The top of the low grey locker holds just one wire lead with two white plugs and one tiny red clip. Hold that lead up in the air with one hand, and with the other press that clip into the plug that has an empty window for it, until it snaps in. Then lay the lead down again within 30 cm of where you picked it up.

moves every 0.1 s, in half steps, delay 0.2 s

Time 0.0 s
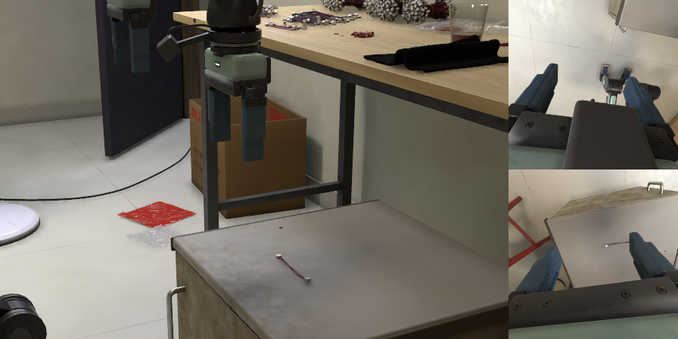C518 R494571495500600500456500590094e447472452 L447556574500600500544500410094e384464548

hold
R500504500 L500504500
R500516500e502514499 L500514500e502514499
R500532500e502532499 L500530500e501530497
R500548500e503548497 L500548500e503546497
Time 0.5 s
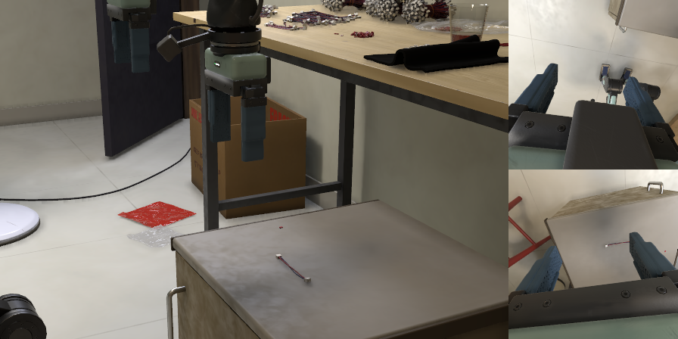C518 R494571495500600500456500590094e447473452 L447556574500600500544500410094e385464548

R500558500e504556499 L500560500e504554499
R500564500e506558500 L500564500e504558501
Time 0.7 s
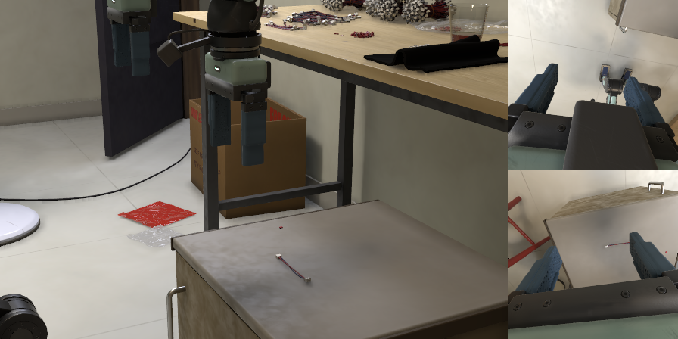C518 R494574495500600500456500590094e447477452 L447559574500600500544500410094e385468548

R500564500e506558500 L502564499e505558503
R500558500e504556501 L500558500e503556501
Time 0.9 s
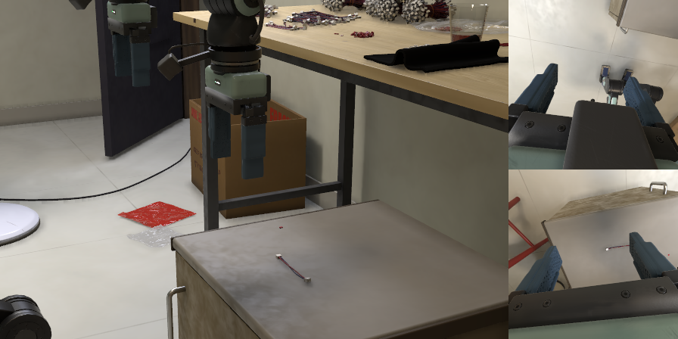C518 R494579495500600500456500590094e448482451 L447565574500600500544500410094e385473548

R500552500e504554499 L500554500e502554499
R502554499e504554499 L501554502e502554499
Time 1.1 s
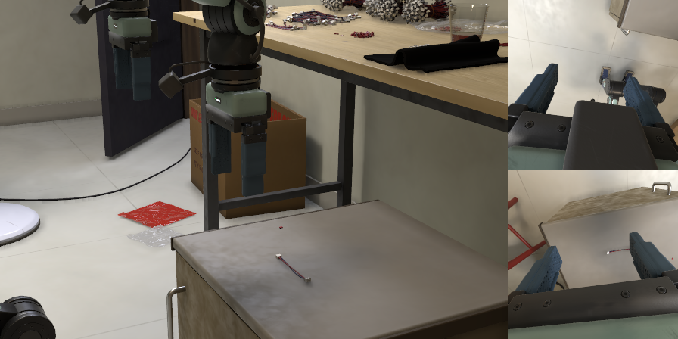C518 R494585495500600500456500590094e448487451 L447571574500600500544500410094e386478548

R502552499e505552496 L503552501e503554501
R501550502e505552496 L500550500e501552502
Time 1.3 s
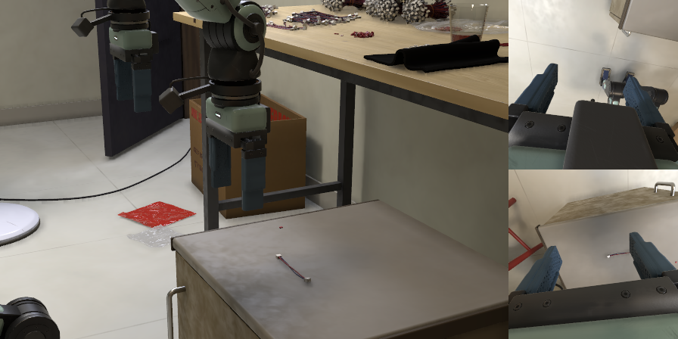C518 R494590495500600500456500590094e448491451 L447575574500600500544500410094e386483548

R501548502e505550496 L500548500e500550500
R500548500e505548496 L500550500e500548500
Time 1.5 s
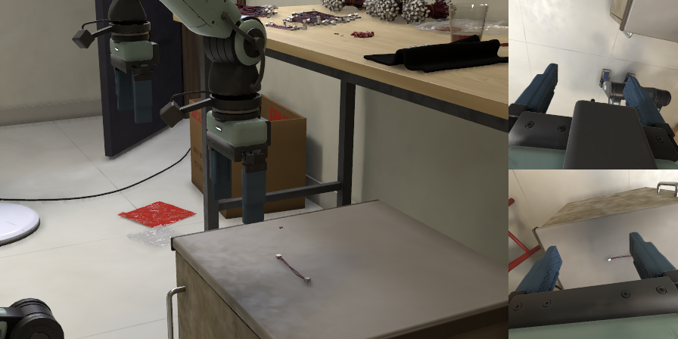C518 R494595494500600500456500590094e449496451 L447580574500600500544500410094e386487548

R500548500e505544496 L500548500e501546502
R500540500e503538497 L499538498e498540501
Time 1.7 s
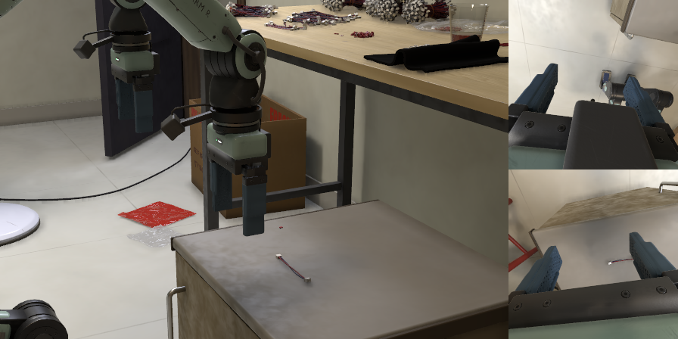C518 R494599495500600500456500590094e449500451 L447584574500600500544500410094e386492548

R498526501e501528496 L497526499e496528499
hold
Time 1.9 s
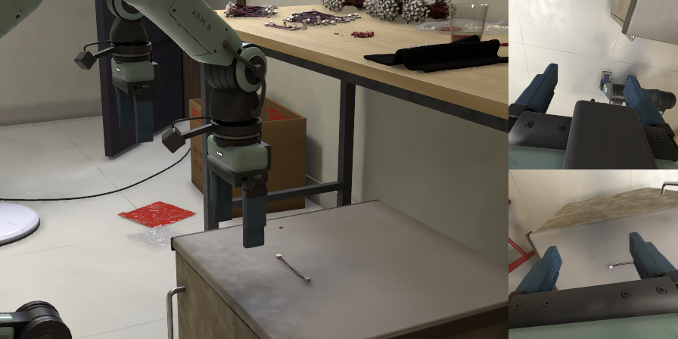C518 R494603495500600500456500590094e450504450 L447588574500600500544500410094e386495548

R499504498
hold
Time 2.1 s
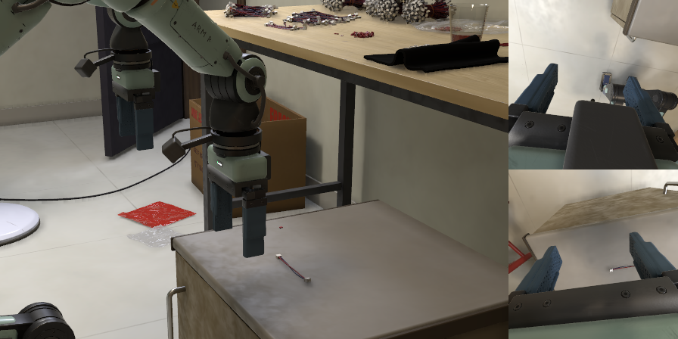C518 R494605495500600500456500590094e450505450 L447590574500600500544500410094e385497548

hold
R512508519501496497477 L501502502501500497481
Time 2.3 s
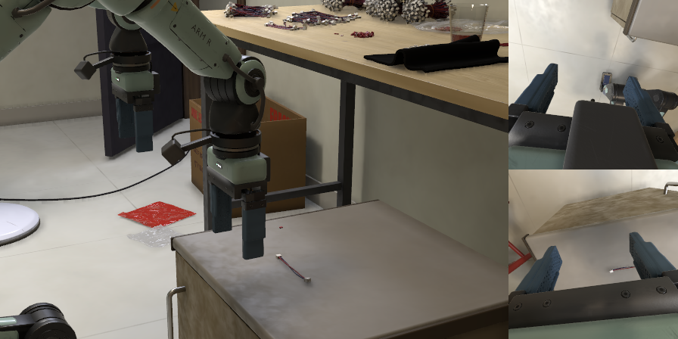C518 R494605495500600500456500590094e450505450 L447591573500600500544500410094e385497548

R527514539504492494460 L501500502503502495461
R546524569506486492468 L503500501502502493500
R557530587507484489470 L503500501504504492480
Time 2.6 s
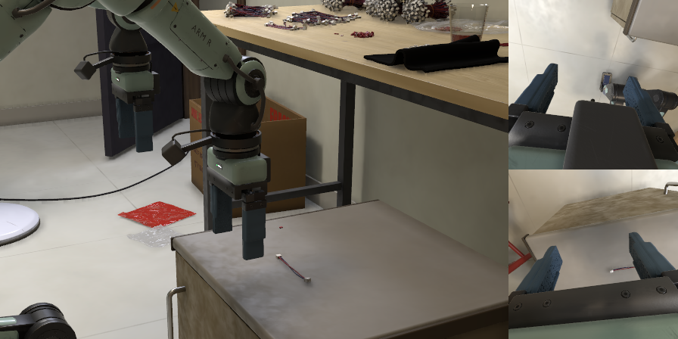C518 R494605495500600500456500590080e450506450 L447591574500600500544500410086e385497548

R565536599509482489500 L504500501503504491500
R568538600508482487476 L503502501505504490480
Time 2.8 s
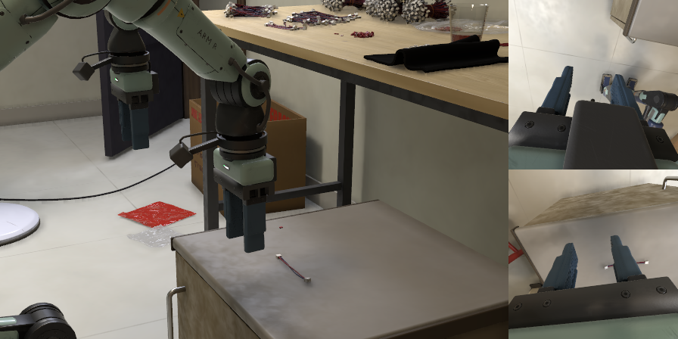C518 R499608502503600502452500587033e453512456 L447591574503600501543500410041e384496548

R568542600510480486500 L503500501505504490500
R565544599510480486500 L503500501505504490500
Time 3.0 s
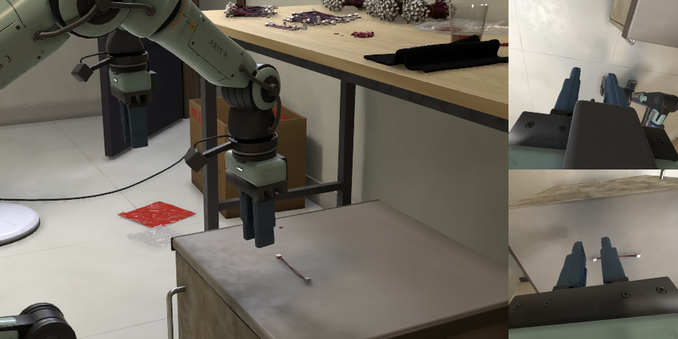C518 R504611511506600505447499585009e455519462 L447591574506600502541500409021e383496547

R560546588510480486500 L503500501503504489500
R551544574510482486500 L502500499503504489500
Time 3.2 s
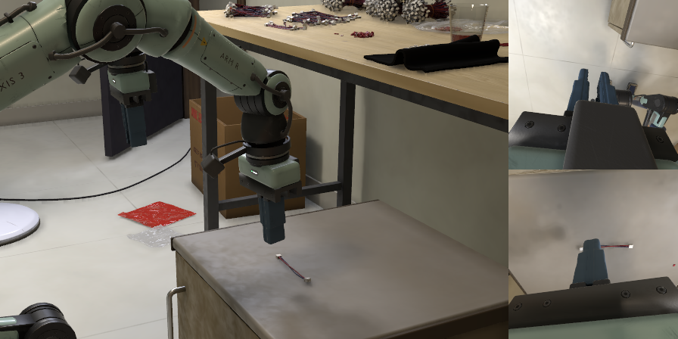C518 R510614519509599508442499581000e457528467 L447591574509600504540500409016e382495547

R536540553509484489500 L502500499503504491500
R526536536507486489500 L502500499
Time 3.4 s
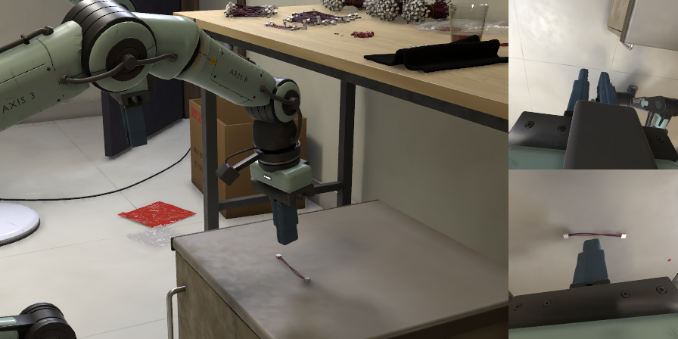C518 R514617525512599510438499579000e458533469 L447591574511599505540500408016e381495547

R514524518 L503500501503502495500
hold
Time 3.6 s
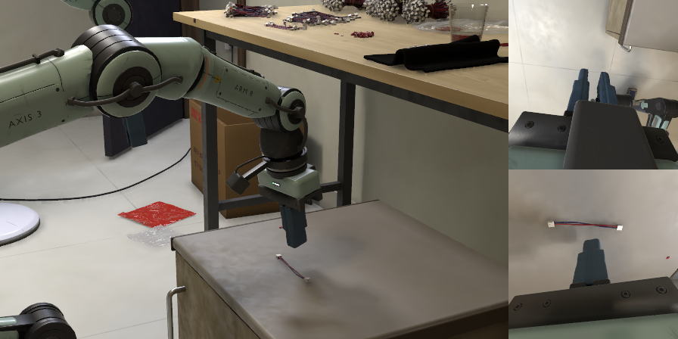C518 R518622531515598514434499575000e458543473 L448591574515599505538499408016e379494547

hold
hold
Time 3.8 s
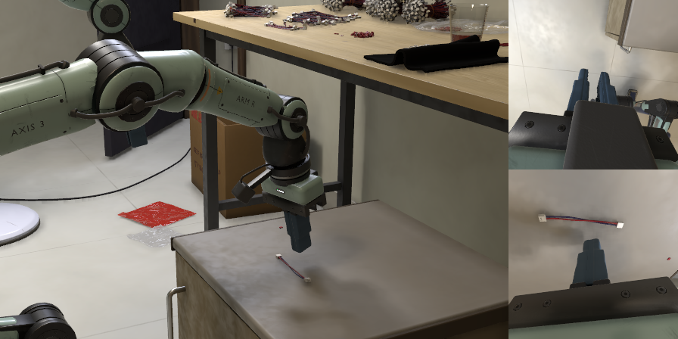C518 R519624533517597516432500573000e458545474 L448591574516599506538499407016e379494546

R501516502
R501530502
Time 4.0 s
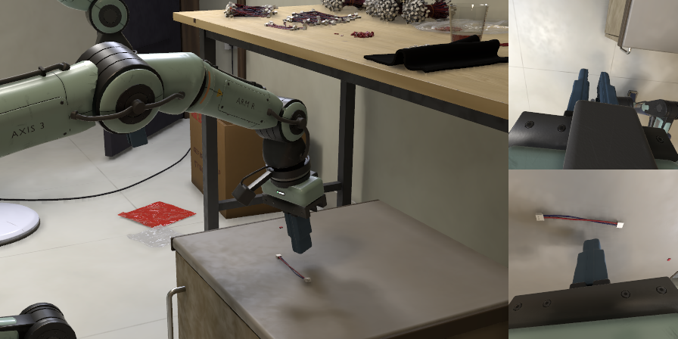C518 R519624533517597516432500573000e458545474 L448591574517598506538499407016e379494546

R497536499499500503500
R495528497499502503500
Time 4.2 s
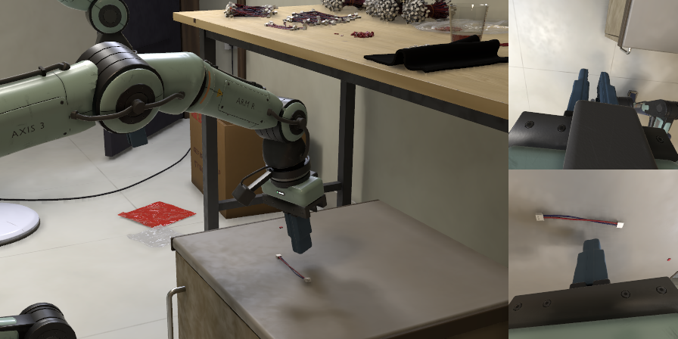C518 R520625533517597516432500573000e458546474 L448591574517598506538499407016e379494546

R492514494497514505500
R489506491496530506500
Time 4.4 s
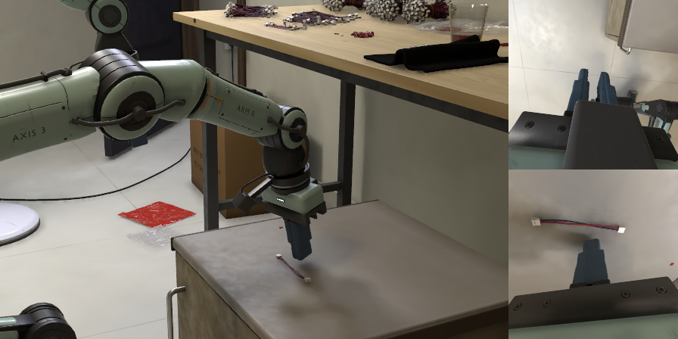C518 R519629533516597515432500573000e458548474 L448591574517598506538499407016e379494546

R486502488494550508500
R482502485494568508500
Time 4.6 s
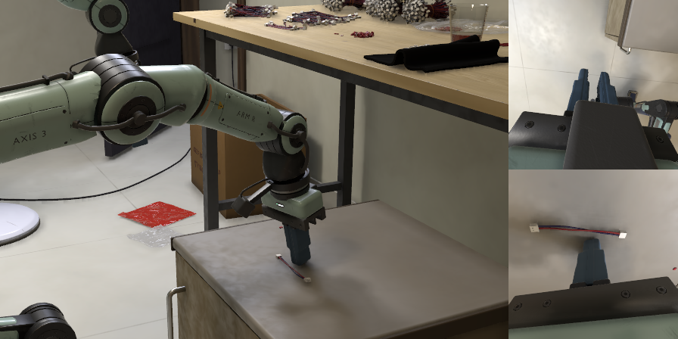C518 R519630532516598514435499576000e458548475 L448591574517598506538499407016e379494546

R482502483496580508500
R484502482497582505500
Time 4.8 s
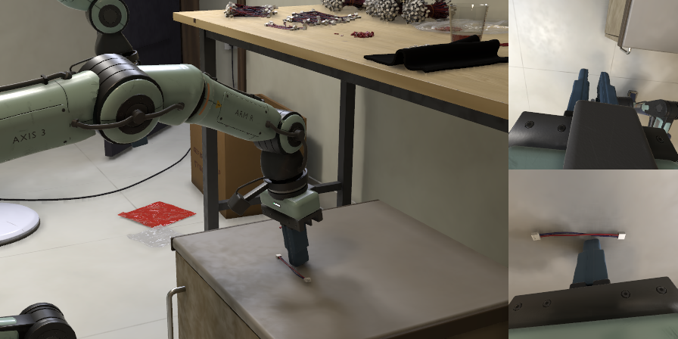C518 R517630531515598510447500585000e457548476 L448591574517598506538499407016e379494546

R488502483497574505500
R491500486499560504500
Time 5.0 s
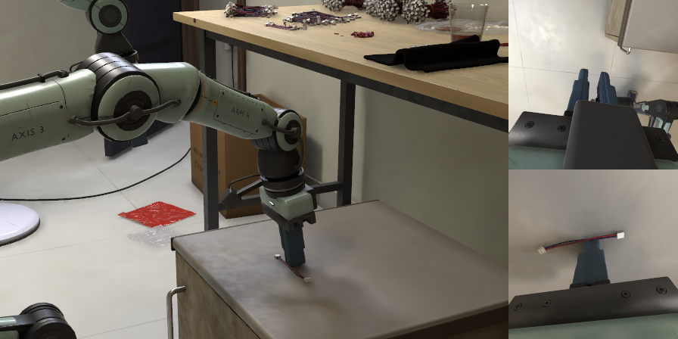C518 R516630530515599505469500595000e456547478 L448591574517598506538499407016e379494546

R496488493501538502500
R498476501501522497522
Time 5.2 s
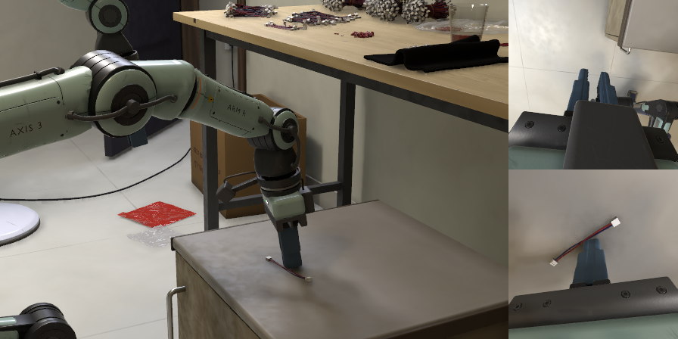C518 R515630528515599501491500600000e455548479 L448591574517598506538499407016e379494546

R492470507503528501500
R480478509502550508500
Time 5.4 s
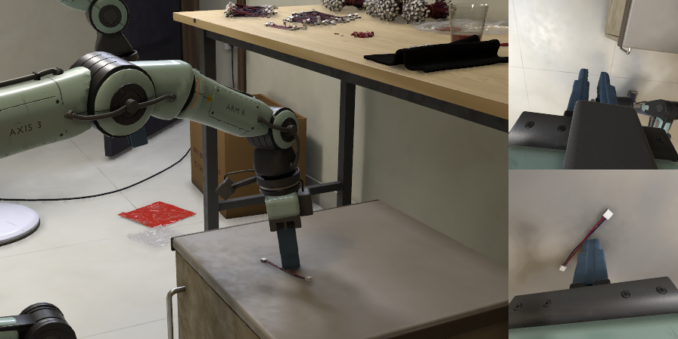C518 R515629528514599500502500600000e454546479 L448591574517598506538499407016e379494546

R462486512505578515500
R451490516508598518500
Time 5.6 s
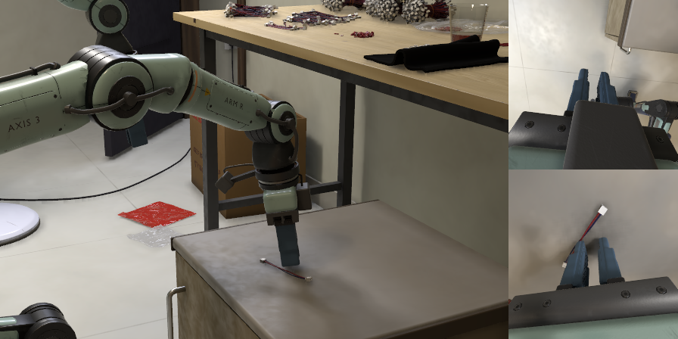C518 R514626528514599500510499599022e454546479 L448591574517598506538499407016e379494546

R452494515508598518500
R465498509507584515500
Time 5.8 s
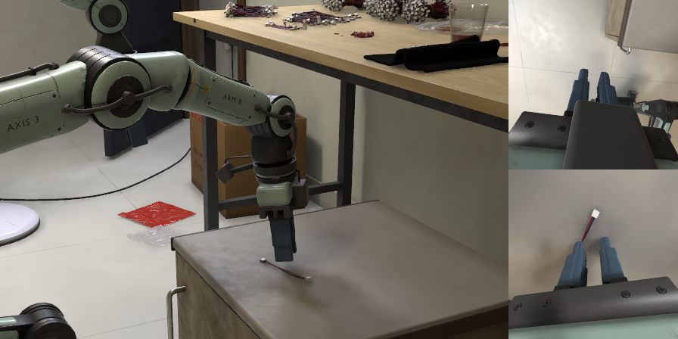C518 R510625529509600498534499594022e453546481 L448591574517598506538499407016e379494546

R481502506504554511500
R490502503
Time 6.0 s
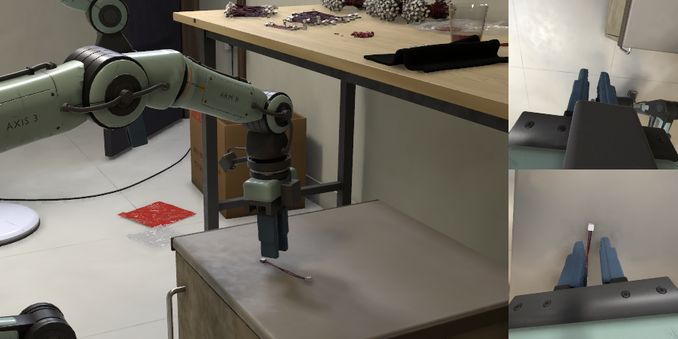C518 R506625531503600499560499580022e452546481 L448591574517598506538499407016e379494546

hold
hold
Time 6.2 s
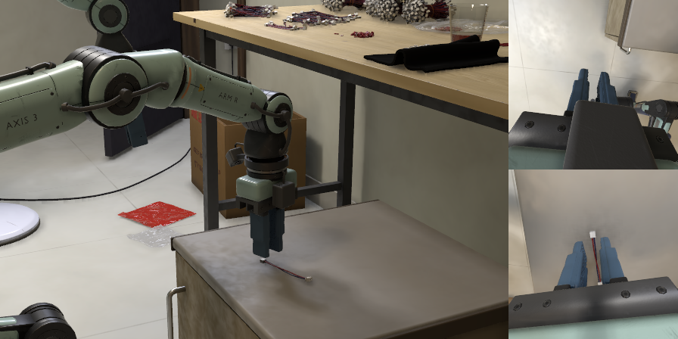C518 R505625531500600500572500569022e453547481 L448591574517598506538499407016e379494546

hold
R501510502
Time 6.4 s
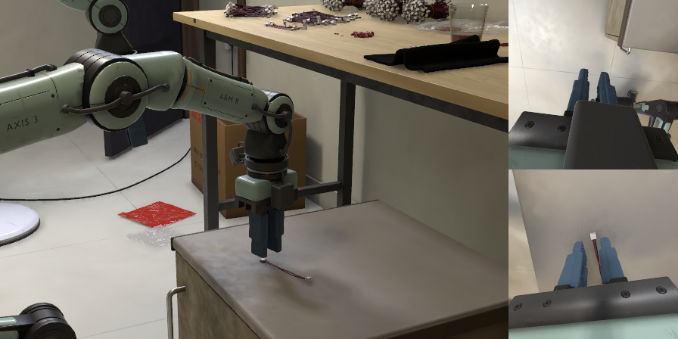C518 R505625531500600500573500568022e453547481 L448591574517598506538499407016e379494546

R501520504499502498500
R501528504
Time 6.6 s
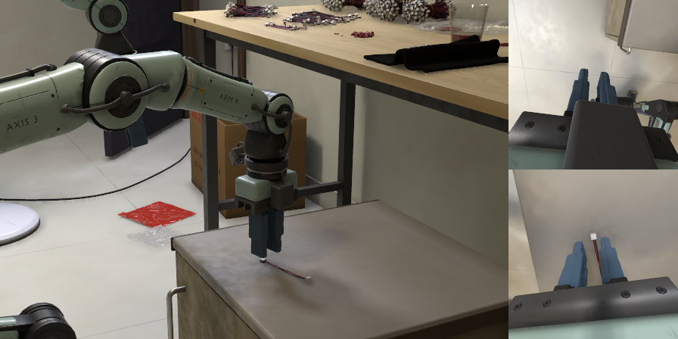C518 R505625531500600500573500568022e453547481 L448591574517598506538499407016e379494546

R501526504500504500500
R501520502
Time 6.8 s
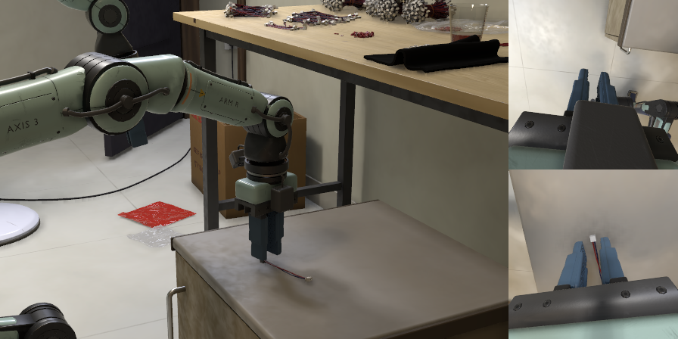C518 R505628532500600500574500568022e452549482 L448591574517598506538499407016e379494546

R500518500
hold
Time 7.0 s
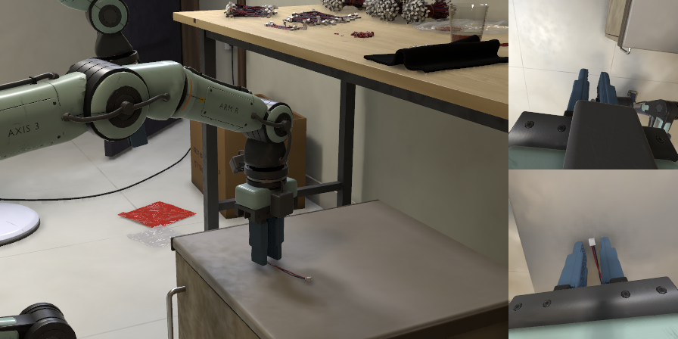C518 R505629532500600500574500567022e453551482 L448591574517598506538499407016e379494546

hold
hold
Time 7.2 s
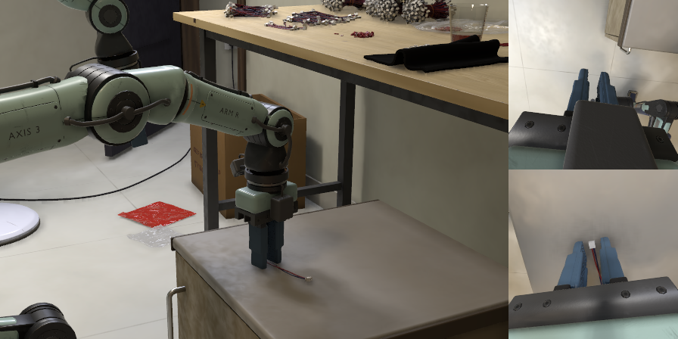C518 R505630532500600500574500567022e453552482 L448591574517598506538499407016e379494546

hold
R500500500500498500497
R500498500
R500496500500498500495
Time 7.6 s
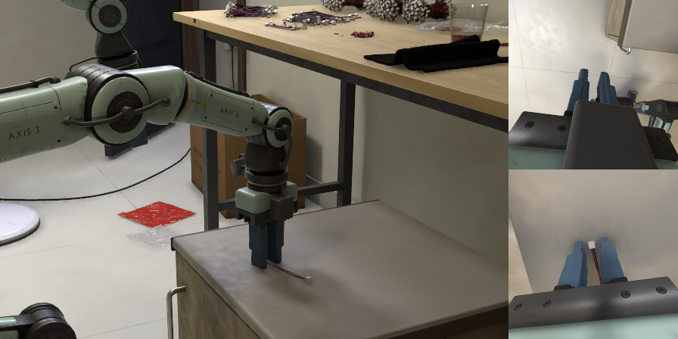C518 R505630532500600500574500567022e453552482 L448591574517598506538499407016e379494546

hold
R500498500
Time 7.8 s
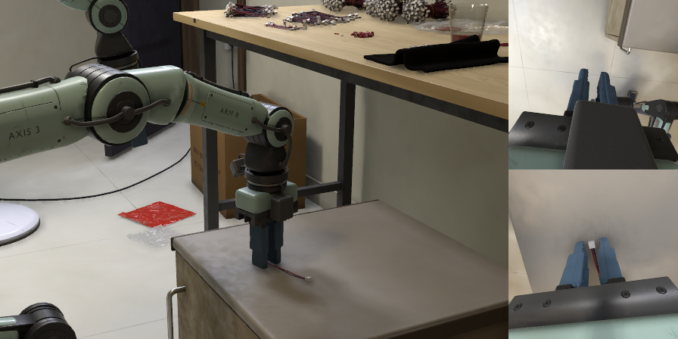C518 R505630532500600500574500567016e453551482 L448591574517598506538499407016e379494546

hold
R500500500500500500497
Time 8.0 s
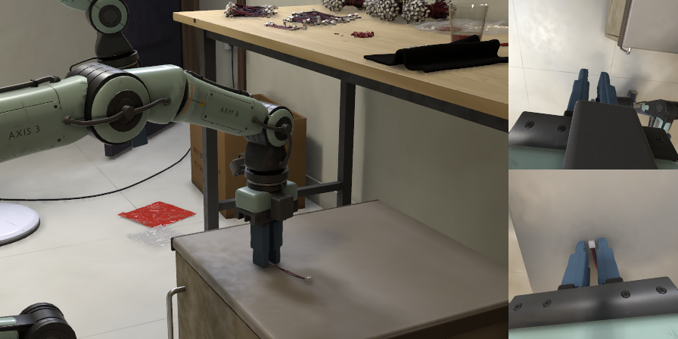C518 R505630532500600500574500567016e453551482 L448591574517598506538499407016e379494546

hold
R500500500500500500487
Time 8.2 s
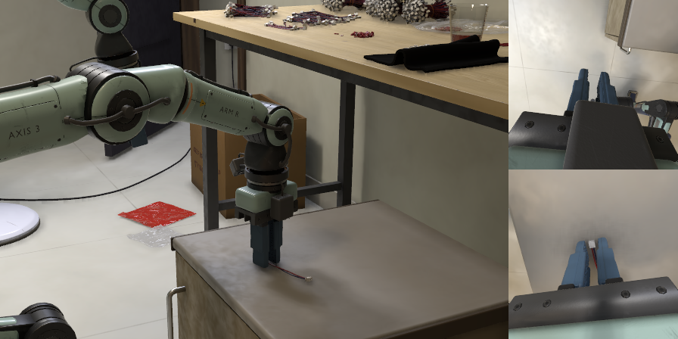C518 R505630532500600500574500568013e453551482 L448591574517598506538499407016e379494546

hold
hold
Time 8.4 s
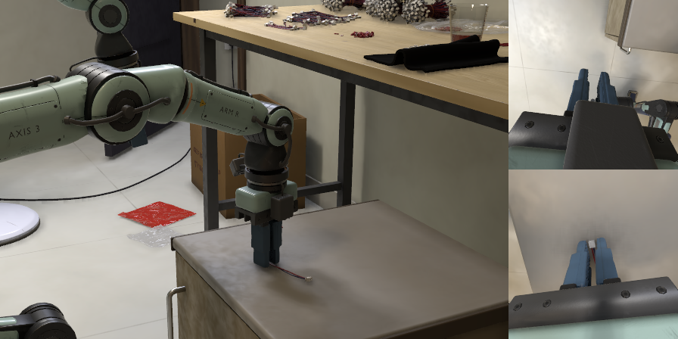C518 R505630532500600500574500568007e453551482 L448591574517598506538499407016e379494546

hold
R500492500
R502480499
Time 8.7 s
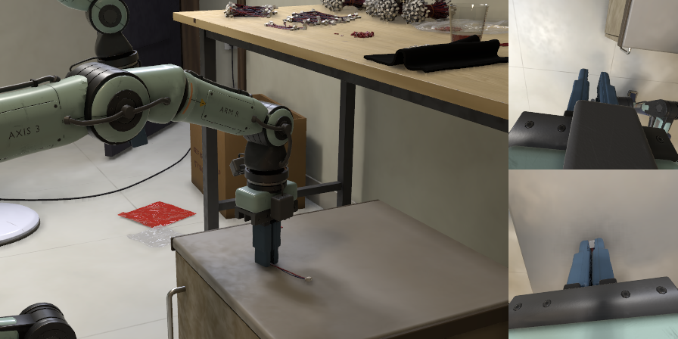C518 R505630532500600500574500568007e453551482 L448591574517598506538499407016e379494546

R501460497505500503500
R499444496511502507500
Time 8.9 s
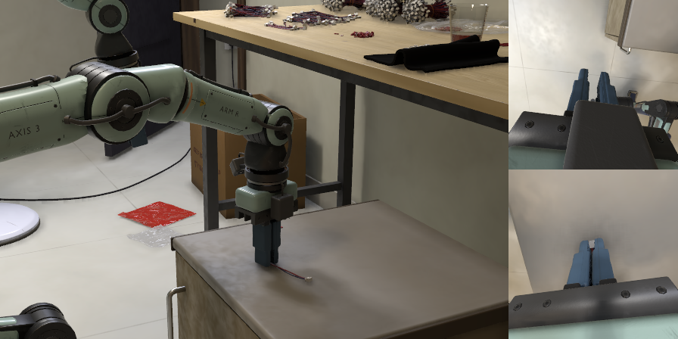C518 R505629532500600500574500568007e453550482 L448591574517598506538499407016e379494546

R498432494521502514500 L512504498
R496428493530504520500 L535510499
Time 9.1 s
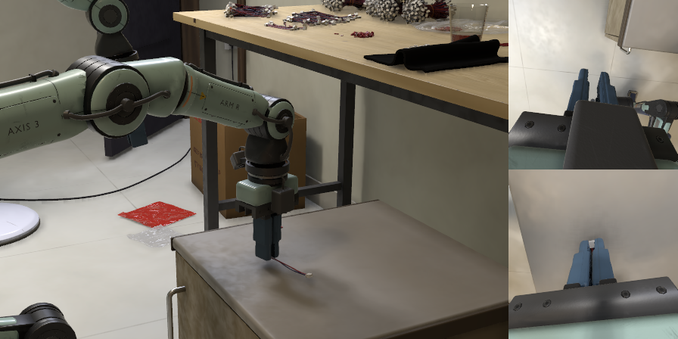C518 R505624532499600503574499567007e453546480 L448591574517598506538499407016e379494546

R498428488535504524500 L568518497501502497500
R498428486538504528500 L600526497503502495500
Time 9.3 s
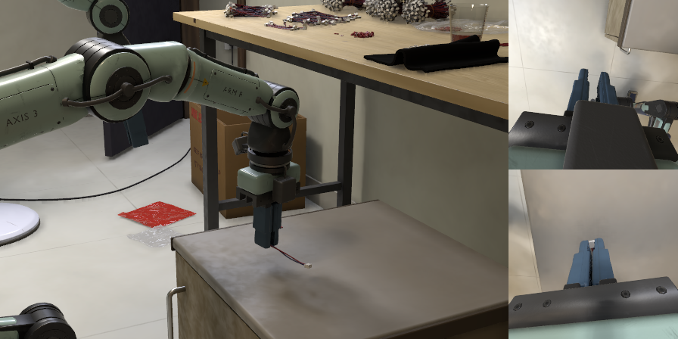C518 R505618531494599510575498567007e455540476 L450591574517598506538499407016e381494547

R498428482538504528500 L620534495504502492500
R499428477538504528500 L629538496504502492500
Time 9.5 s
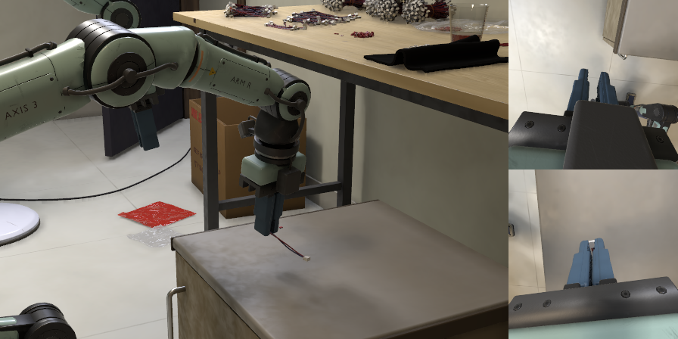C518 R504612530486597522576496565007e458535470 L457593574518598506537499407016e386498548

R500430475538502528500 L630542494503504491500
R502430472540502527500 L629544496503504491500
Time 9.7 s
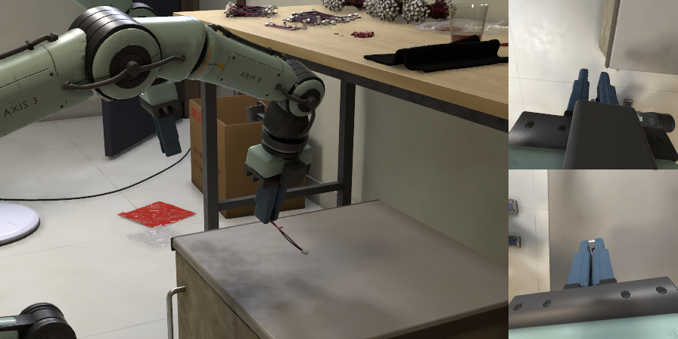C518 R504606528479592533577495564007e460531464 L468596573520598507537500407016e394503548

R503432470540504527500 L628548494503504491500
R502432466538504528500 L627550495504502492500
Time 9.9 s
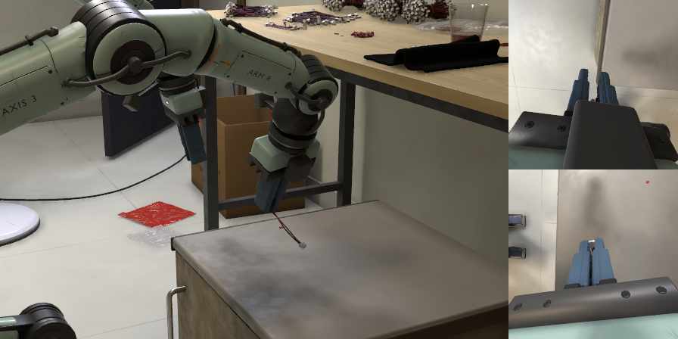C518 R504600526472586543578494563007e462530458 L480600573522597508535499406016e402509549

R503434463538504528500 L623556496504502492500
R502434461538502528500 L621564497504502492500
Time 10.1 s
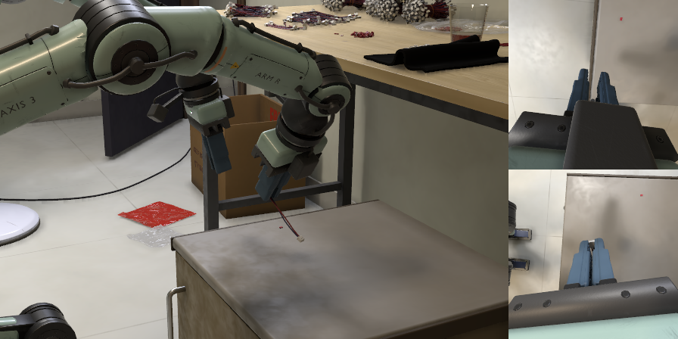C518 R504595524468579551579493561007e463529455 L488603572524597508535499406016e406513548

R505438463538504526500 L608570497503504491500
R503442465538504526500 L587572497503504491500
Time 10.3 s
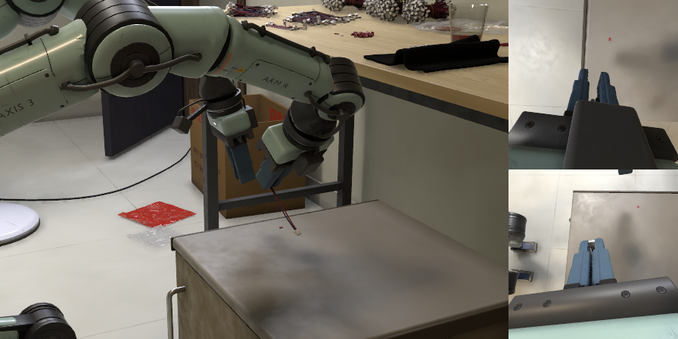C518 R505588520461568562581492559007e466528446 L501610572526596509534500406016e418528546

R503452472535504524500 L561568499503504491500
R501462479532502521500 L538560500504502492500
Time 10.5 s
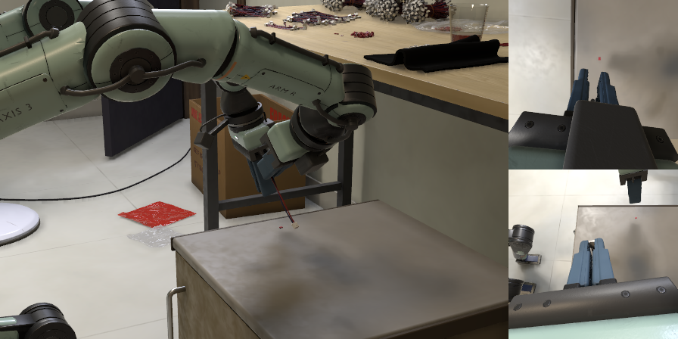C518 R505583517457557570582492557007e467528441 L509616571529595509533500406016e424539544

R501476485524502515500 L521542501
L509524501
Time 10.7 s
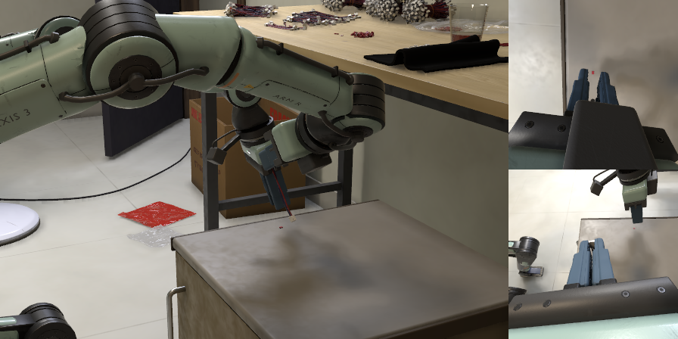C518 R505579515454547576583492555007e468530438 L513621571531595510532500405016e426547542

R499496498506500504500
R500500500
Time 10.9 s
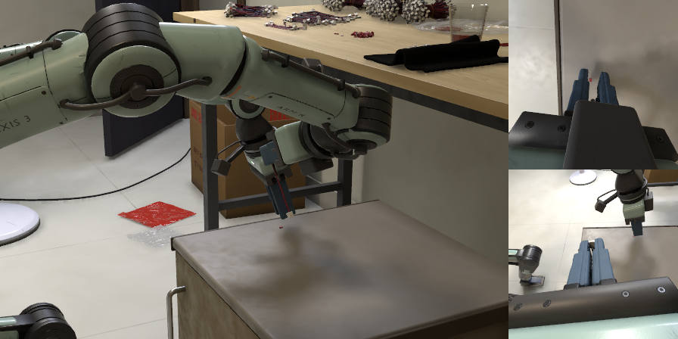C518 R505578514453541578584491554007e469530436 L514624571532594511532500405016e427550542

hold
hold
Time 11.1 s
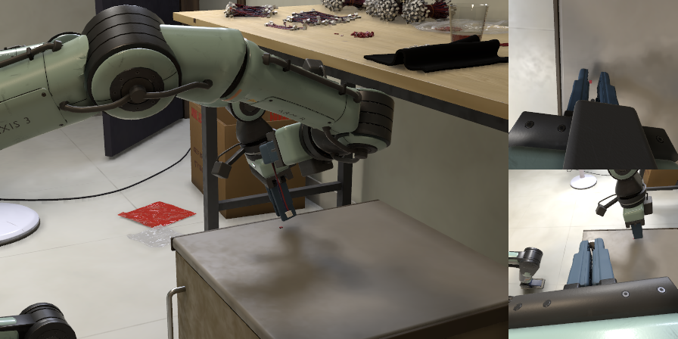C518 R505578514453540579583491554007e469531436 L515624571532594511532500405016e427550542

L499500503499480498500
L499504504499462498500
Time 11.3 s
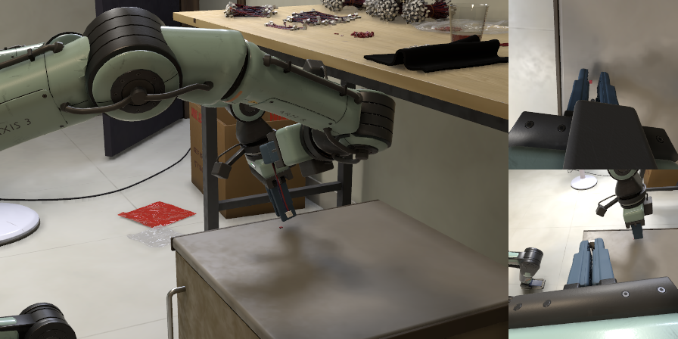C518 R505578514453540579583492554007e469531436 L514624571532594511532500405016e427550542

L499512503500464500500
L498520501500478500500
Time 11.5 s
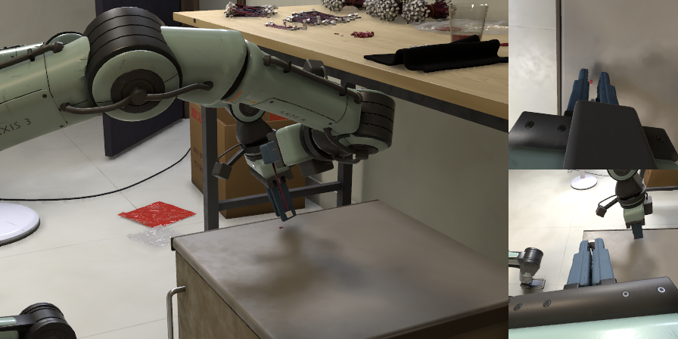C518 R505578514453540579583492554007e469531436 L514625572532594512537500407016e427550542

L498524501
L500520500
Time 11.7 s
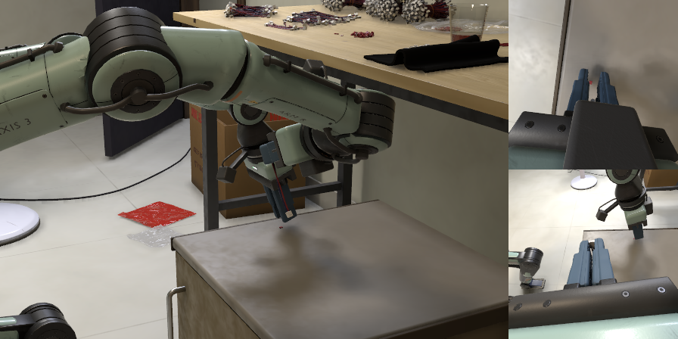C518 R505578514453540578583492554007e469531436 L514626572530594516549500413016e428550540

L500514500
L500512500
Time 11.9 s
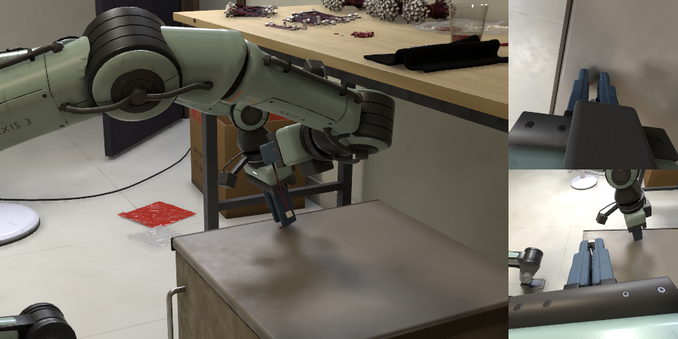C518 R505578514453540578583492554007e469531436 L514628572530594516549500413016e429551540

L500508500
hold
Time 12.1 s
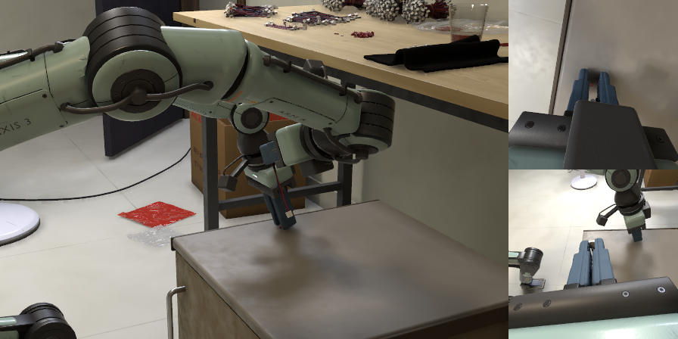C518 R505578514453540578583492554007e469531436 L514629572530594516549500413016e429552540

hold
L500506500500500500484
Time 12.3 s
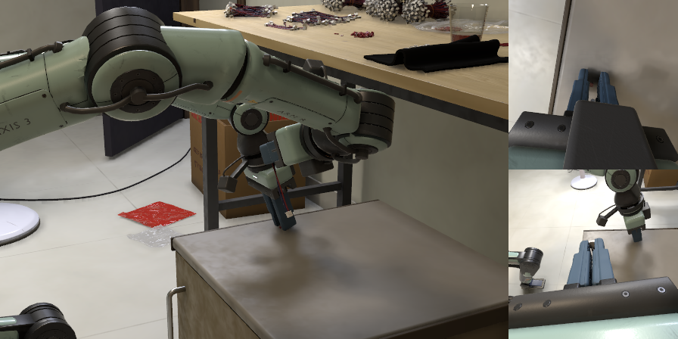C518 R505578514453540579583492554007e469531436 L514629572530594517549500413016e429552540

hold
hold
hold
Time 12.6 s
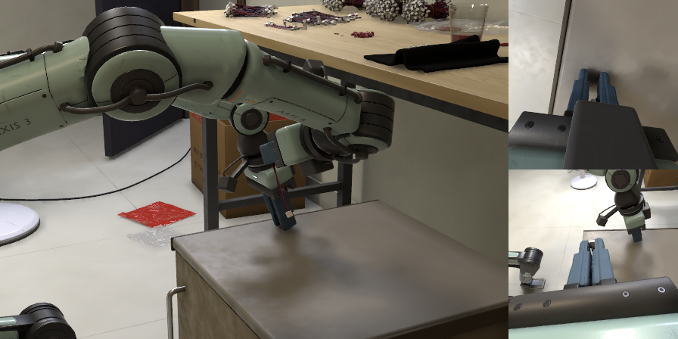C518 R505578514453540579583492554007e469531436 L514629572530594517550500413005e429552540

L499504498500498500500
L492498496500488500500
L480490492500472500500
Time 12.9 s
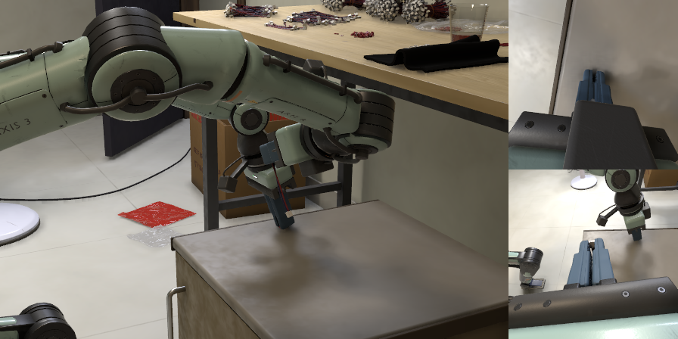C518 R505578514453540578583492554007e469531436 L514629572530594517550500413004e429552540

L462486485501454502500
L446484484500440500500
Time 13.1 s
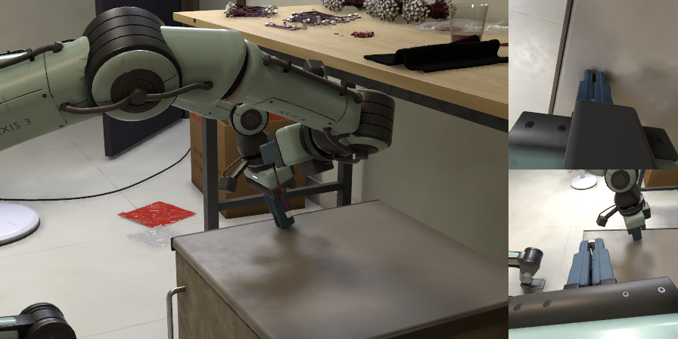C518 R505578514453540578583492554007e469531436 L514629572529594518553500415004e429549539

L440490484500434500500
L443498485500432500500
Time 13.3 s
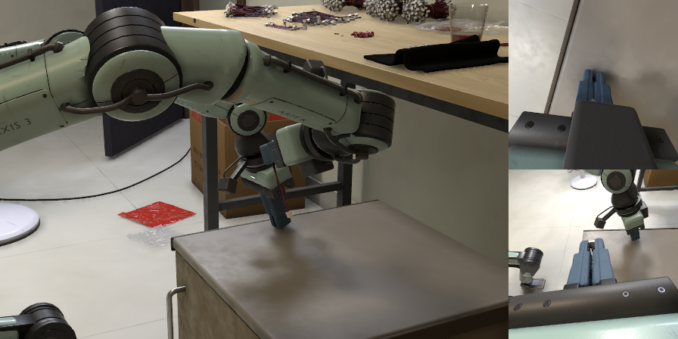C518 R505578514453540578583492554007e469531436 L510628570526594522564500423004e428542537

L456506489500440500500
L470510491500450500500
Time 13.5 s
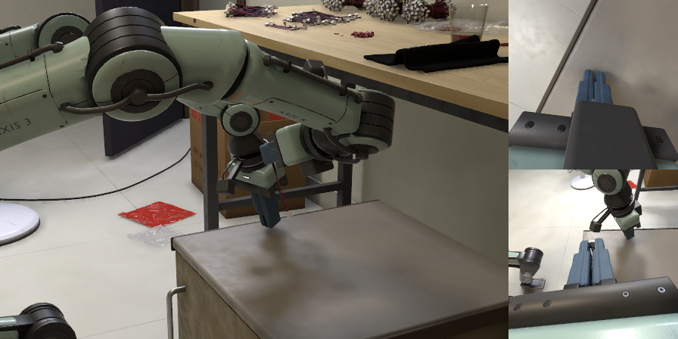C518 R505578514453540578583492554007e469531436 L505627569522594527578500438004e428537533

L484514495500468500500
L493512498
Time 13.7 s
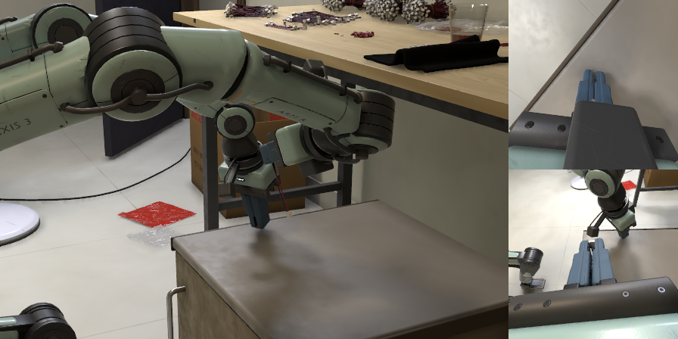C518 R505578514453540578583492554007e469531436 L501627568516594530588500453004e429536531

hold
L500504500500500500512
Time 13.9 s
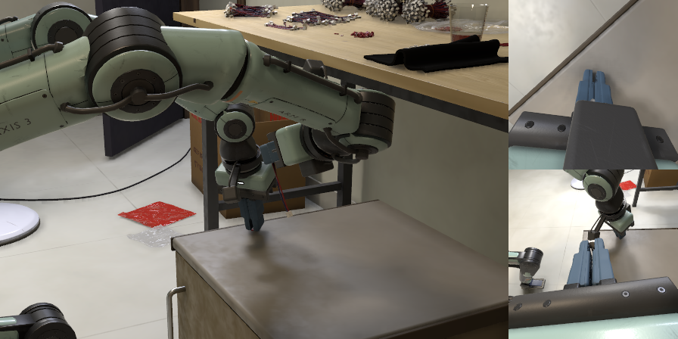C518 R505578514453540578583492554007e469531436 L500628568514594531592500460004e429536530

hold
hold
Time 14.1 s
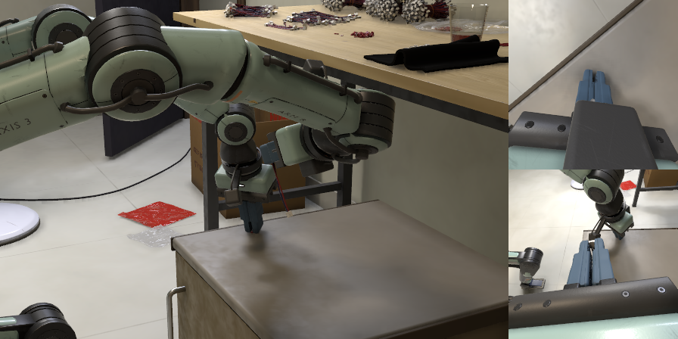C518 R505578514453540578583492554007e469531436 L500629568513594532593500462004e430537529

hold
L500504500499504503500
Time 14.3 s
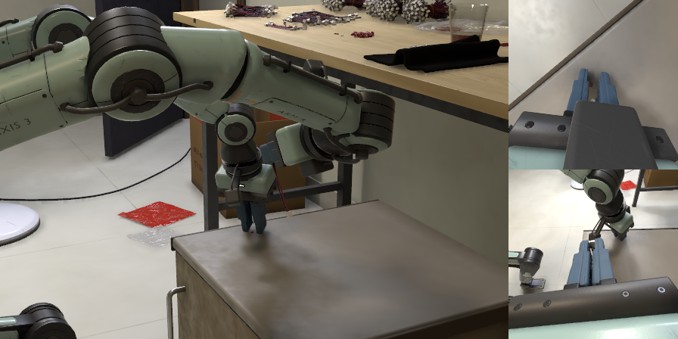C518 R505578514453540578583492554007e469531436 L500629568513594532593500462016e430537529

L500500500497522505500
L501498497498542507500
L503498497496558508500
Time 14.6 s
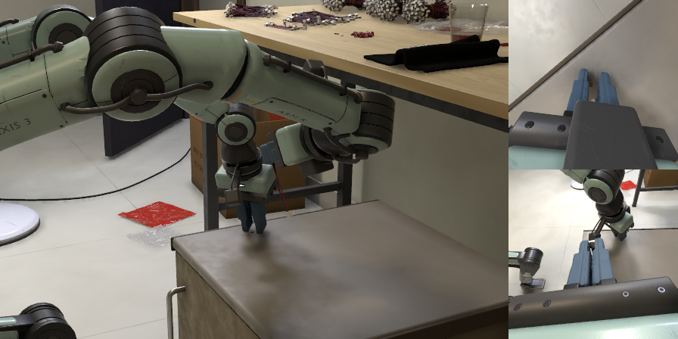C518 R505578514453540579583492554007e469531436 L500629568513594531592500461016e430537529

L504498494496564508500
L505498496496566508500
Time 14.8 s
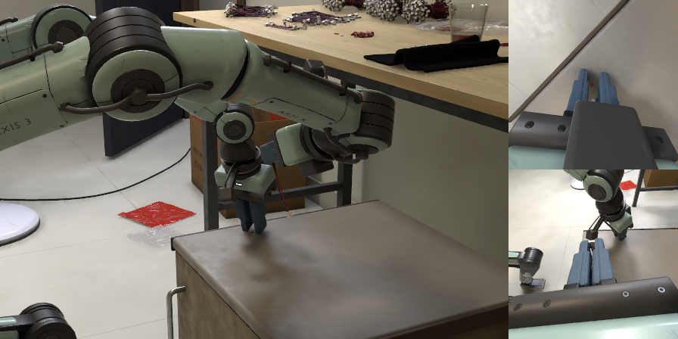C518 R505578514453540578583492554007e469531436 L500629567516595528583502445016e428536532

L503500495497566509500
L503500495497566509500
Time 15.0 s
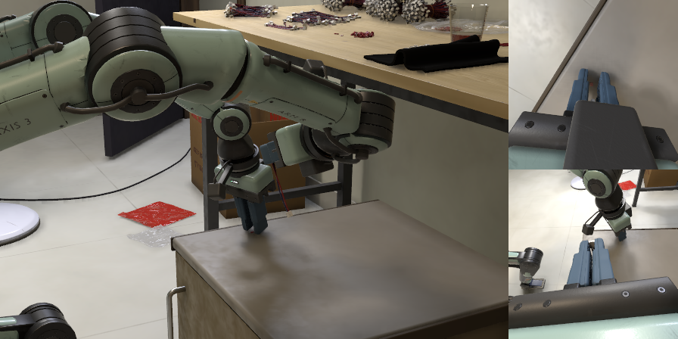C518 R505578514453540578583492554007e469531436 L500629567518595524574503433016e428536534

L503500495497564509500
L501502496496564508500
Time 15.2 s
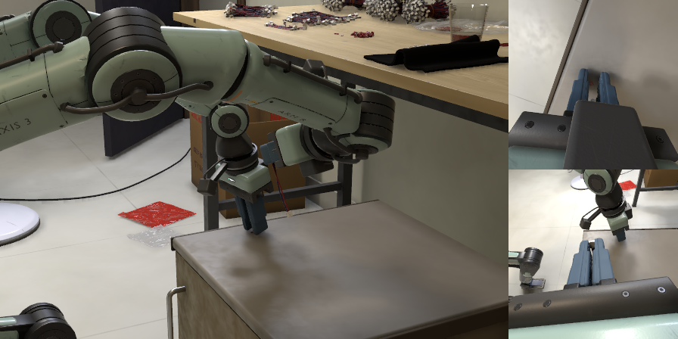C518 R505578514453540578583492554007e469531436 L501629566520596518556504417016e426536539

L501502496496564508500
L501502496494566508500
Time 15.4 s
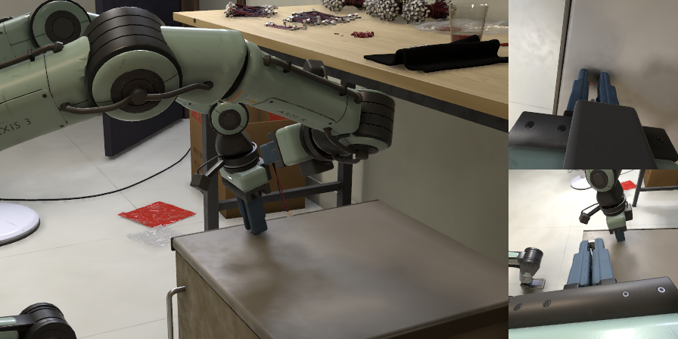C518 R505578514453540578583492554007e469531436 L501629566521597514539505408016e424537542

L498502494495566510500
L499502496497566509500
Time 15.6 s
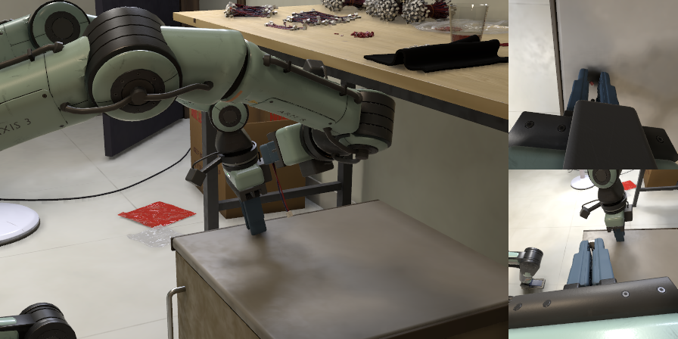C518 R505578514453540578583492554007e469531436 L501629566520598508520504402016e424539544

L499500496497566509500
L499502496497566509500
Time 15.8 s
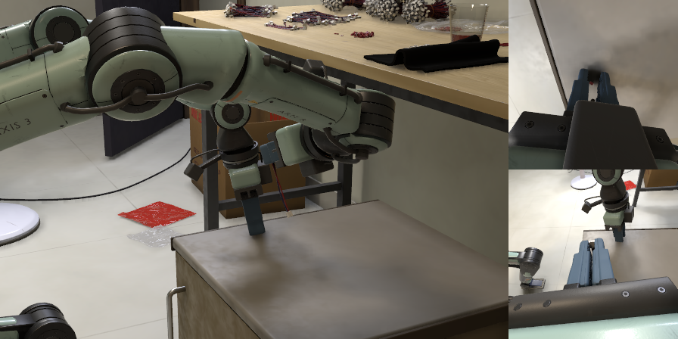C518 R505578514453540578583492554007e469531436 L501629565518598503500503400016e423542546

L497502497496562508500
L497506497497542505500
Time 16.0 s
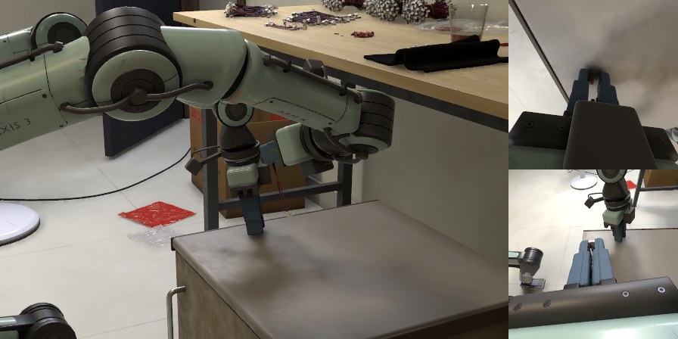C518 R505578514453540578583492554007e469531436 L501629565516599499480502402016e424545547

L499506498499522503500
L499506498
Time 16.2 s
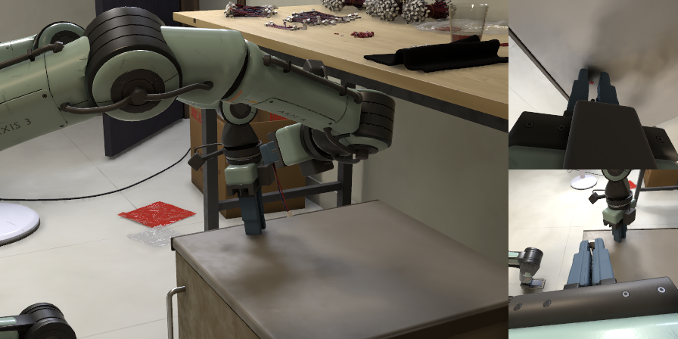C518 R505578514453540578583492554007e469531436 L500629565514599495465500406016e424548547

hold
hold
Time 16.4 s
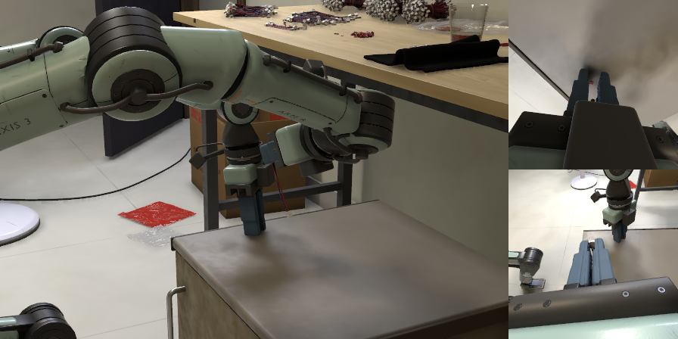C518 R505578514453540578583492554007e469531436 L500630564513599495462500407016e424549547

L500506500500500500484
hold
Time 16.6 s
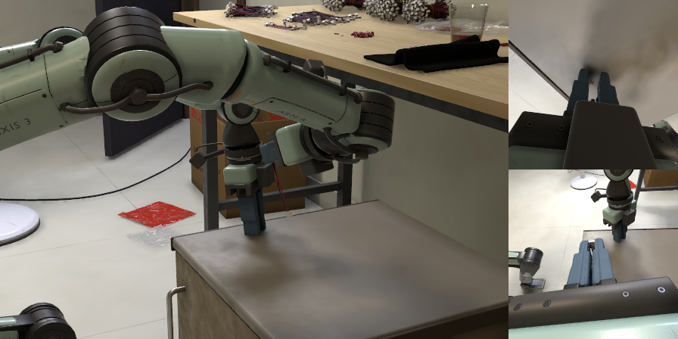C518 R505578514453540578583492554007e469531436 L500630564513599495462500408017e424549547

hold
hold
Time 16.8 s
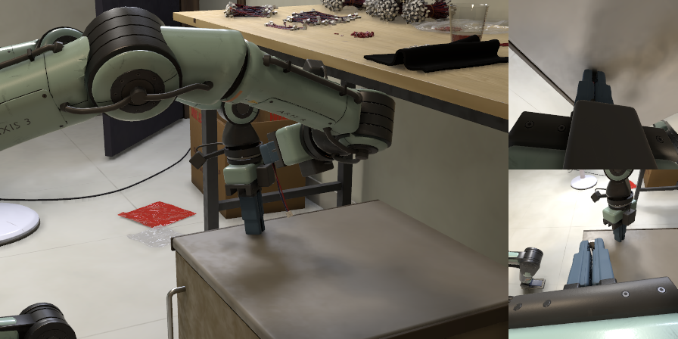C518 R505578514453540579583492554007e469531436 L500630564513599495462500408006e424549547

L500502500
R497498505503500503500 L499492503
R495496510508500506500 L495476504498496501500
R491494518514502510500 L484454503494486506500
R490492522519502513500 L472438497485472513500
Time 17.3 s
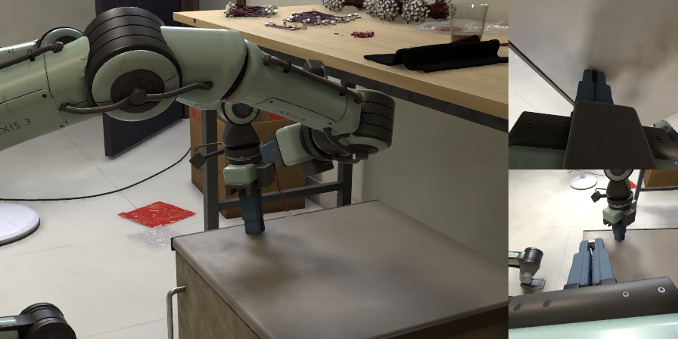C518 R505577514452539579583492554007e469532436 L500629565513599495462500408006e424548547

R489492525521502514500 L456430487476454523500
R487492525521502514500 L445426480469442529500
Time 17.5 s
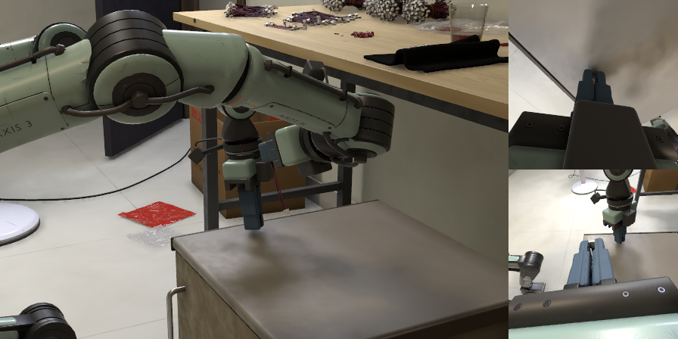C518 R504577515452534581584492554007e470533436 L499625565511599493466497406006e423545548

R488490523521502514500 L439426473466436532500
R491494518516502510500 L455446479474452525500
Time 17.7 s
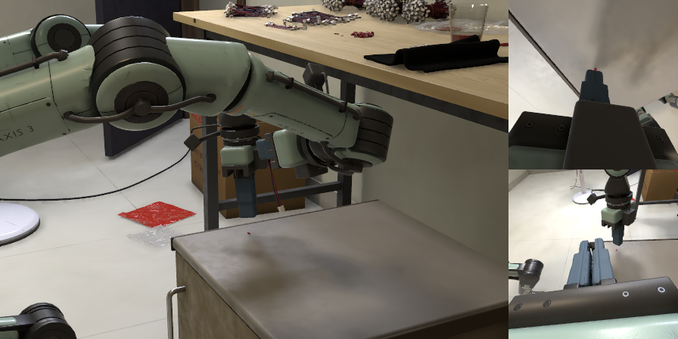C518 R503576518451527583585492553007e470535436 L495619564506599487480488403000e422542549

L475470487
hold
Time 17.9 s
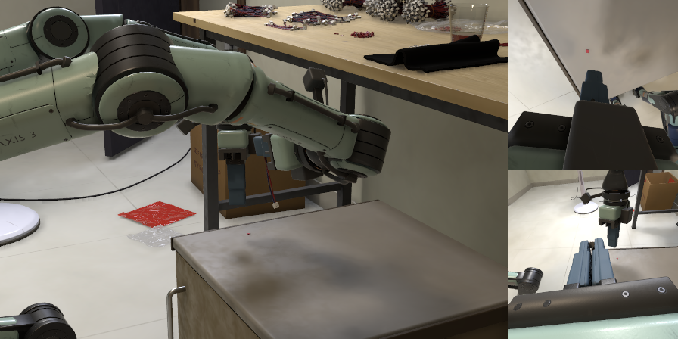C518 R502575520450520585585492552007e471537436 L490612562500598478500478402000e420539550

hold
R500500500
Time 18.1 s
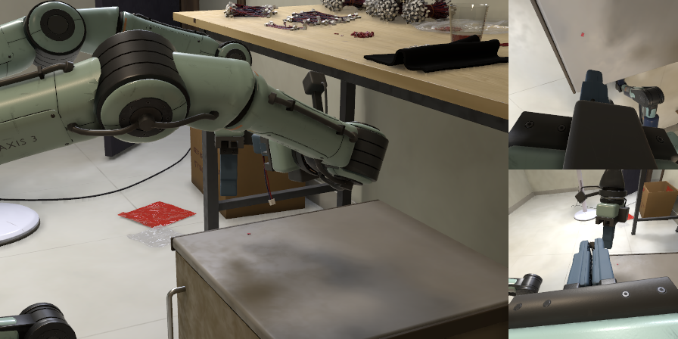C518 R502575520451517585586492551007e471537436 L488610561498597474508475404000e420539550

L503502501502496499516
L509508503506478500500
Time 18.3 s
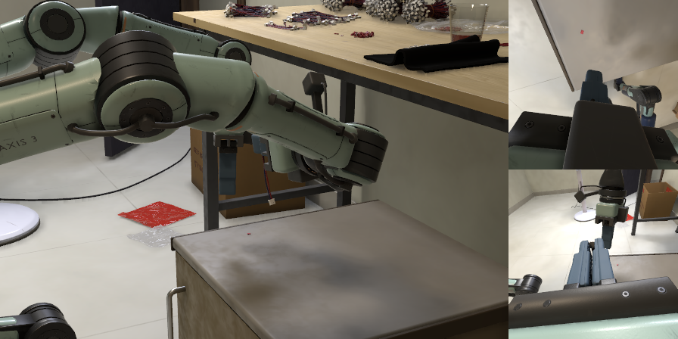C518 R502575520451517585586492551007e471537436 L488610561498597474508474404000e420539550

L520516504511454501500
L532528507518428503500
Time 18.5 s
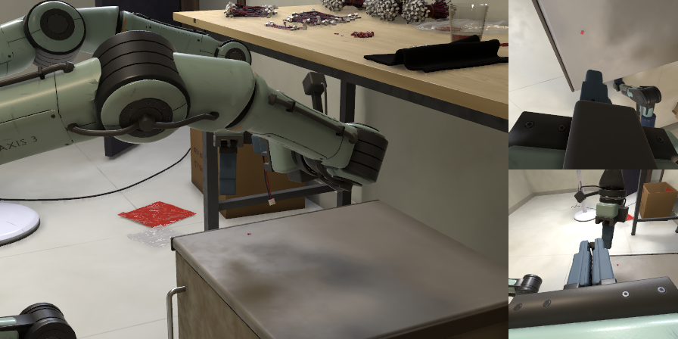C518 R502575520451517585586492551007e471537436 L488611561499597475511476404016e420539550

L537536509522410503500
L539542510527400504500
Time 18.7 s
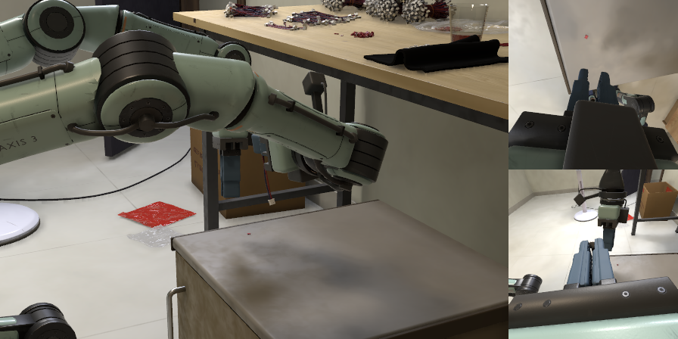C518 R502575520451517585586492551007e471537436 L491613561503598480530480407016e420538549

L535544512527396504500
L526542510528396502500
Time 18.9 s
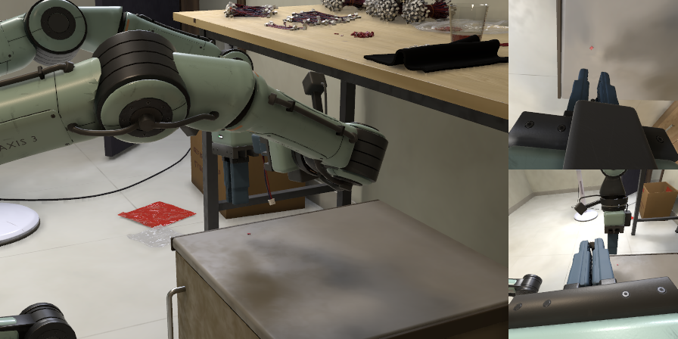C518 R502575520451517585586492551007e471537436 L494616562506599489556487418016e422538546

L518538511526400502500
L509530510523412501500
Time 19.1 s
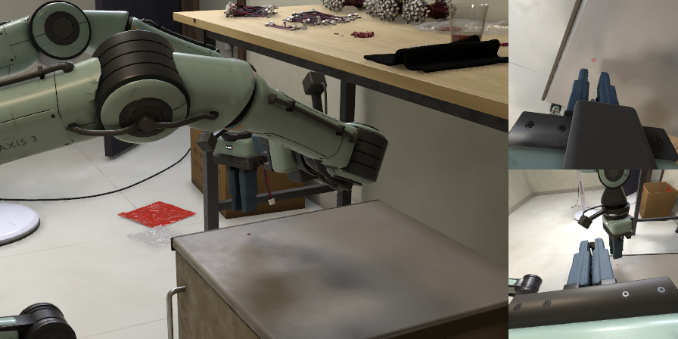C518 R502575520451517585586492551007e471537436 L497620563507600499578494438016e425539542

L506522506519428500500
L503512503513456500500
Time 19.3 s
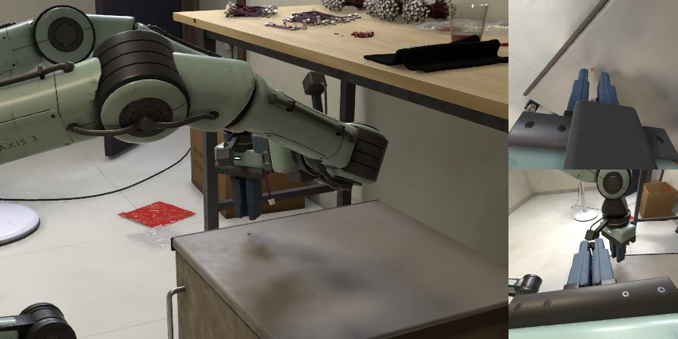C518 R502575520451517585586492551007e471537436 L498623564505600508593498462016e427540538

hold
hold
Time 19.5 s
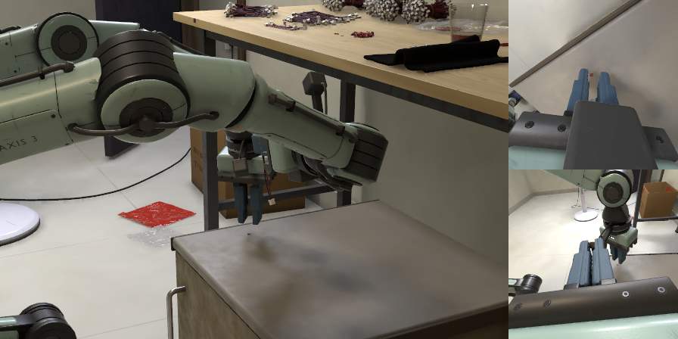C518 R502575520451517585586492551007e471537436 L498624564503599513598500478016e429541536

hold
L498502501
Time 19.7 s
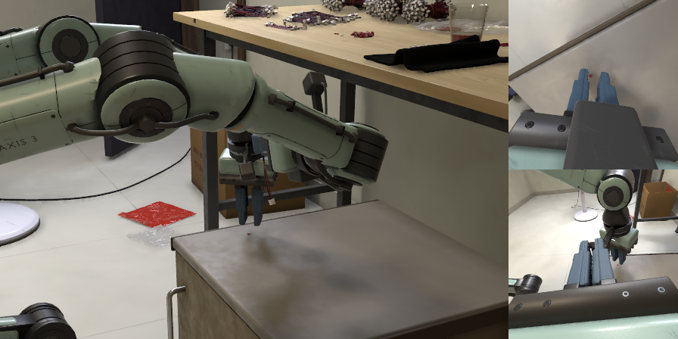C518 R502575520451517585586492551007e471537436 L498625564503599514598500481016e429542535

L496510501498496501500
L497520503498492501500
L497526503500492500500
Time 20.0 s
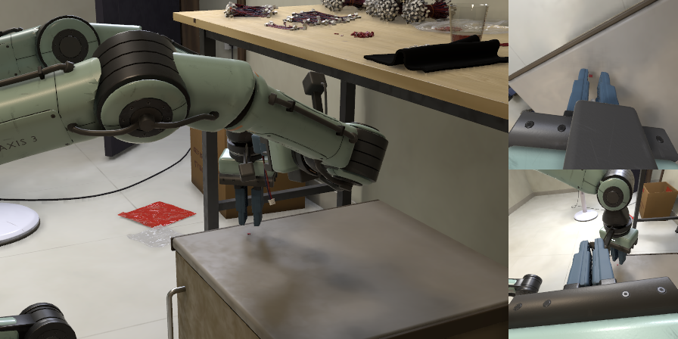C518 R502575520451517585586492551007e471537436 L498625564503599514598500481016e429542535

L498524501500494500500
L500518500
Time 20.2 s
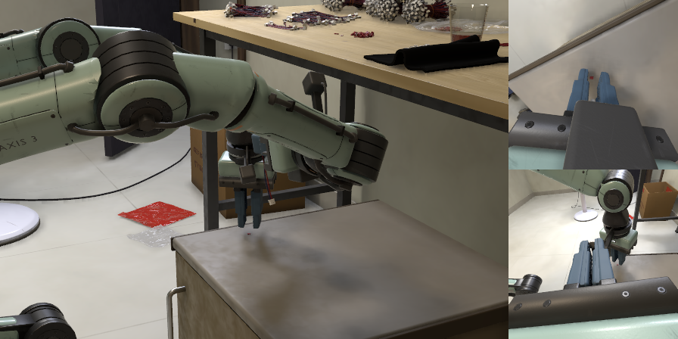C518 R502575520451517585586492551007e471537436 L497627565502599514599500484016e429544535

L500514500
L500510500
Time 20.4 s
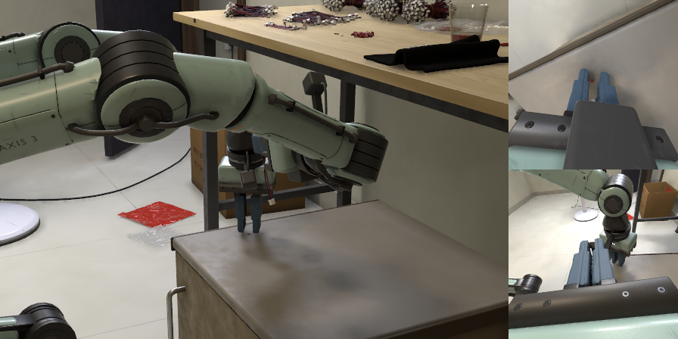C518 R502575520451517585586492551007e471537436 L497629565502599514599500485016e429544535

hold
hold
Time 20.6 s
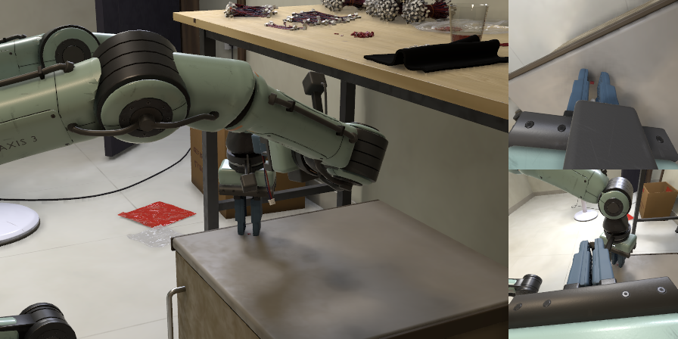C518 R502575520451517585586492551007e471537436 L497630565502599514599500485016e429545535

L500504500500500500484
hold
hold
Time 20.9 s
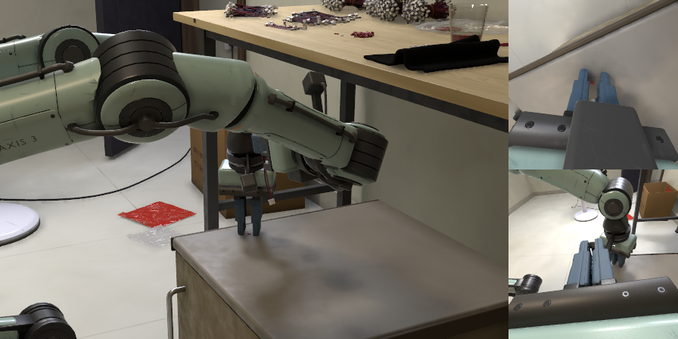C518 R502575520451517585586492551007e471537436 L497630565502599514599500485016e429545535

hold
L500500500
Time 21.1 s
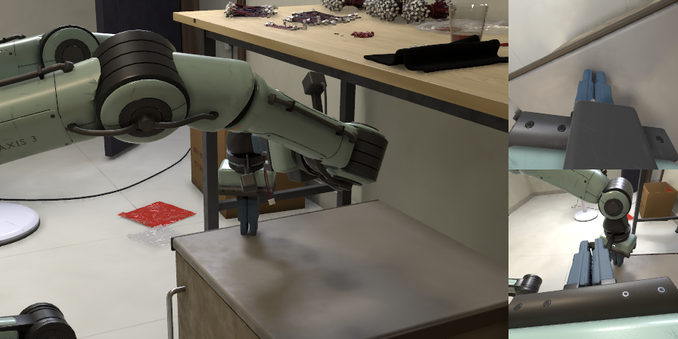C518 R502575520451517585586492551007e471537436 L497630565502599514599500485006e429545535

R497498505506500504500 L497480503
R495496512511502509500 L494454506498500501500
R490492520519502513500 L489418506485494499500
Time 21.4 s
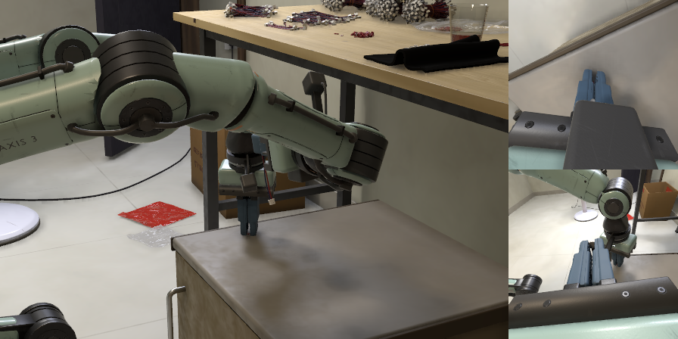C518 R502575521451516585586492551007e471537436 L497629565502599514599500485006e429545536

R487490525524502515500 L484394501467486496500
R486488530526502517500 L477378495449476491500
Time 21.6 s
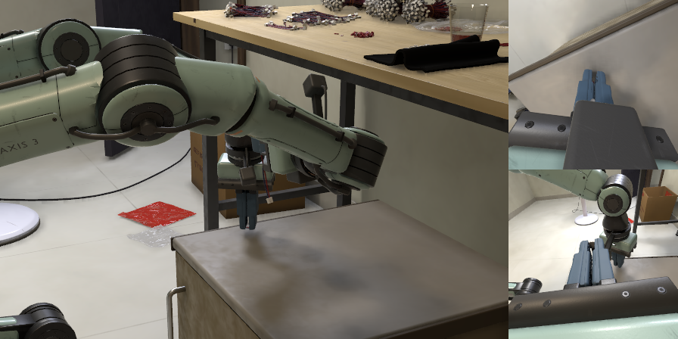C518 R501574522451510586586493550007e471539436 L497623565502599512599499486006e428541537

R486488530527502519500 L476370485436472489500
R486488530527504519500 L473368475427468488500
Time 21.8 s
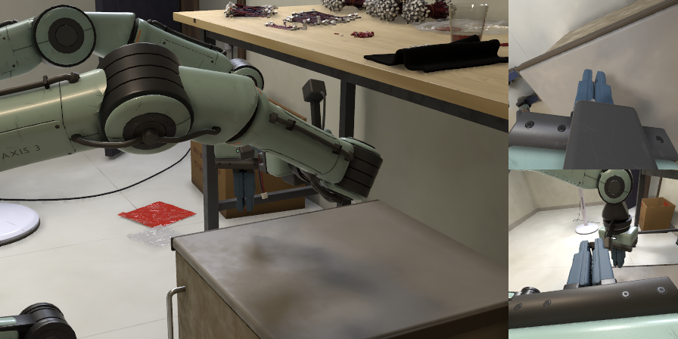C518 R500574525451501587587493549007e472542436 L495613565504600499600496492006e424536541

R486488530527504519500 L475366468423466489500
R486488530525504519500 L478364463420466488500
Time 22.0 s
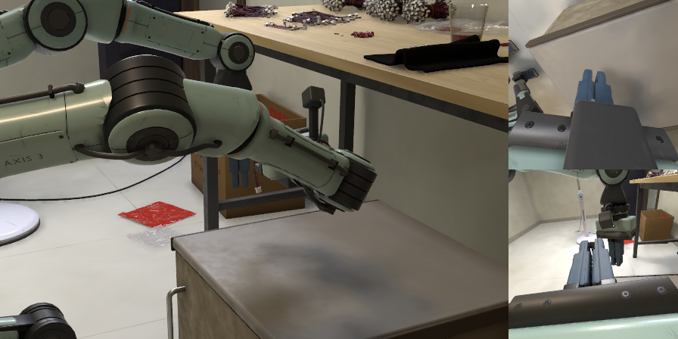C518 R499572527452491587587494548007e473545437 L493602563509597479600492503006e420532546

R488488529525502519500 L485364461422466487500
R488488527527502519500 L492366454422466487500
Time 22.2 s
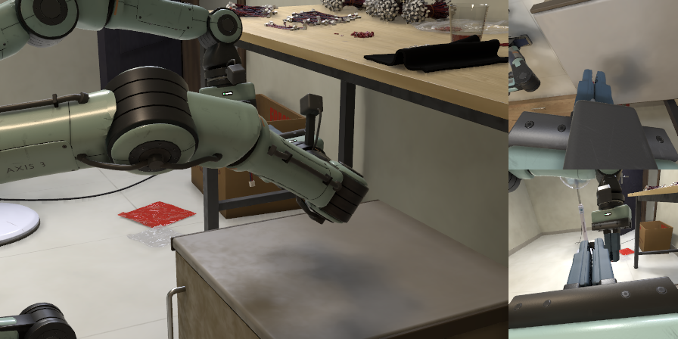C518 R498571530453482587588495546007e473547437 L491590560515590458598491516006e416530551

R488490527527502519500 L499374444423468489500
R489490525527502519500 L507400430432472491500
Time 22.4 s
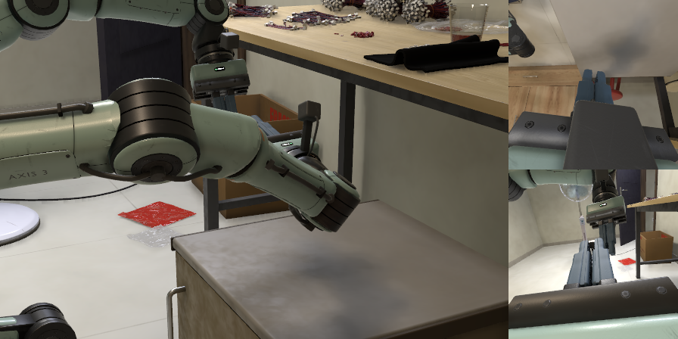C518 R497570532455473585589497546007e473551439 L490579557524577441596492528006e411527555

R490490522525502517500 L513432424445476493500
R495492516522504516500 L516470432467486494500
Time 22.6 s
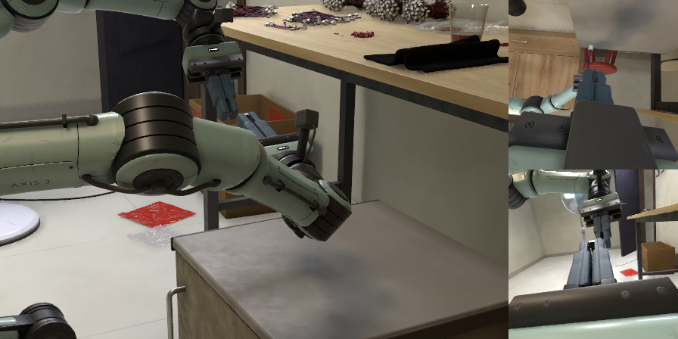C518 R496569535457463583589498545007e473555440 L490569551532562428593496537006e406523557

R495492510519502513500 L515496449484492497500
R497496505513502508500 L512508471
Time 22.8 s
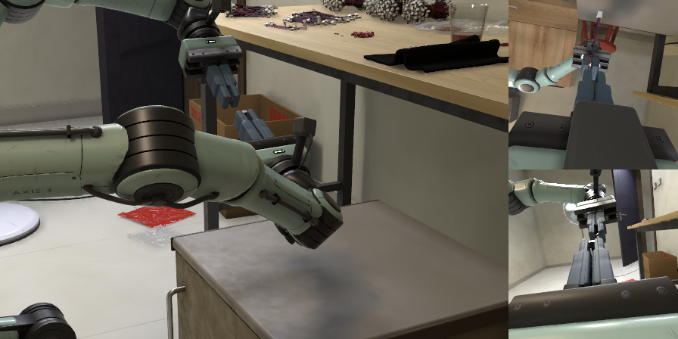C518 R495569536459457581590499545007e473557441 L491565546536554424591499542006e405522557

hold
hold
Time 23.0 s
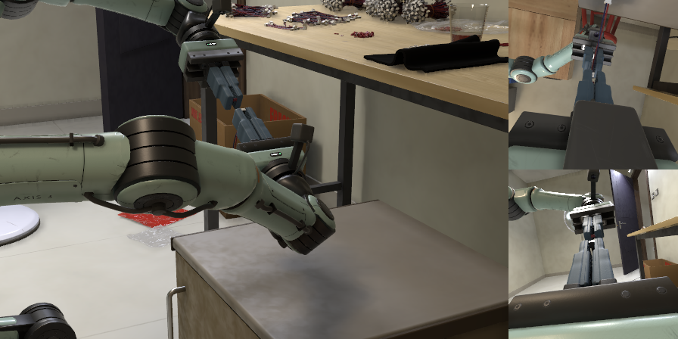C518 R495568537462451578590500544007e473560443 L492566542538550422590500544006e403520557

hold
L500500500
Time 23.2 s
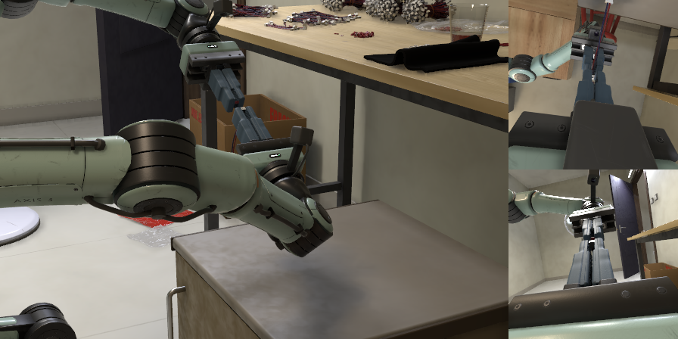C518 R495568537462450578590500543007e473561443 L493566541538550422590500544006e404519557

L501500497
L505504490
L508508480
L510510478
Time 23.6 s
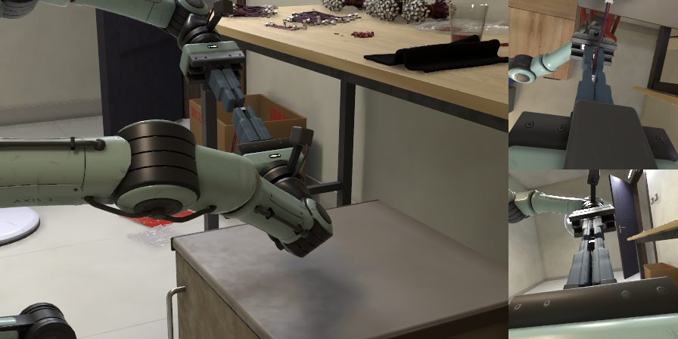C518 R495568537462450578590500543007e473561443 L493566541538550422590500544006e404519557

L507510483
L505508490
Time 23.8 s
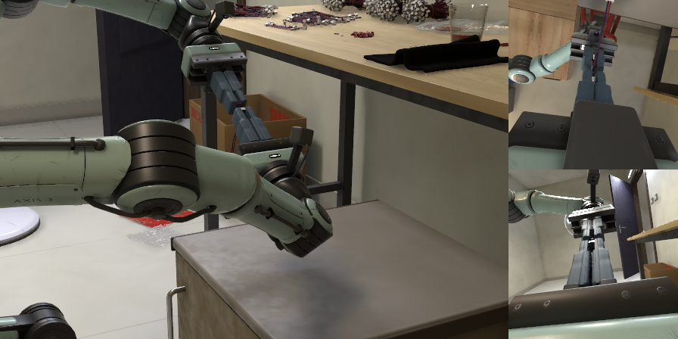C518 R495568537462450578590500543007e473561443 L494567538538550422590500544006e404519556

L504506494
L503504495
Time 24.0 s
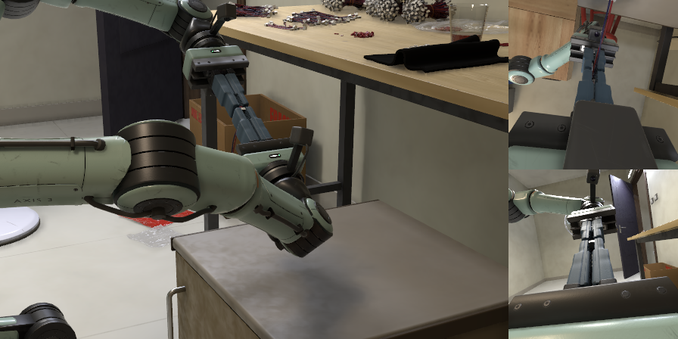C518 R495568537462450578590500543007e473561443 L494568537538550422590500544006e405520556

L503502495
hold
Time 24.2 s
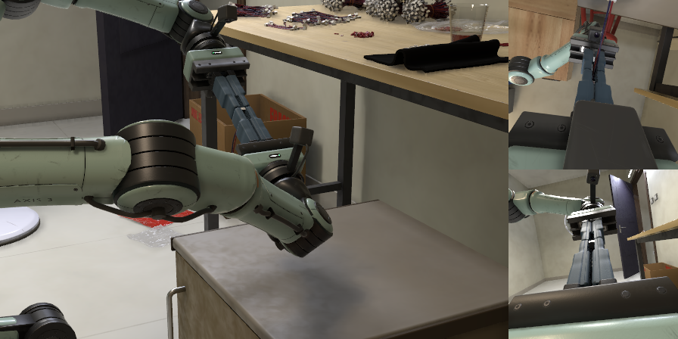C518 R495568537462450578590500543007e473561443 L495568537538550422590500544006e405520556

hold
L501502497
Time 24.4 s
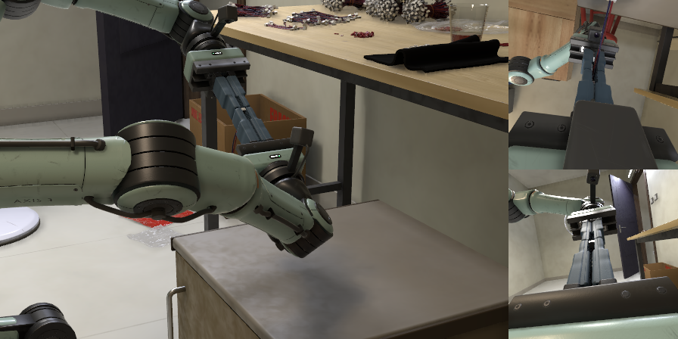C518 R495568537462450578590500543007e473561443 L495568537538550422590500544006e405520556

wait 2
L501502497500500500510
hold
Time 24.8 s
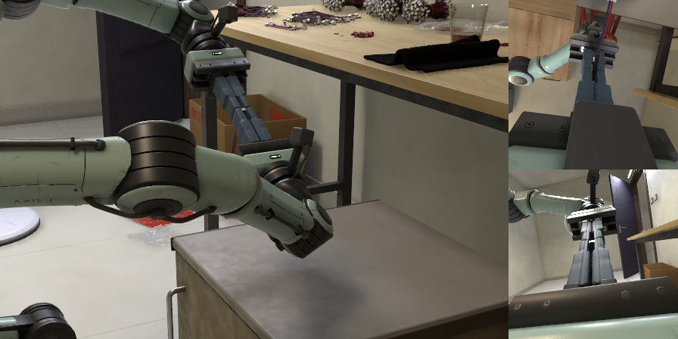C518 R495568537463450578590500543007e473561443 L495568537538550422590500544006e405520556

hold
hold
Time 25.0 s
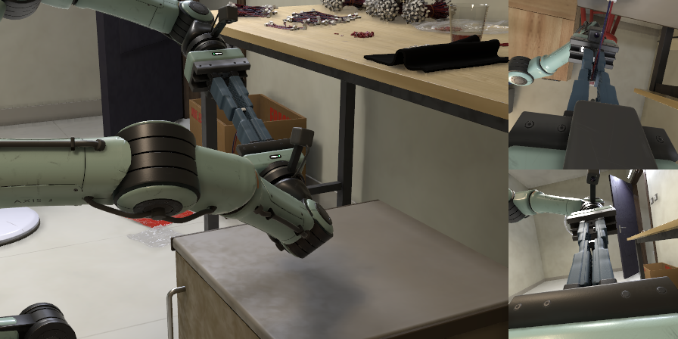C518 R495568537462450578590500543007e473561443 L495568537538550422590500544016e405520556

L497494505
L494484513
L491480518
L492484515
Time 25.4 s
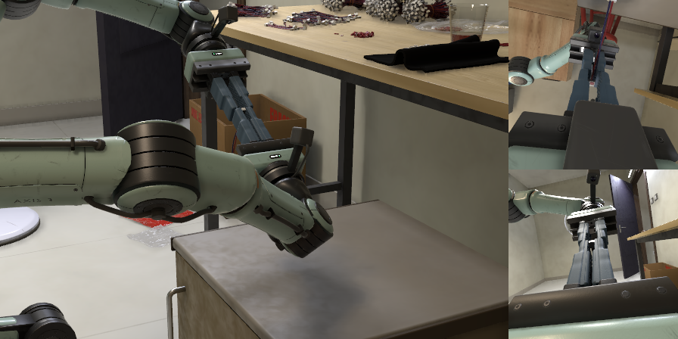C518 R495568537462450578590500544007e473561443 L495568537538550422590500544016e405519556

hold
hold
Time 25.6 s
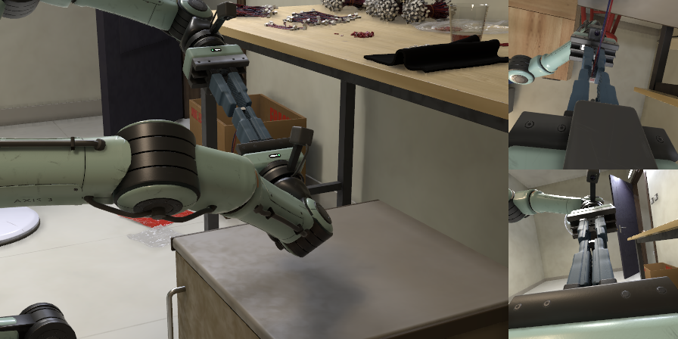C518 R495568537462450578590500543007e473561443 L494566539538550422590500544016e404519556

hold
L503504495500500500484
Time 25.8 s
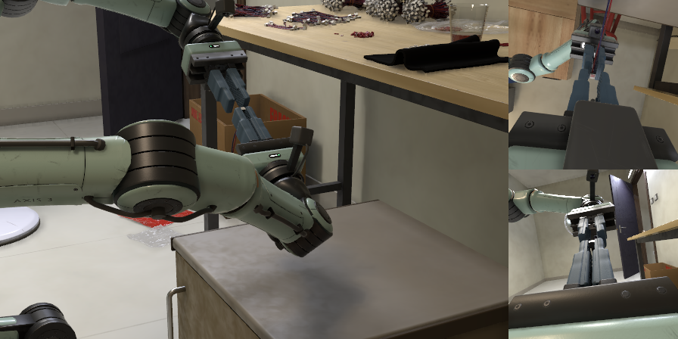C518 R495568537462450578590500543007e473561443 L494565539538550422590500544016e404519556

L506508492
L506510487
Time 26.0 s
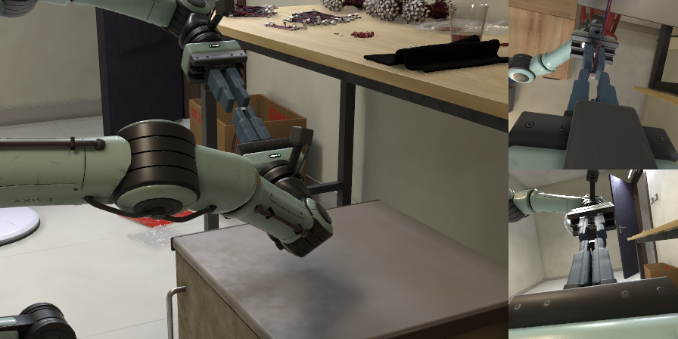C518 R495568537462450578590500543007e473561443 L493565539538550422590500544011e404519556

L506510487
R499500503 L505508488
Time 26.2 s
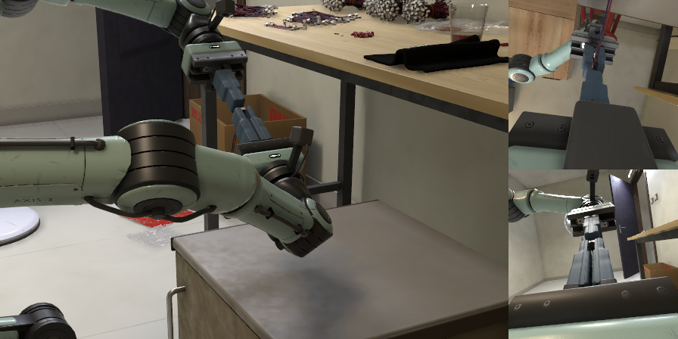C518 R495568537462450578590500543007e473561443 L494566538538550422590500544000e404519556

R497498505 L505506490
R496496508 L505504490
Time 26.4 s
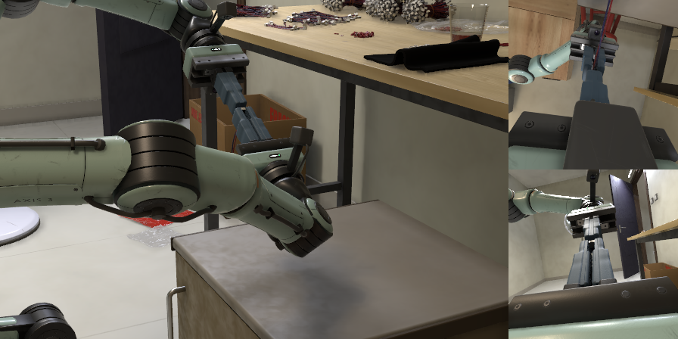C518 R495568537462450578590500543007e473561443 L494567537538550422590500544000e405519556

R495494510 L505506488
R494492513 L506506486
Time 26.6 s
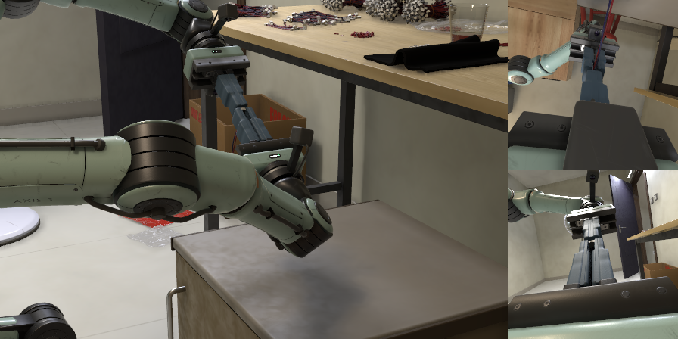C518 R495568537463450578590500543007e473561443 L495567537538550423590500544000e405519556

R492490513 L505508484498502501500
R490490516
L505508484
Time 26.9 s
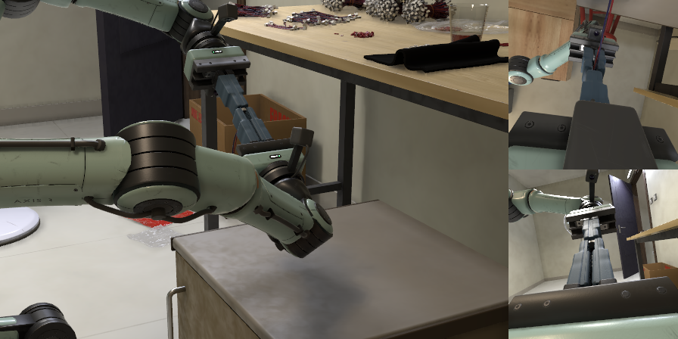C518 R495568537463450578590500543007e473561443 L495567537539550423589500545000e405519556

hold
R488488516 L507508481
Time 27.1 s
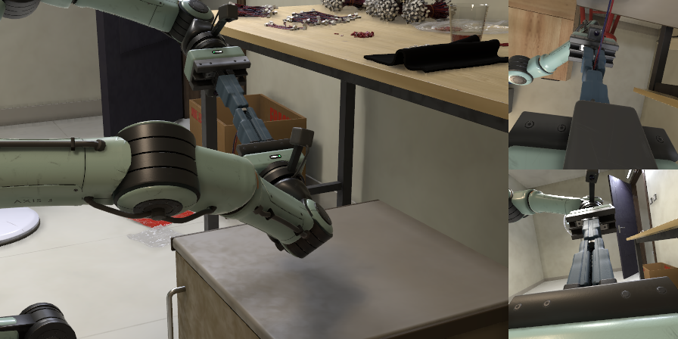C518 R495568537463450578590500543007e473561443 L495567537539550423590500545000e405520556

hold
hold
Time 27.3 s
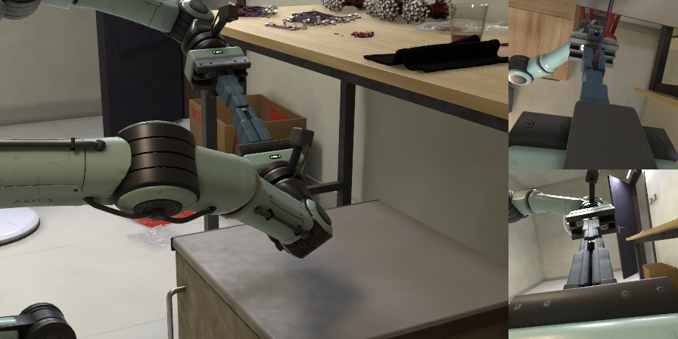C518 R495568537463450578590500543007e473561443 L495568537539550422590500544000e405520556

L506508479
R488486516
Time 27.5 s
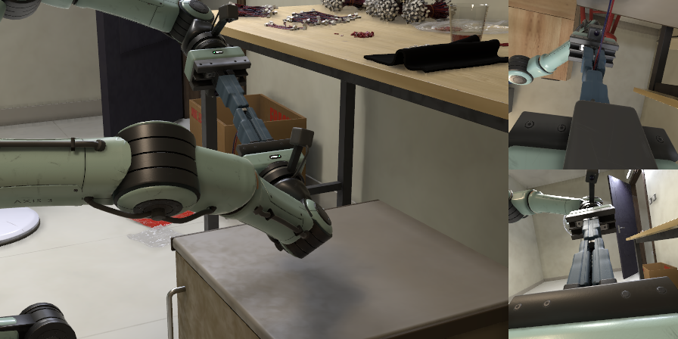C518 R495568537463450578590500543007e473561443 L495567537539550422590500544000e405520556

hold
R488488516 L507508481
R492492509 L503504489
R494498502 L497498497500502500516
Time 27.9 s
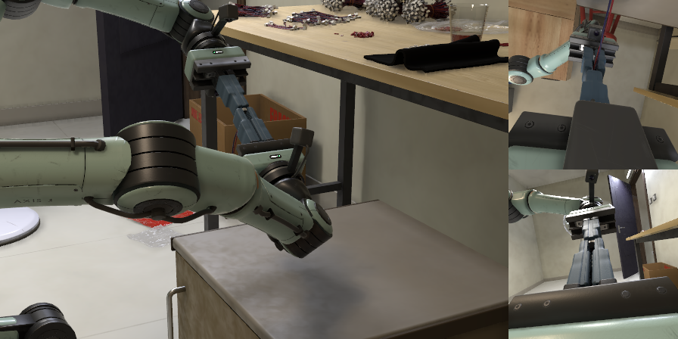C518 R495568537463450578590500543007e473561443 L495567537539550422590500544000e405520556

R496498499 L494492506
L490486516500500500500
L491486518
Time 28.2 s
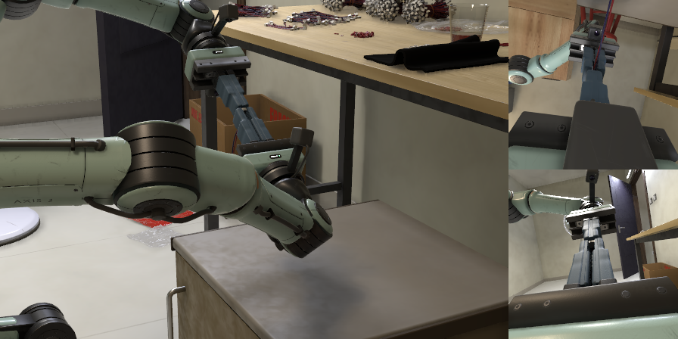C518 R495568537463450578590500543007e473561443 L495567537538550422590500544016e405520556

hold
hold
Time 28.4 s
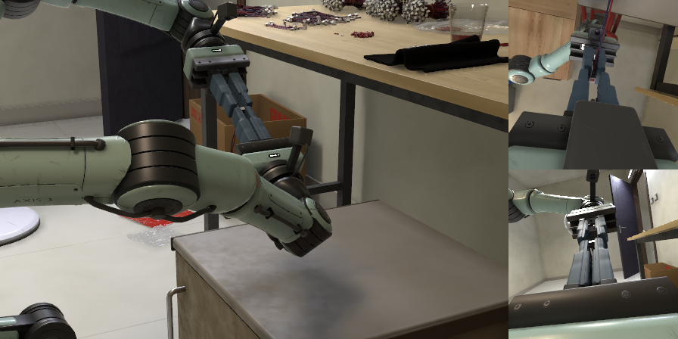C518 R494568537462450578590500543007e473561443 L494566538538550422590500544016e404519556

hold
hold
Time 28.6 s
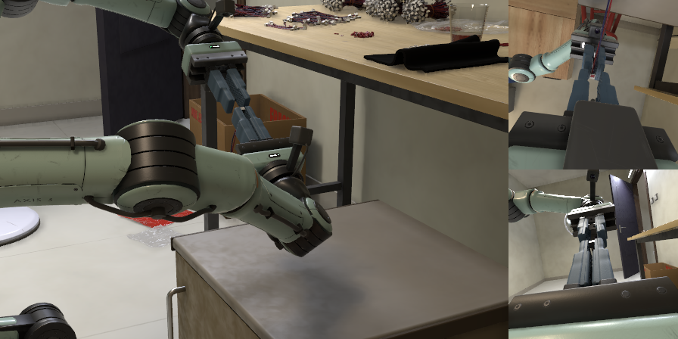C518 R494568537462450578590500543007e473561443 L494565539538550422590500544016e404519556

hold
R505512503487498492500 L490492514500500500506
R512524505473496481500 L477486526500500500512
R516542505457496470500 L454478540
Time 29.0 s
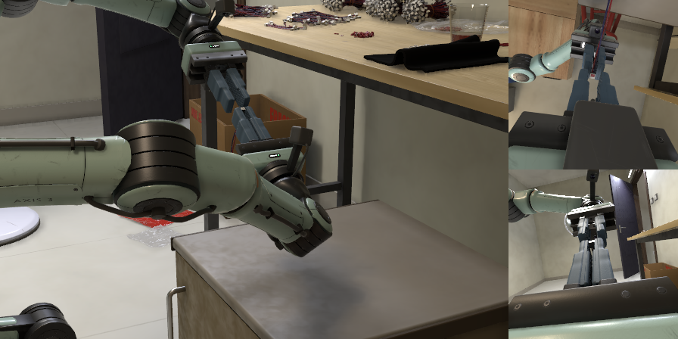C518 R495568537462450578590500543007e473561443 L493565539538550422590500544016e404519556

R517556507446494463500 L434476544500500500506
R516566505440494458500 L420476545
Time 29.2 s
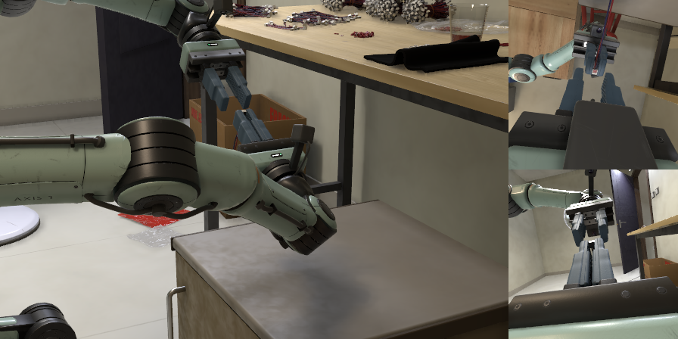C518 R496571537458460581589498545007e473558444 L491564542538550422590500544028e401518557

R514572504438494457500 L413480543500500500506
R513574500438496457500 L409484538
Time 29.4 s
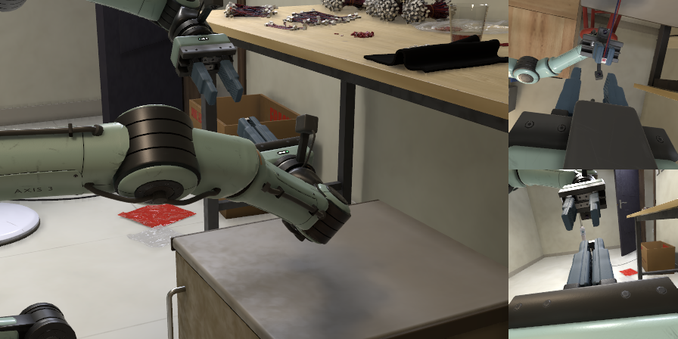C518 R497576538453478586588496547007e472555445 L485562546538550422590500544034e397514558

R510574497436496458500 L410486533
R509574495435494456500 L416490527
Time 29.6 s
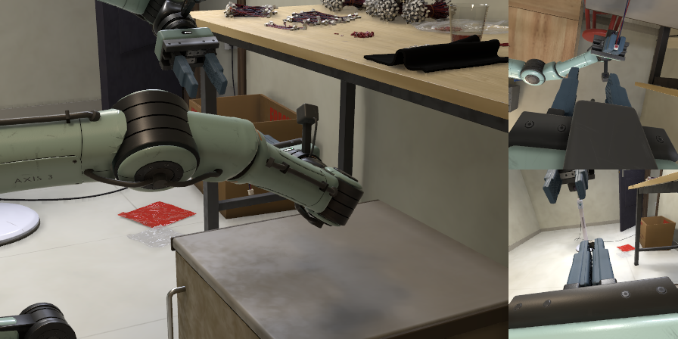C518 R498582538450501587587494550007e472551447 L478560549539550422590500544040e391510559

R511572494435494456500 L428492523
R512572492437494455500 L443496518
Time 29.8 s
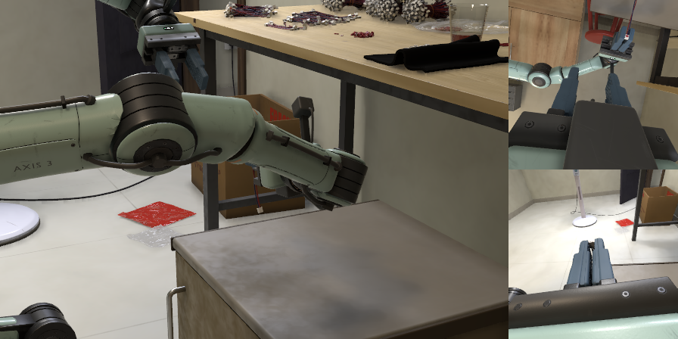C518 R499588538451523584585493552007e470546450 L470559552539550422590500544040e386507558

R512572492438494457500 L456496514
R510570491438494457500 L475498508
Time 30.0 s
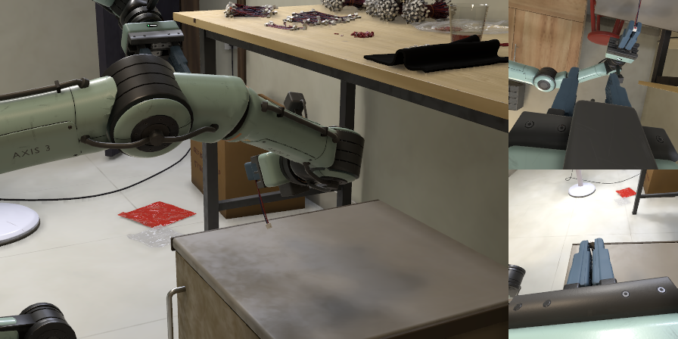C518 R499593538453540578583492555007e469544452 L465558554539550422590500545040e384505558

R511570488438494457500
R510568486438494457500 L497500499
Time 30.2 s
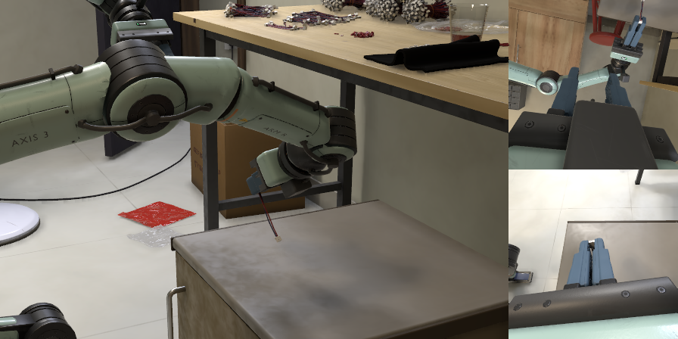C518 R501601537459564565581492558007e466540459 L460558555539550422590500545040e382503558

R512566486438494457500
R512562486436494458500
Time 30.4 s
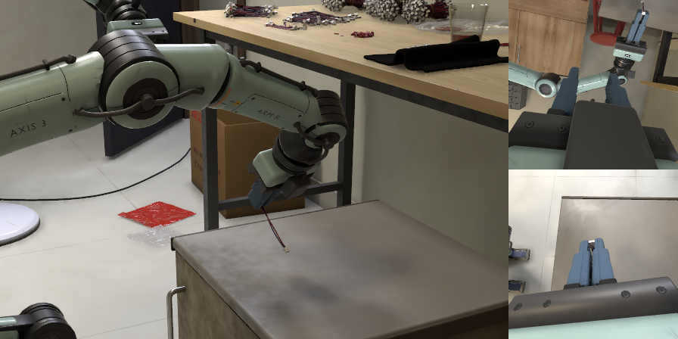C518 R502607536467580551579493561007e462538464 L460558556539550422590500544040e381503558

R512560486438494457500 L500500500
R511558488445494461500
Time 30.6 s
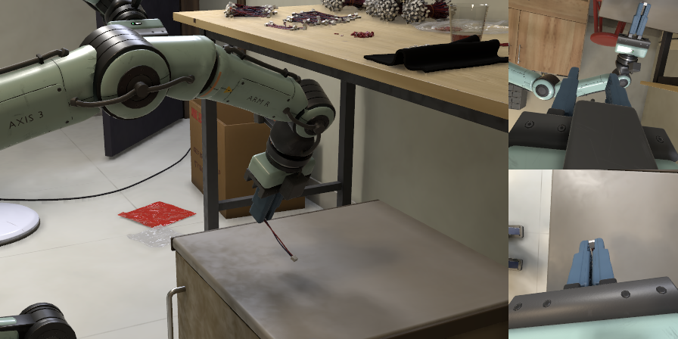C518 R503613534477591534577495564007e459539471 L459558556538550422590500544040e381503558

R509556489456496468500
R506550494472498480500
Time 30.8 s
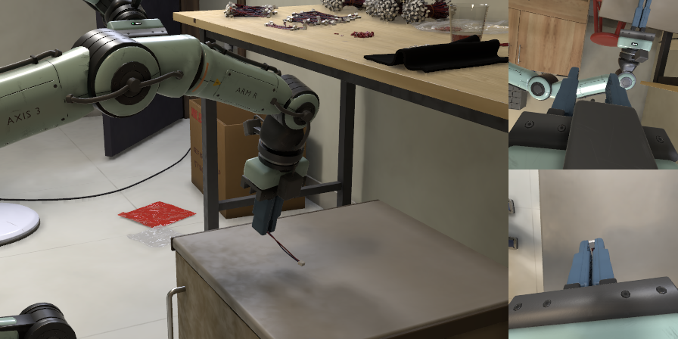C518 R504618533489598516575498566007e455542478 L459558555538550422590500544040e381503558

R503544497
R500534500
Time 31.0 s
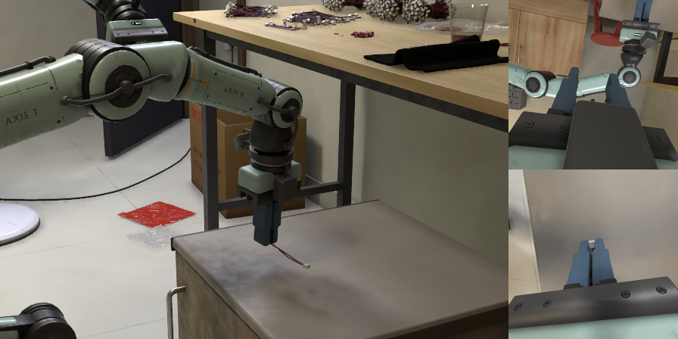C518 R505623532498600503574499567007e452546482 L459558556538550422590500544040e381503558

R499526498
R500518500
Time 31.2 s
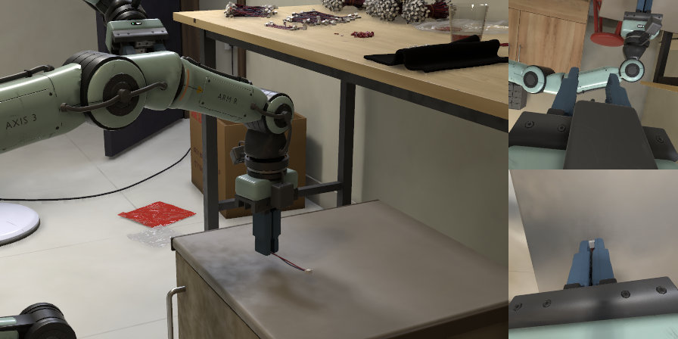C518 R505626532500600500574500567007e452549483 L459558556538550422590500544040e381503558

R500514500
hold
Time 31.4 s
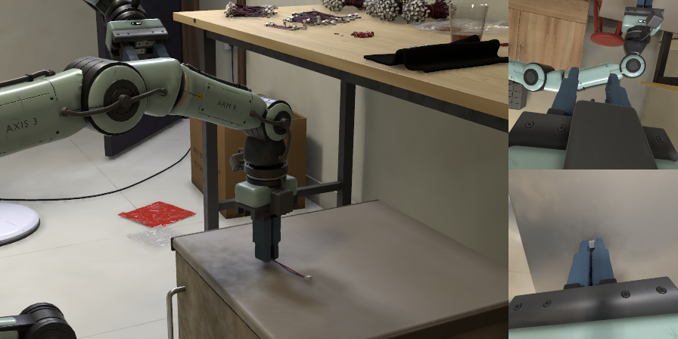C518 R505629532501600500574500567007e452550483 L459558556538550422590500544040e381503558

R500504500
hold
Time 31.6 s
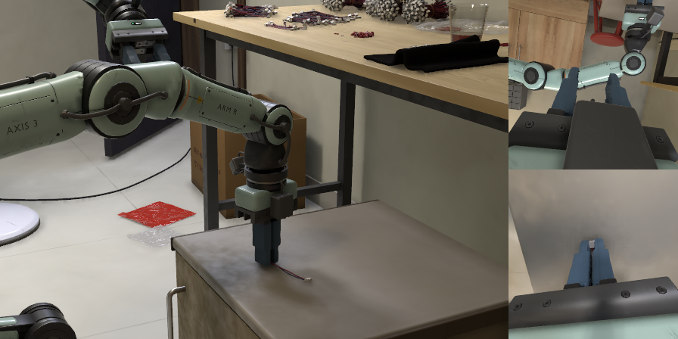C518 R505630532500600500574500567007e452550483 L459558556538550422590500544040e381503558

hold
R500502500498500501519
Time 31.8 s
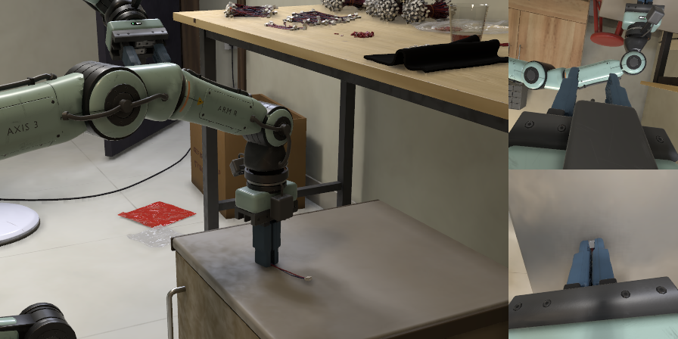C518 R505630532500600500574499567007e452550483 L459558556538550422590500544040e381503558

hold
hold
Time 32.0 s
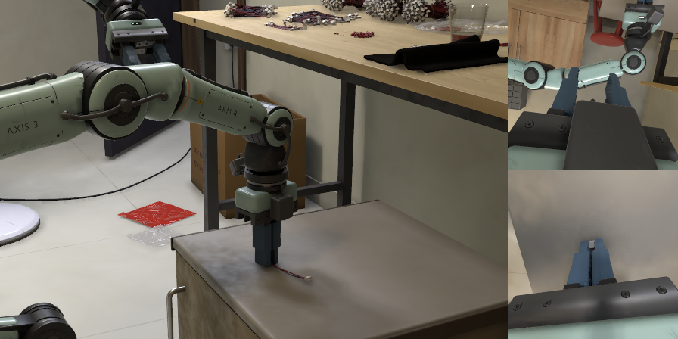C518 R505630532500600500574500567012e452551483 L459558556538550422590500544040e381503558

hold
R500496500
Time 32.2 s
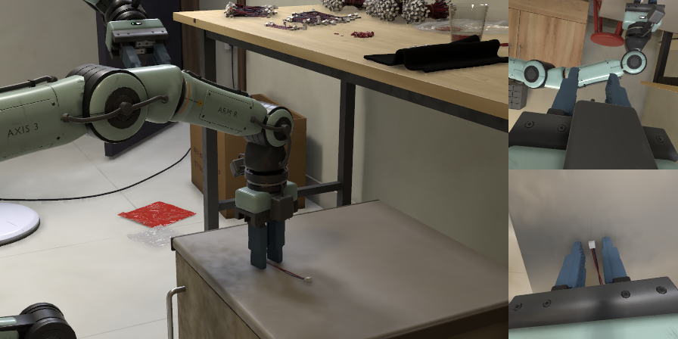C518 R505630532500600500574500567026e452552483 L459558556538550422590500544040e381503558

R500482500
R500460500500500500514
R500430500
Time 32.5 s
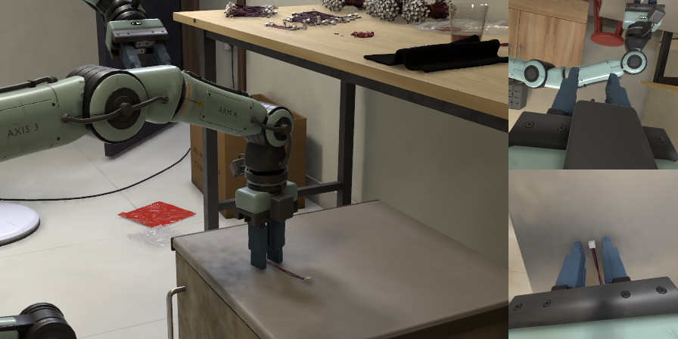C518 R505630532500600499574500567026e452551483 L459558556538550422590500544040e381503558

R500404500500500500516
R500392500
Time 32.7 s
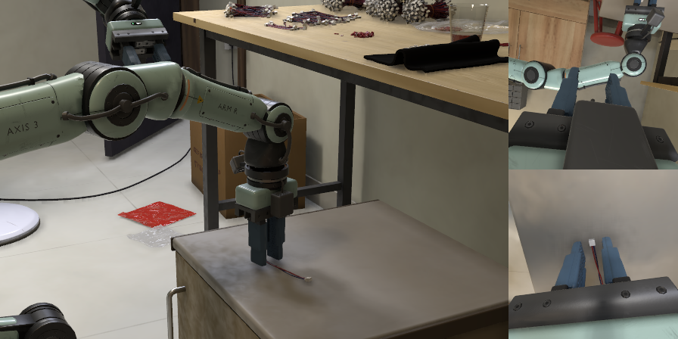C518 R505626532500600500574500567040e452548482 L459558556538550422590500544040e381503558

R498398501
R498430501
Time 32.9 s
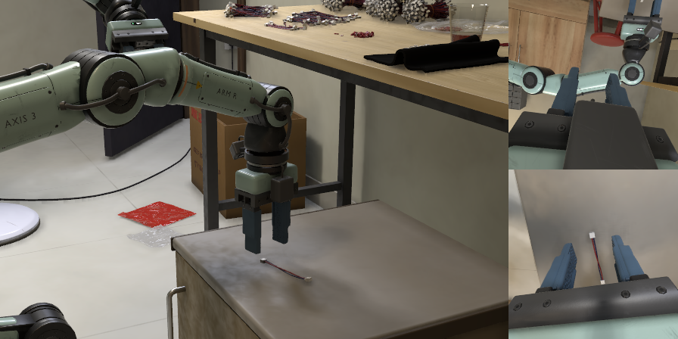C518 R505620532500600500574500567051e451545482 L459558556538550422590500544040e381503558

hold
hold
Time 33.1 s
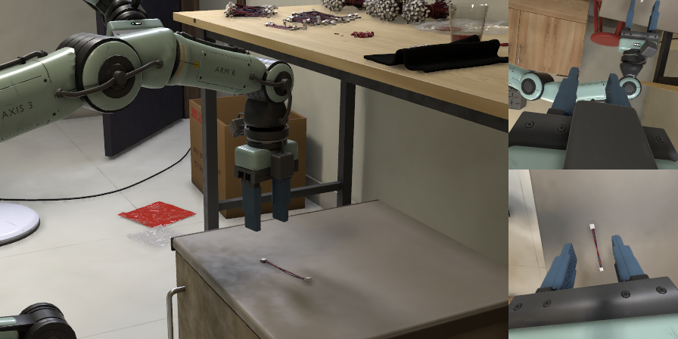C518 R505609532500600500574500567051e450539481 L459558556538550422590500544040e381503558

hold
hold
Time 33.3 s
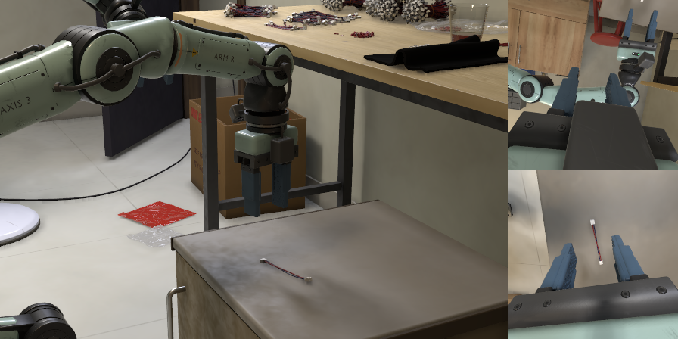C518 R505606532500600500574500567051e450539481 L459558556538550422590500544040e381503558

hold
hold
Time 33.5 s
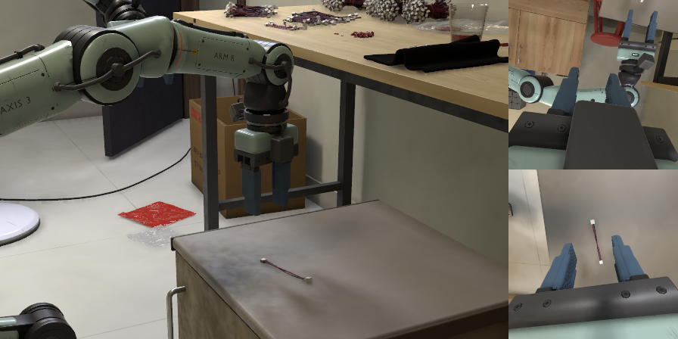C518 R505606532500600499574500567051e450539481 L459558556538550422590500544040e381503558

hold
hold
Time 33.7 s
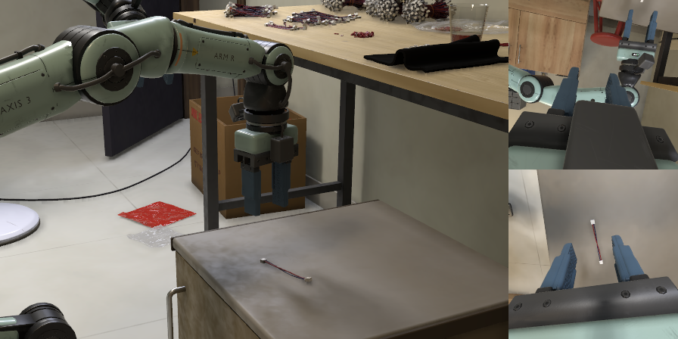C518 R505606532500600499574500567051e450539481 L459558556538550422590500544040e381503558

hold
hold
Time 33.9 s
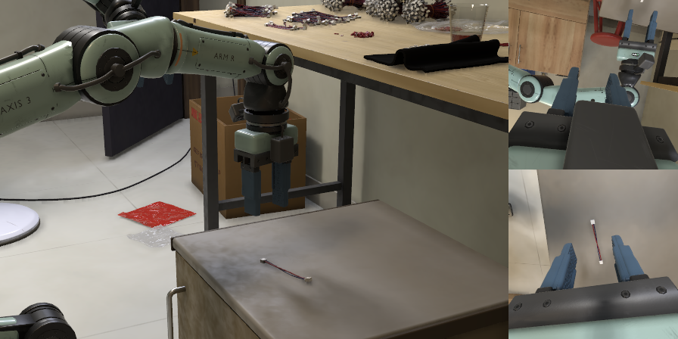C518 R505606532500600499574500567051e450539481 L459558556538550422590500544040e381503558

hold
hold
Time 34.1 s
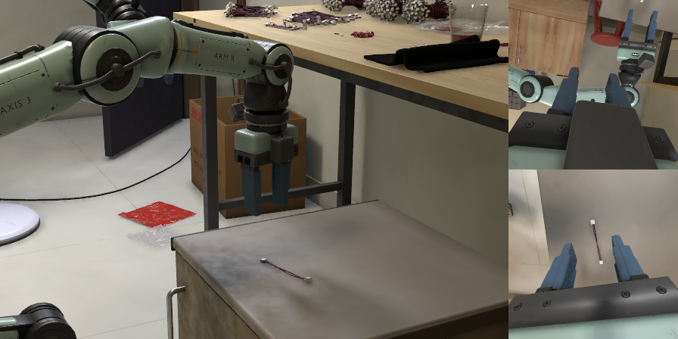C518 R505606532500600499574500567051e450539481 L459558556538550422590500544040e381503558

done
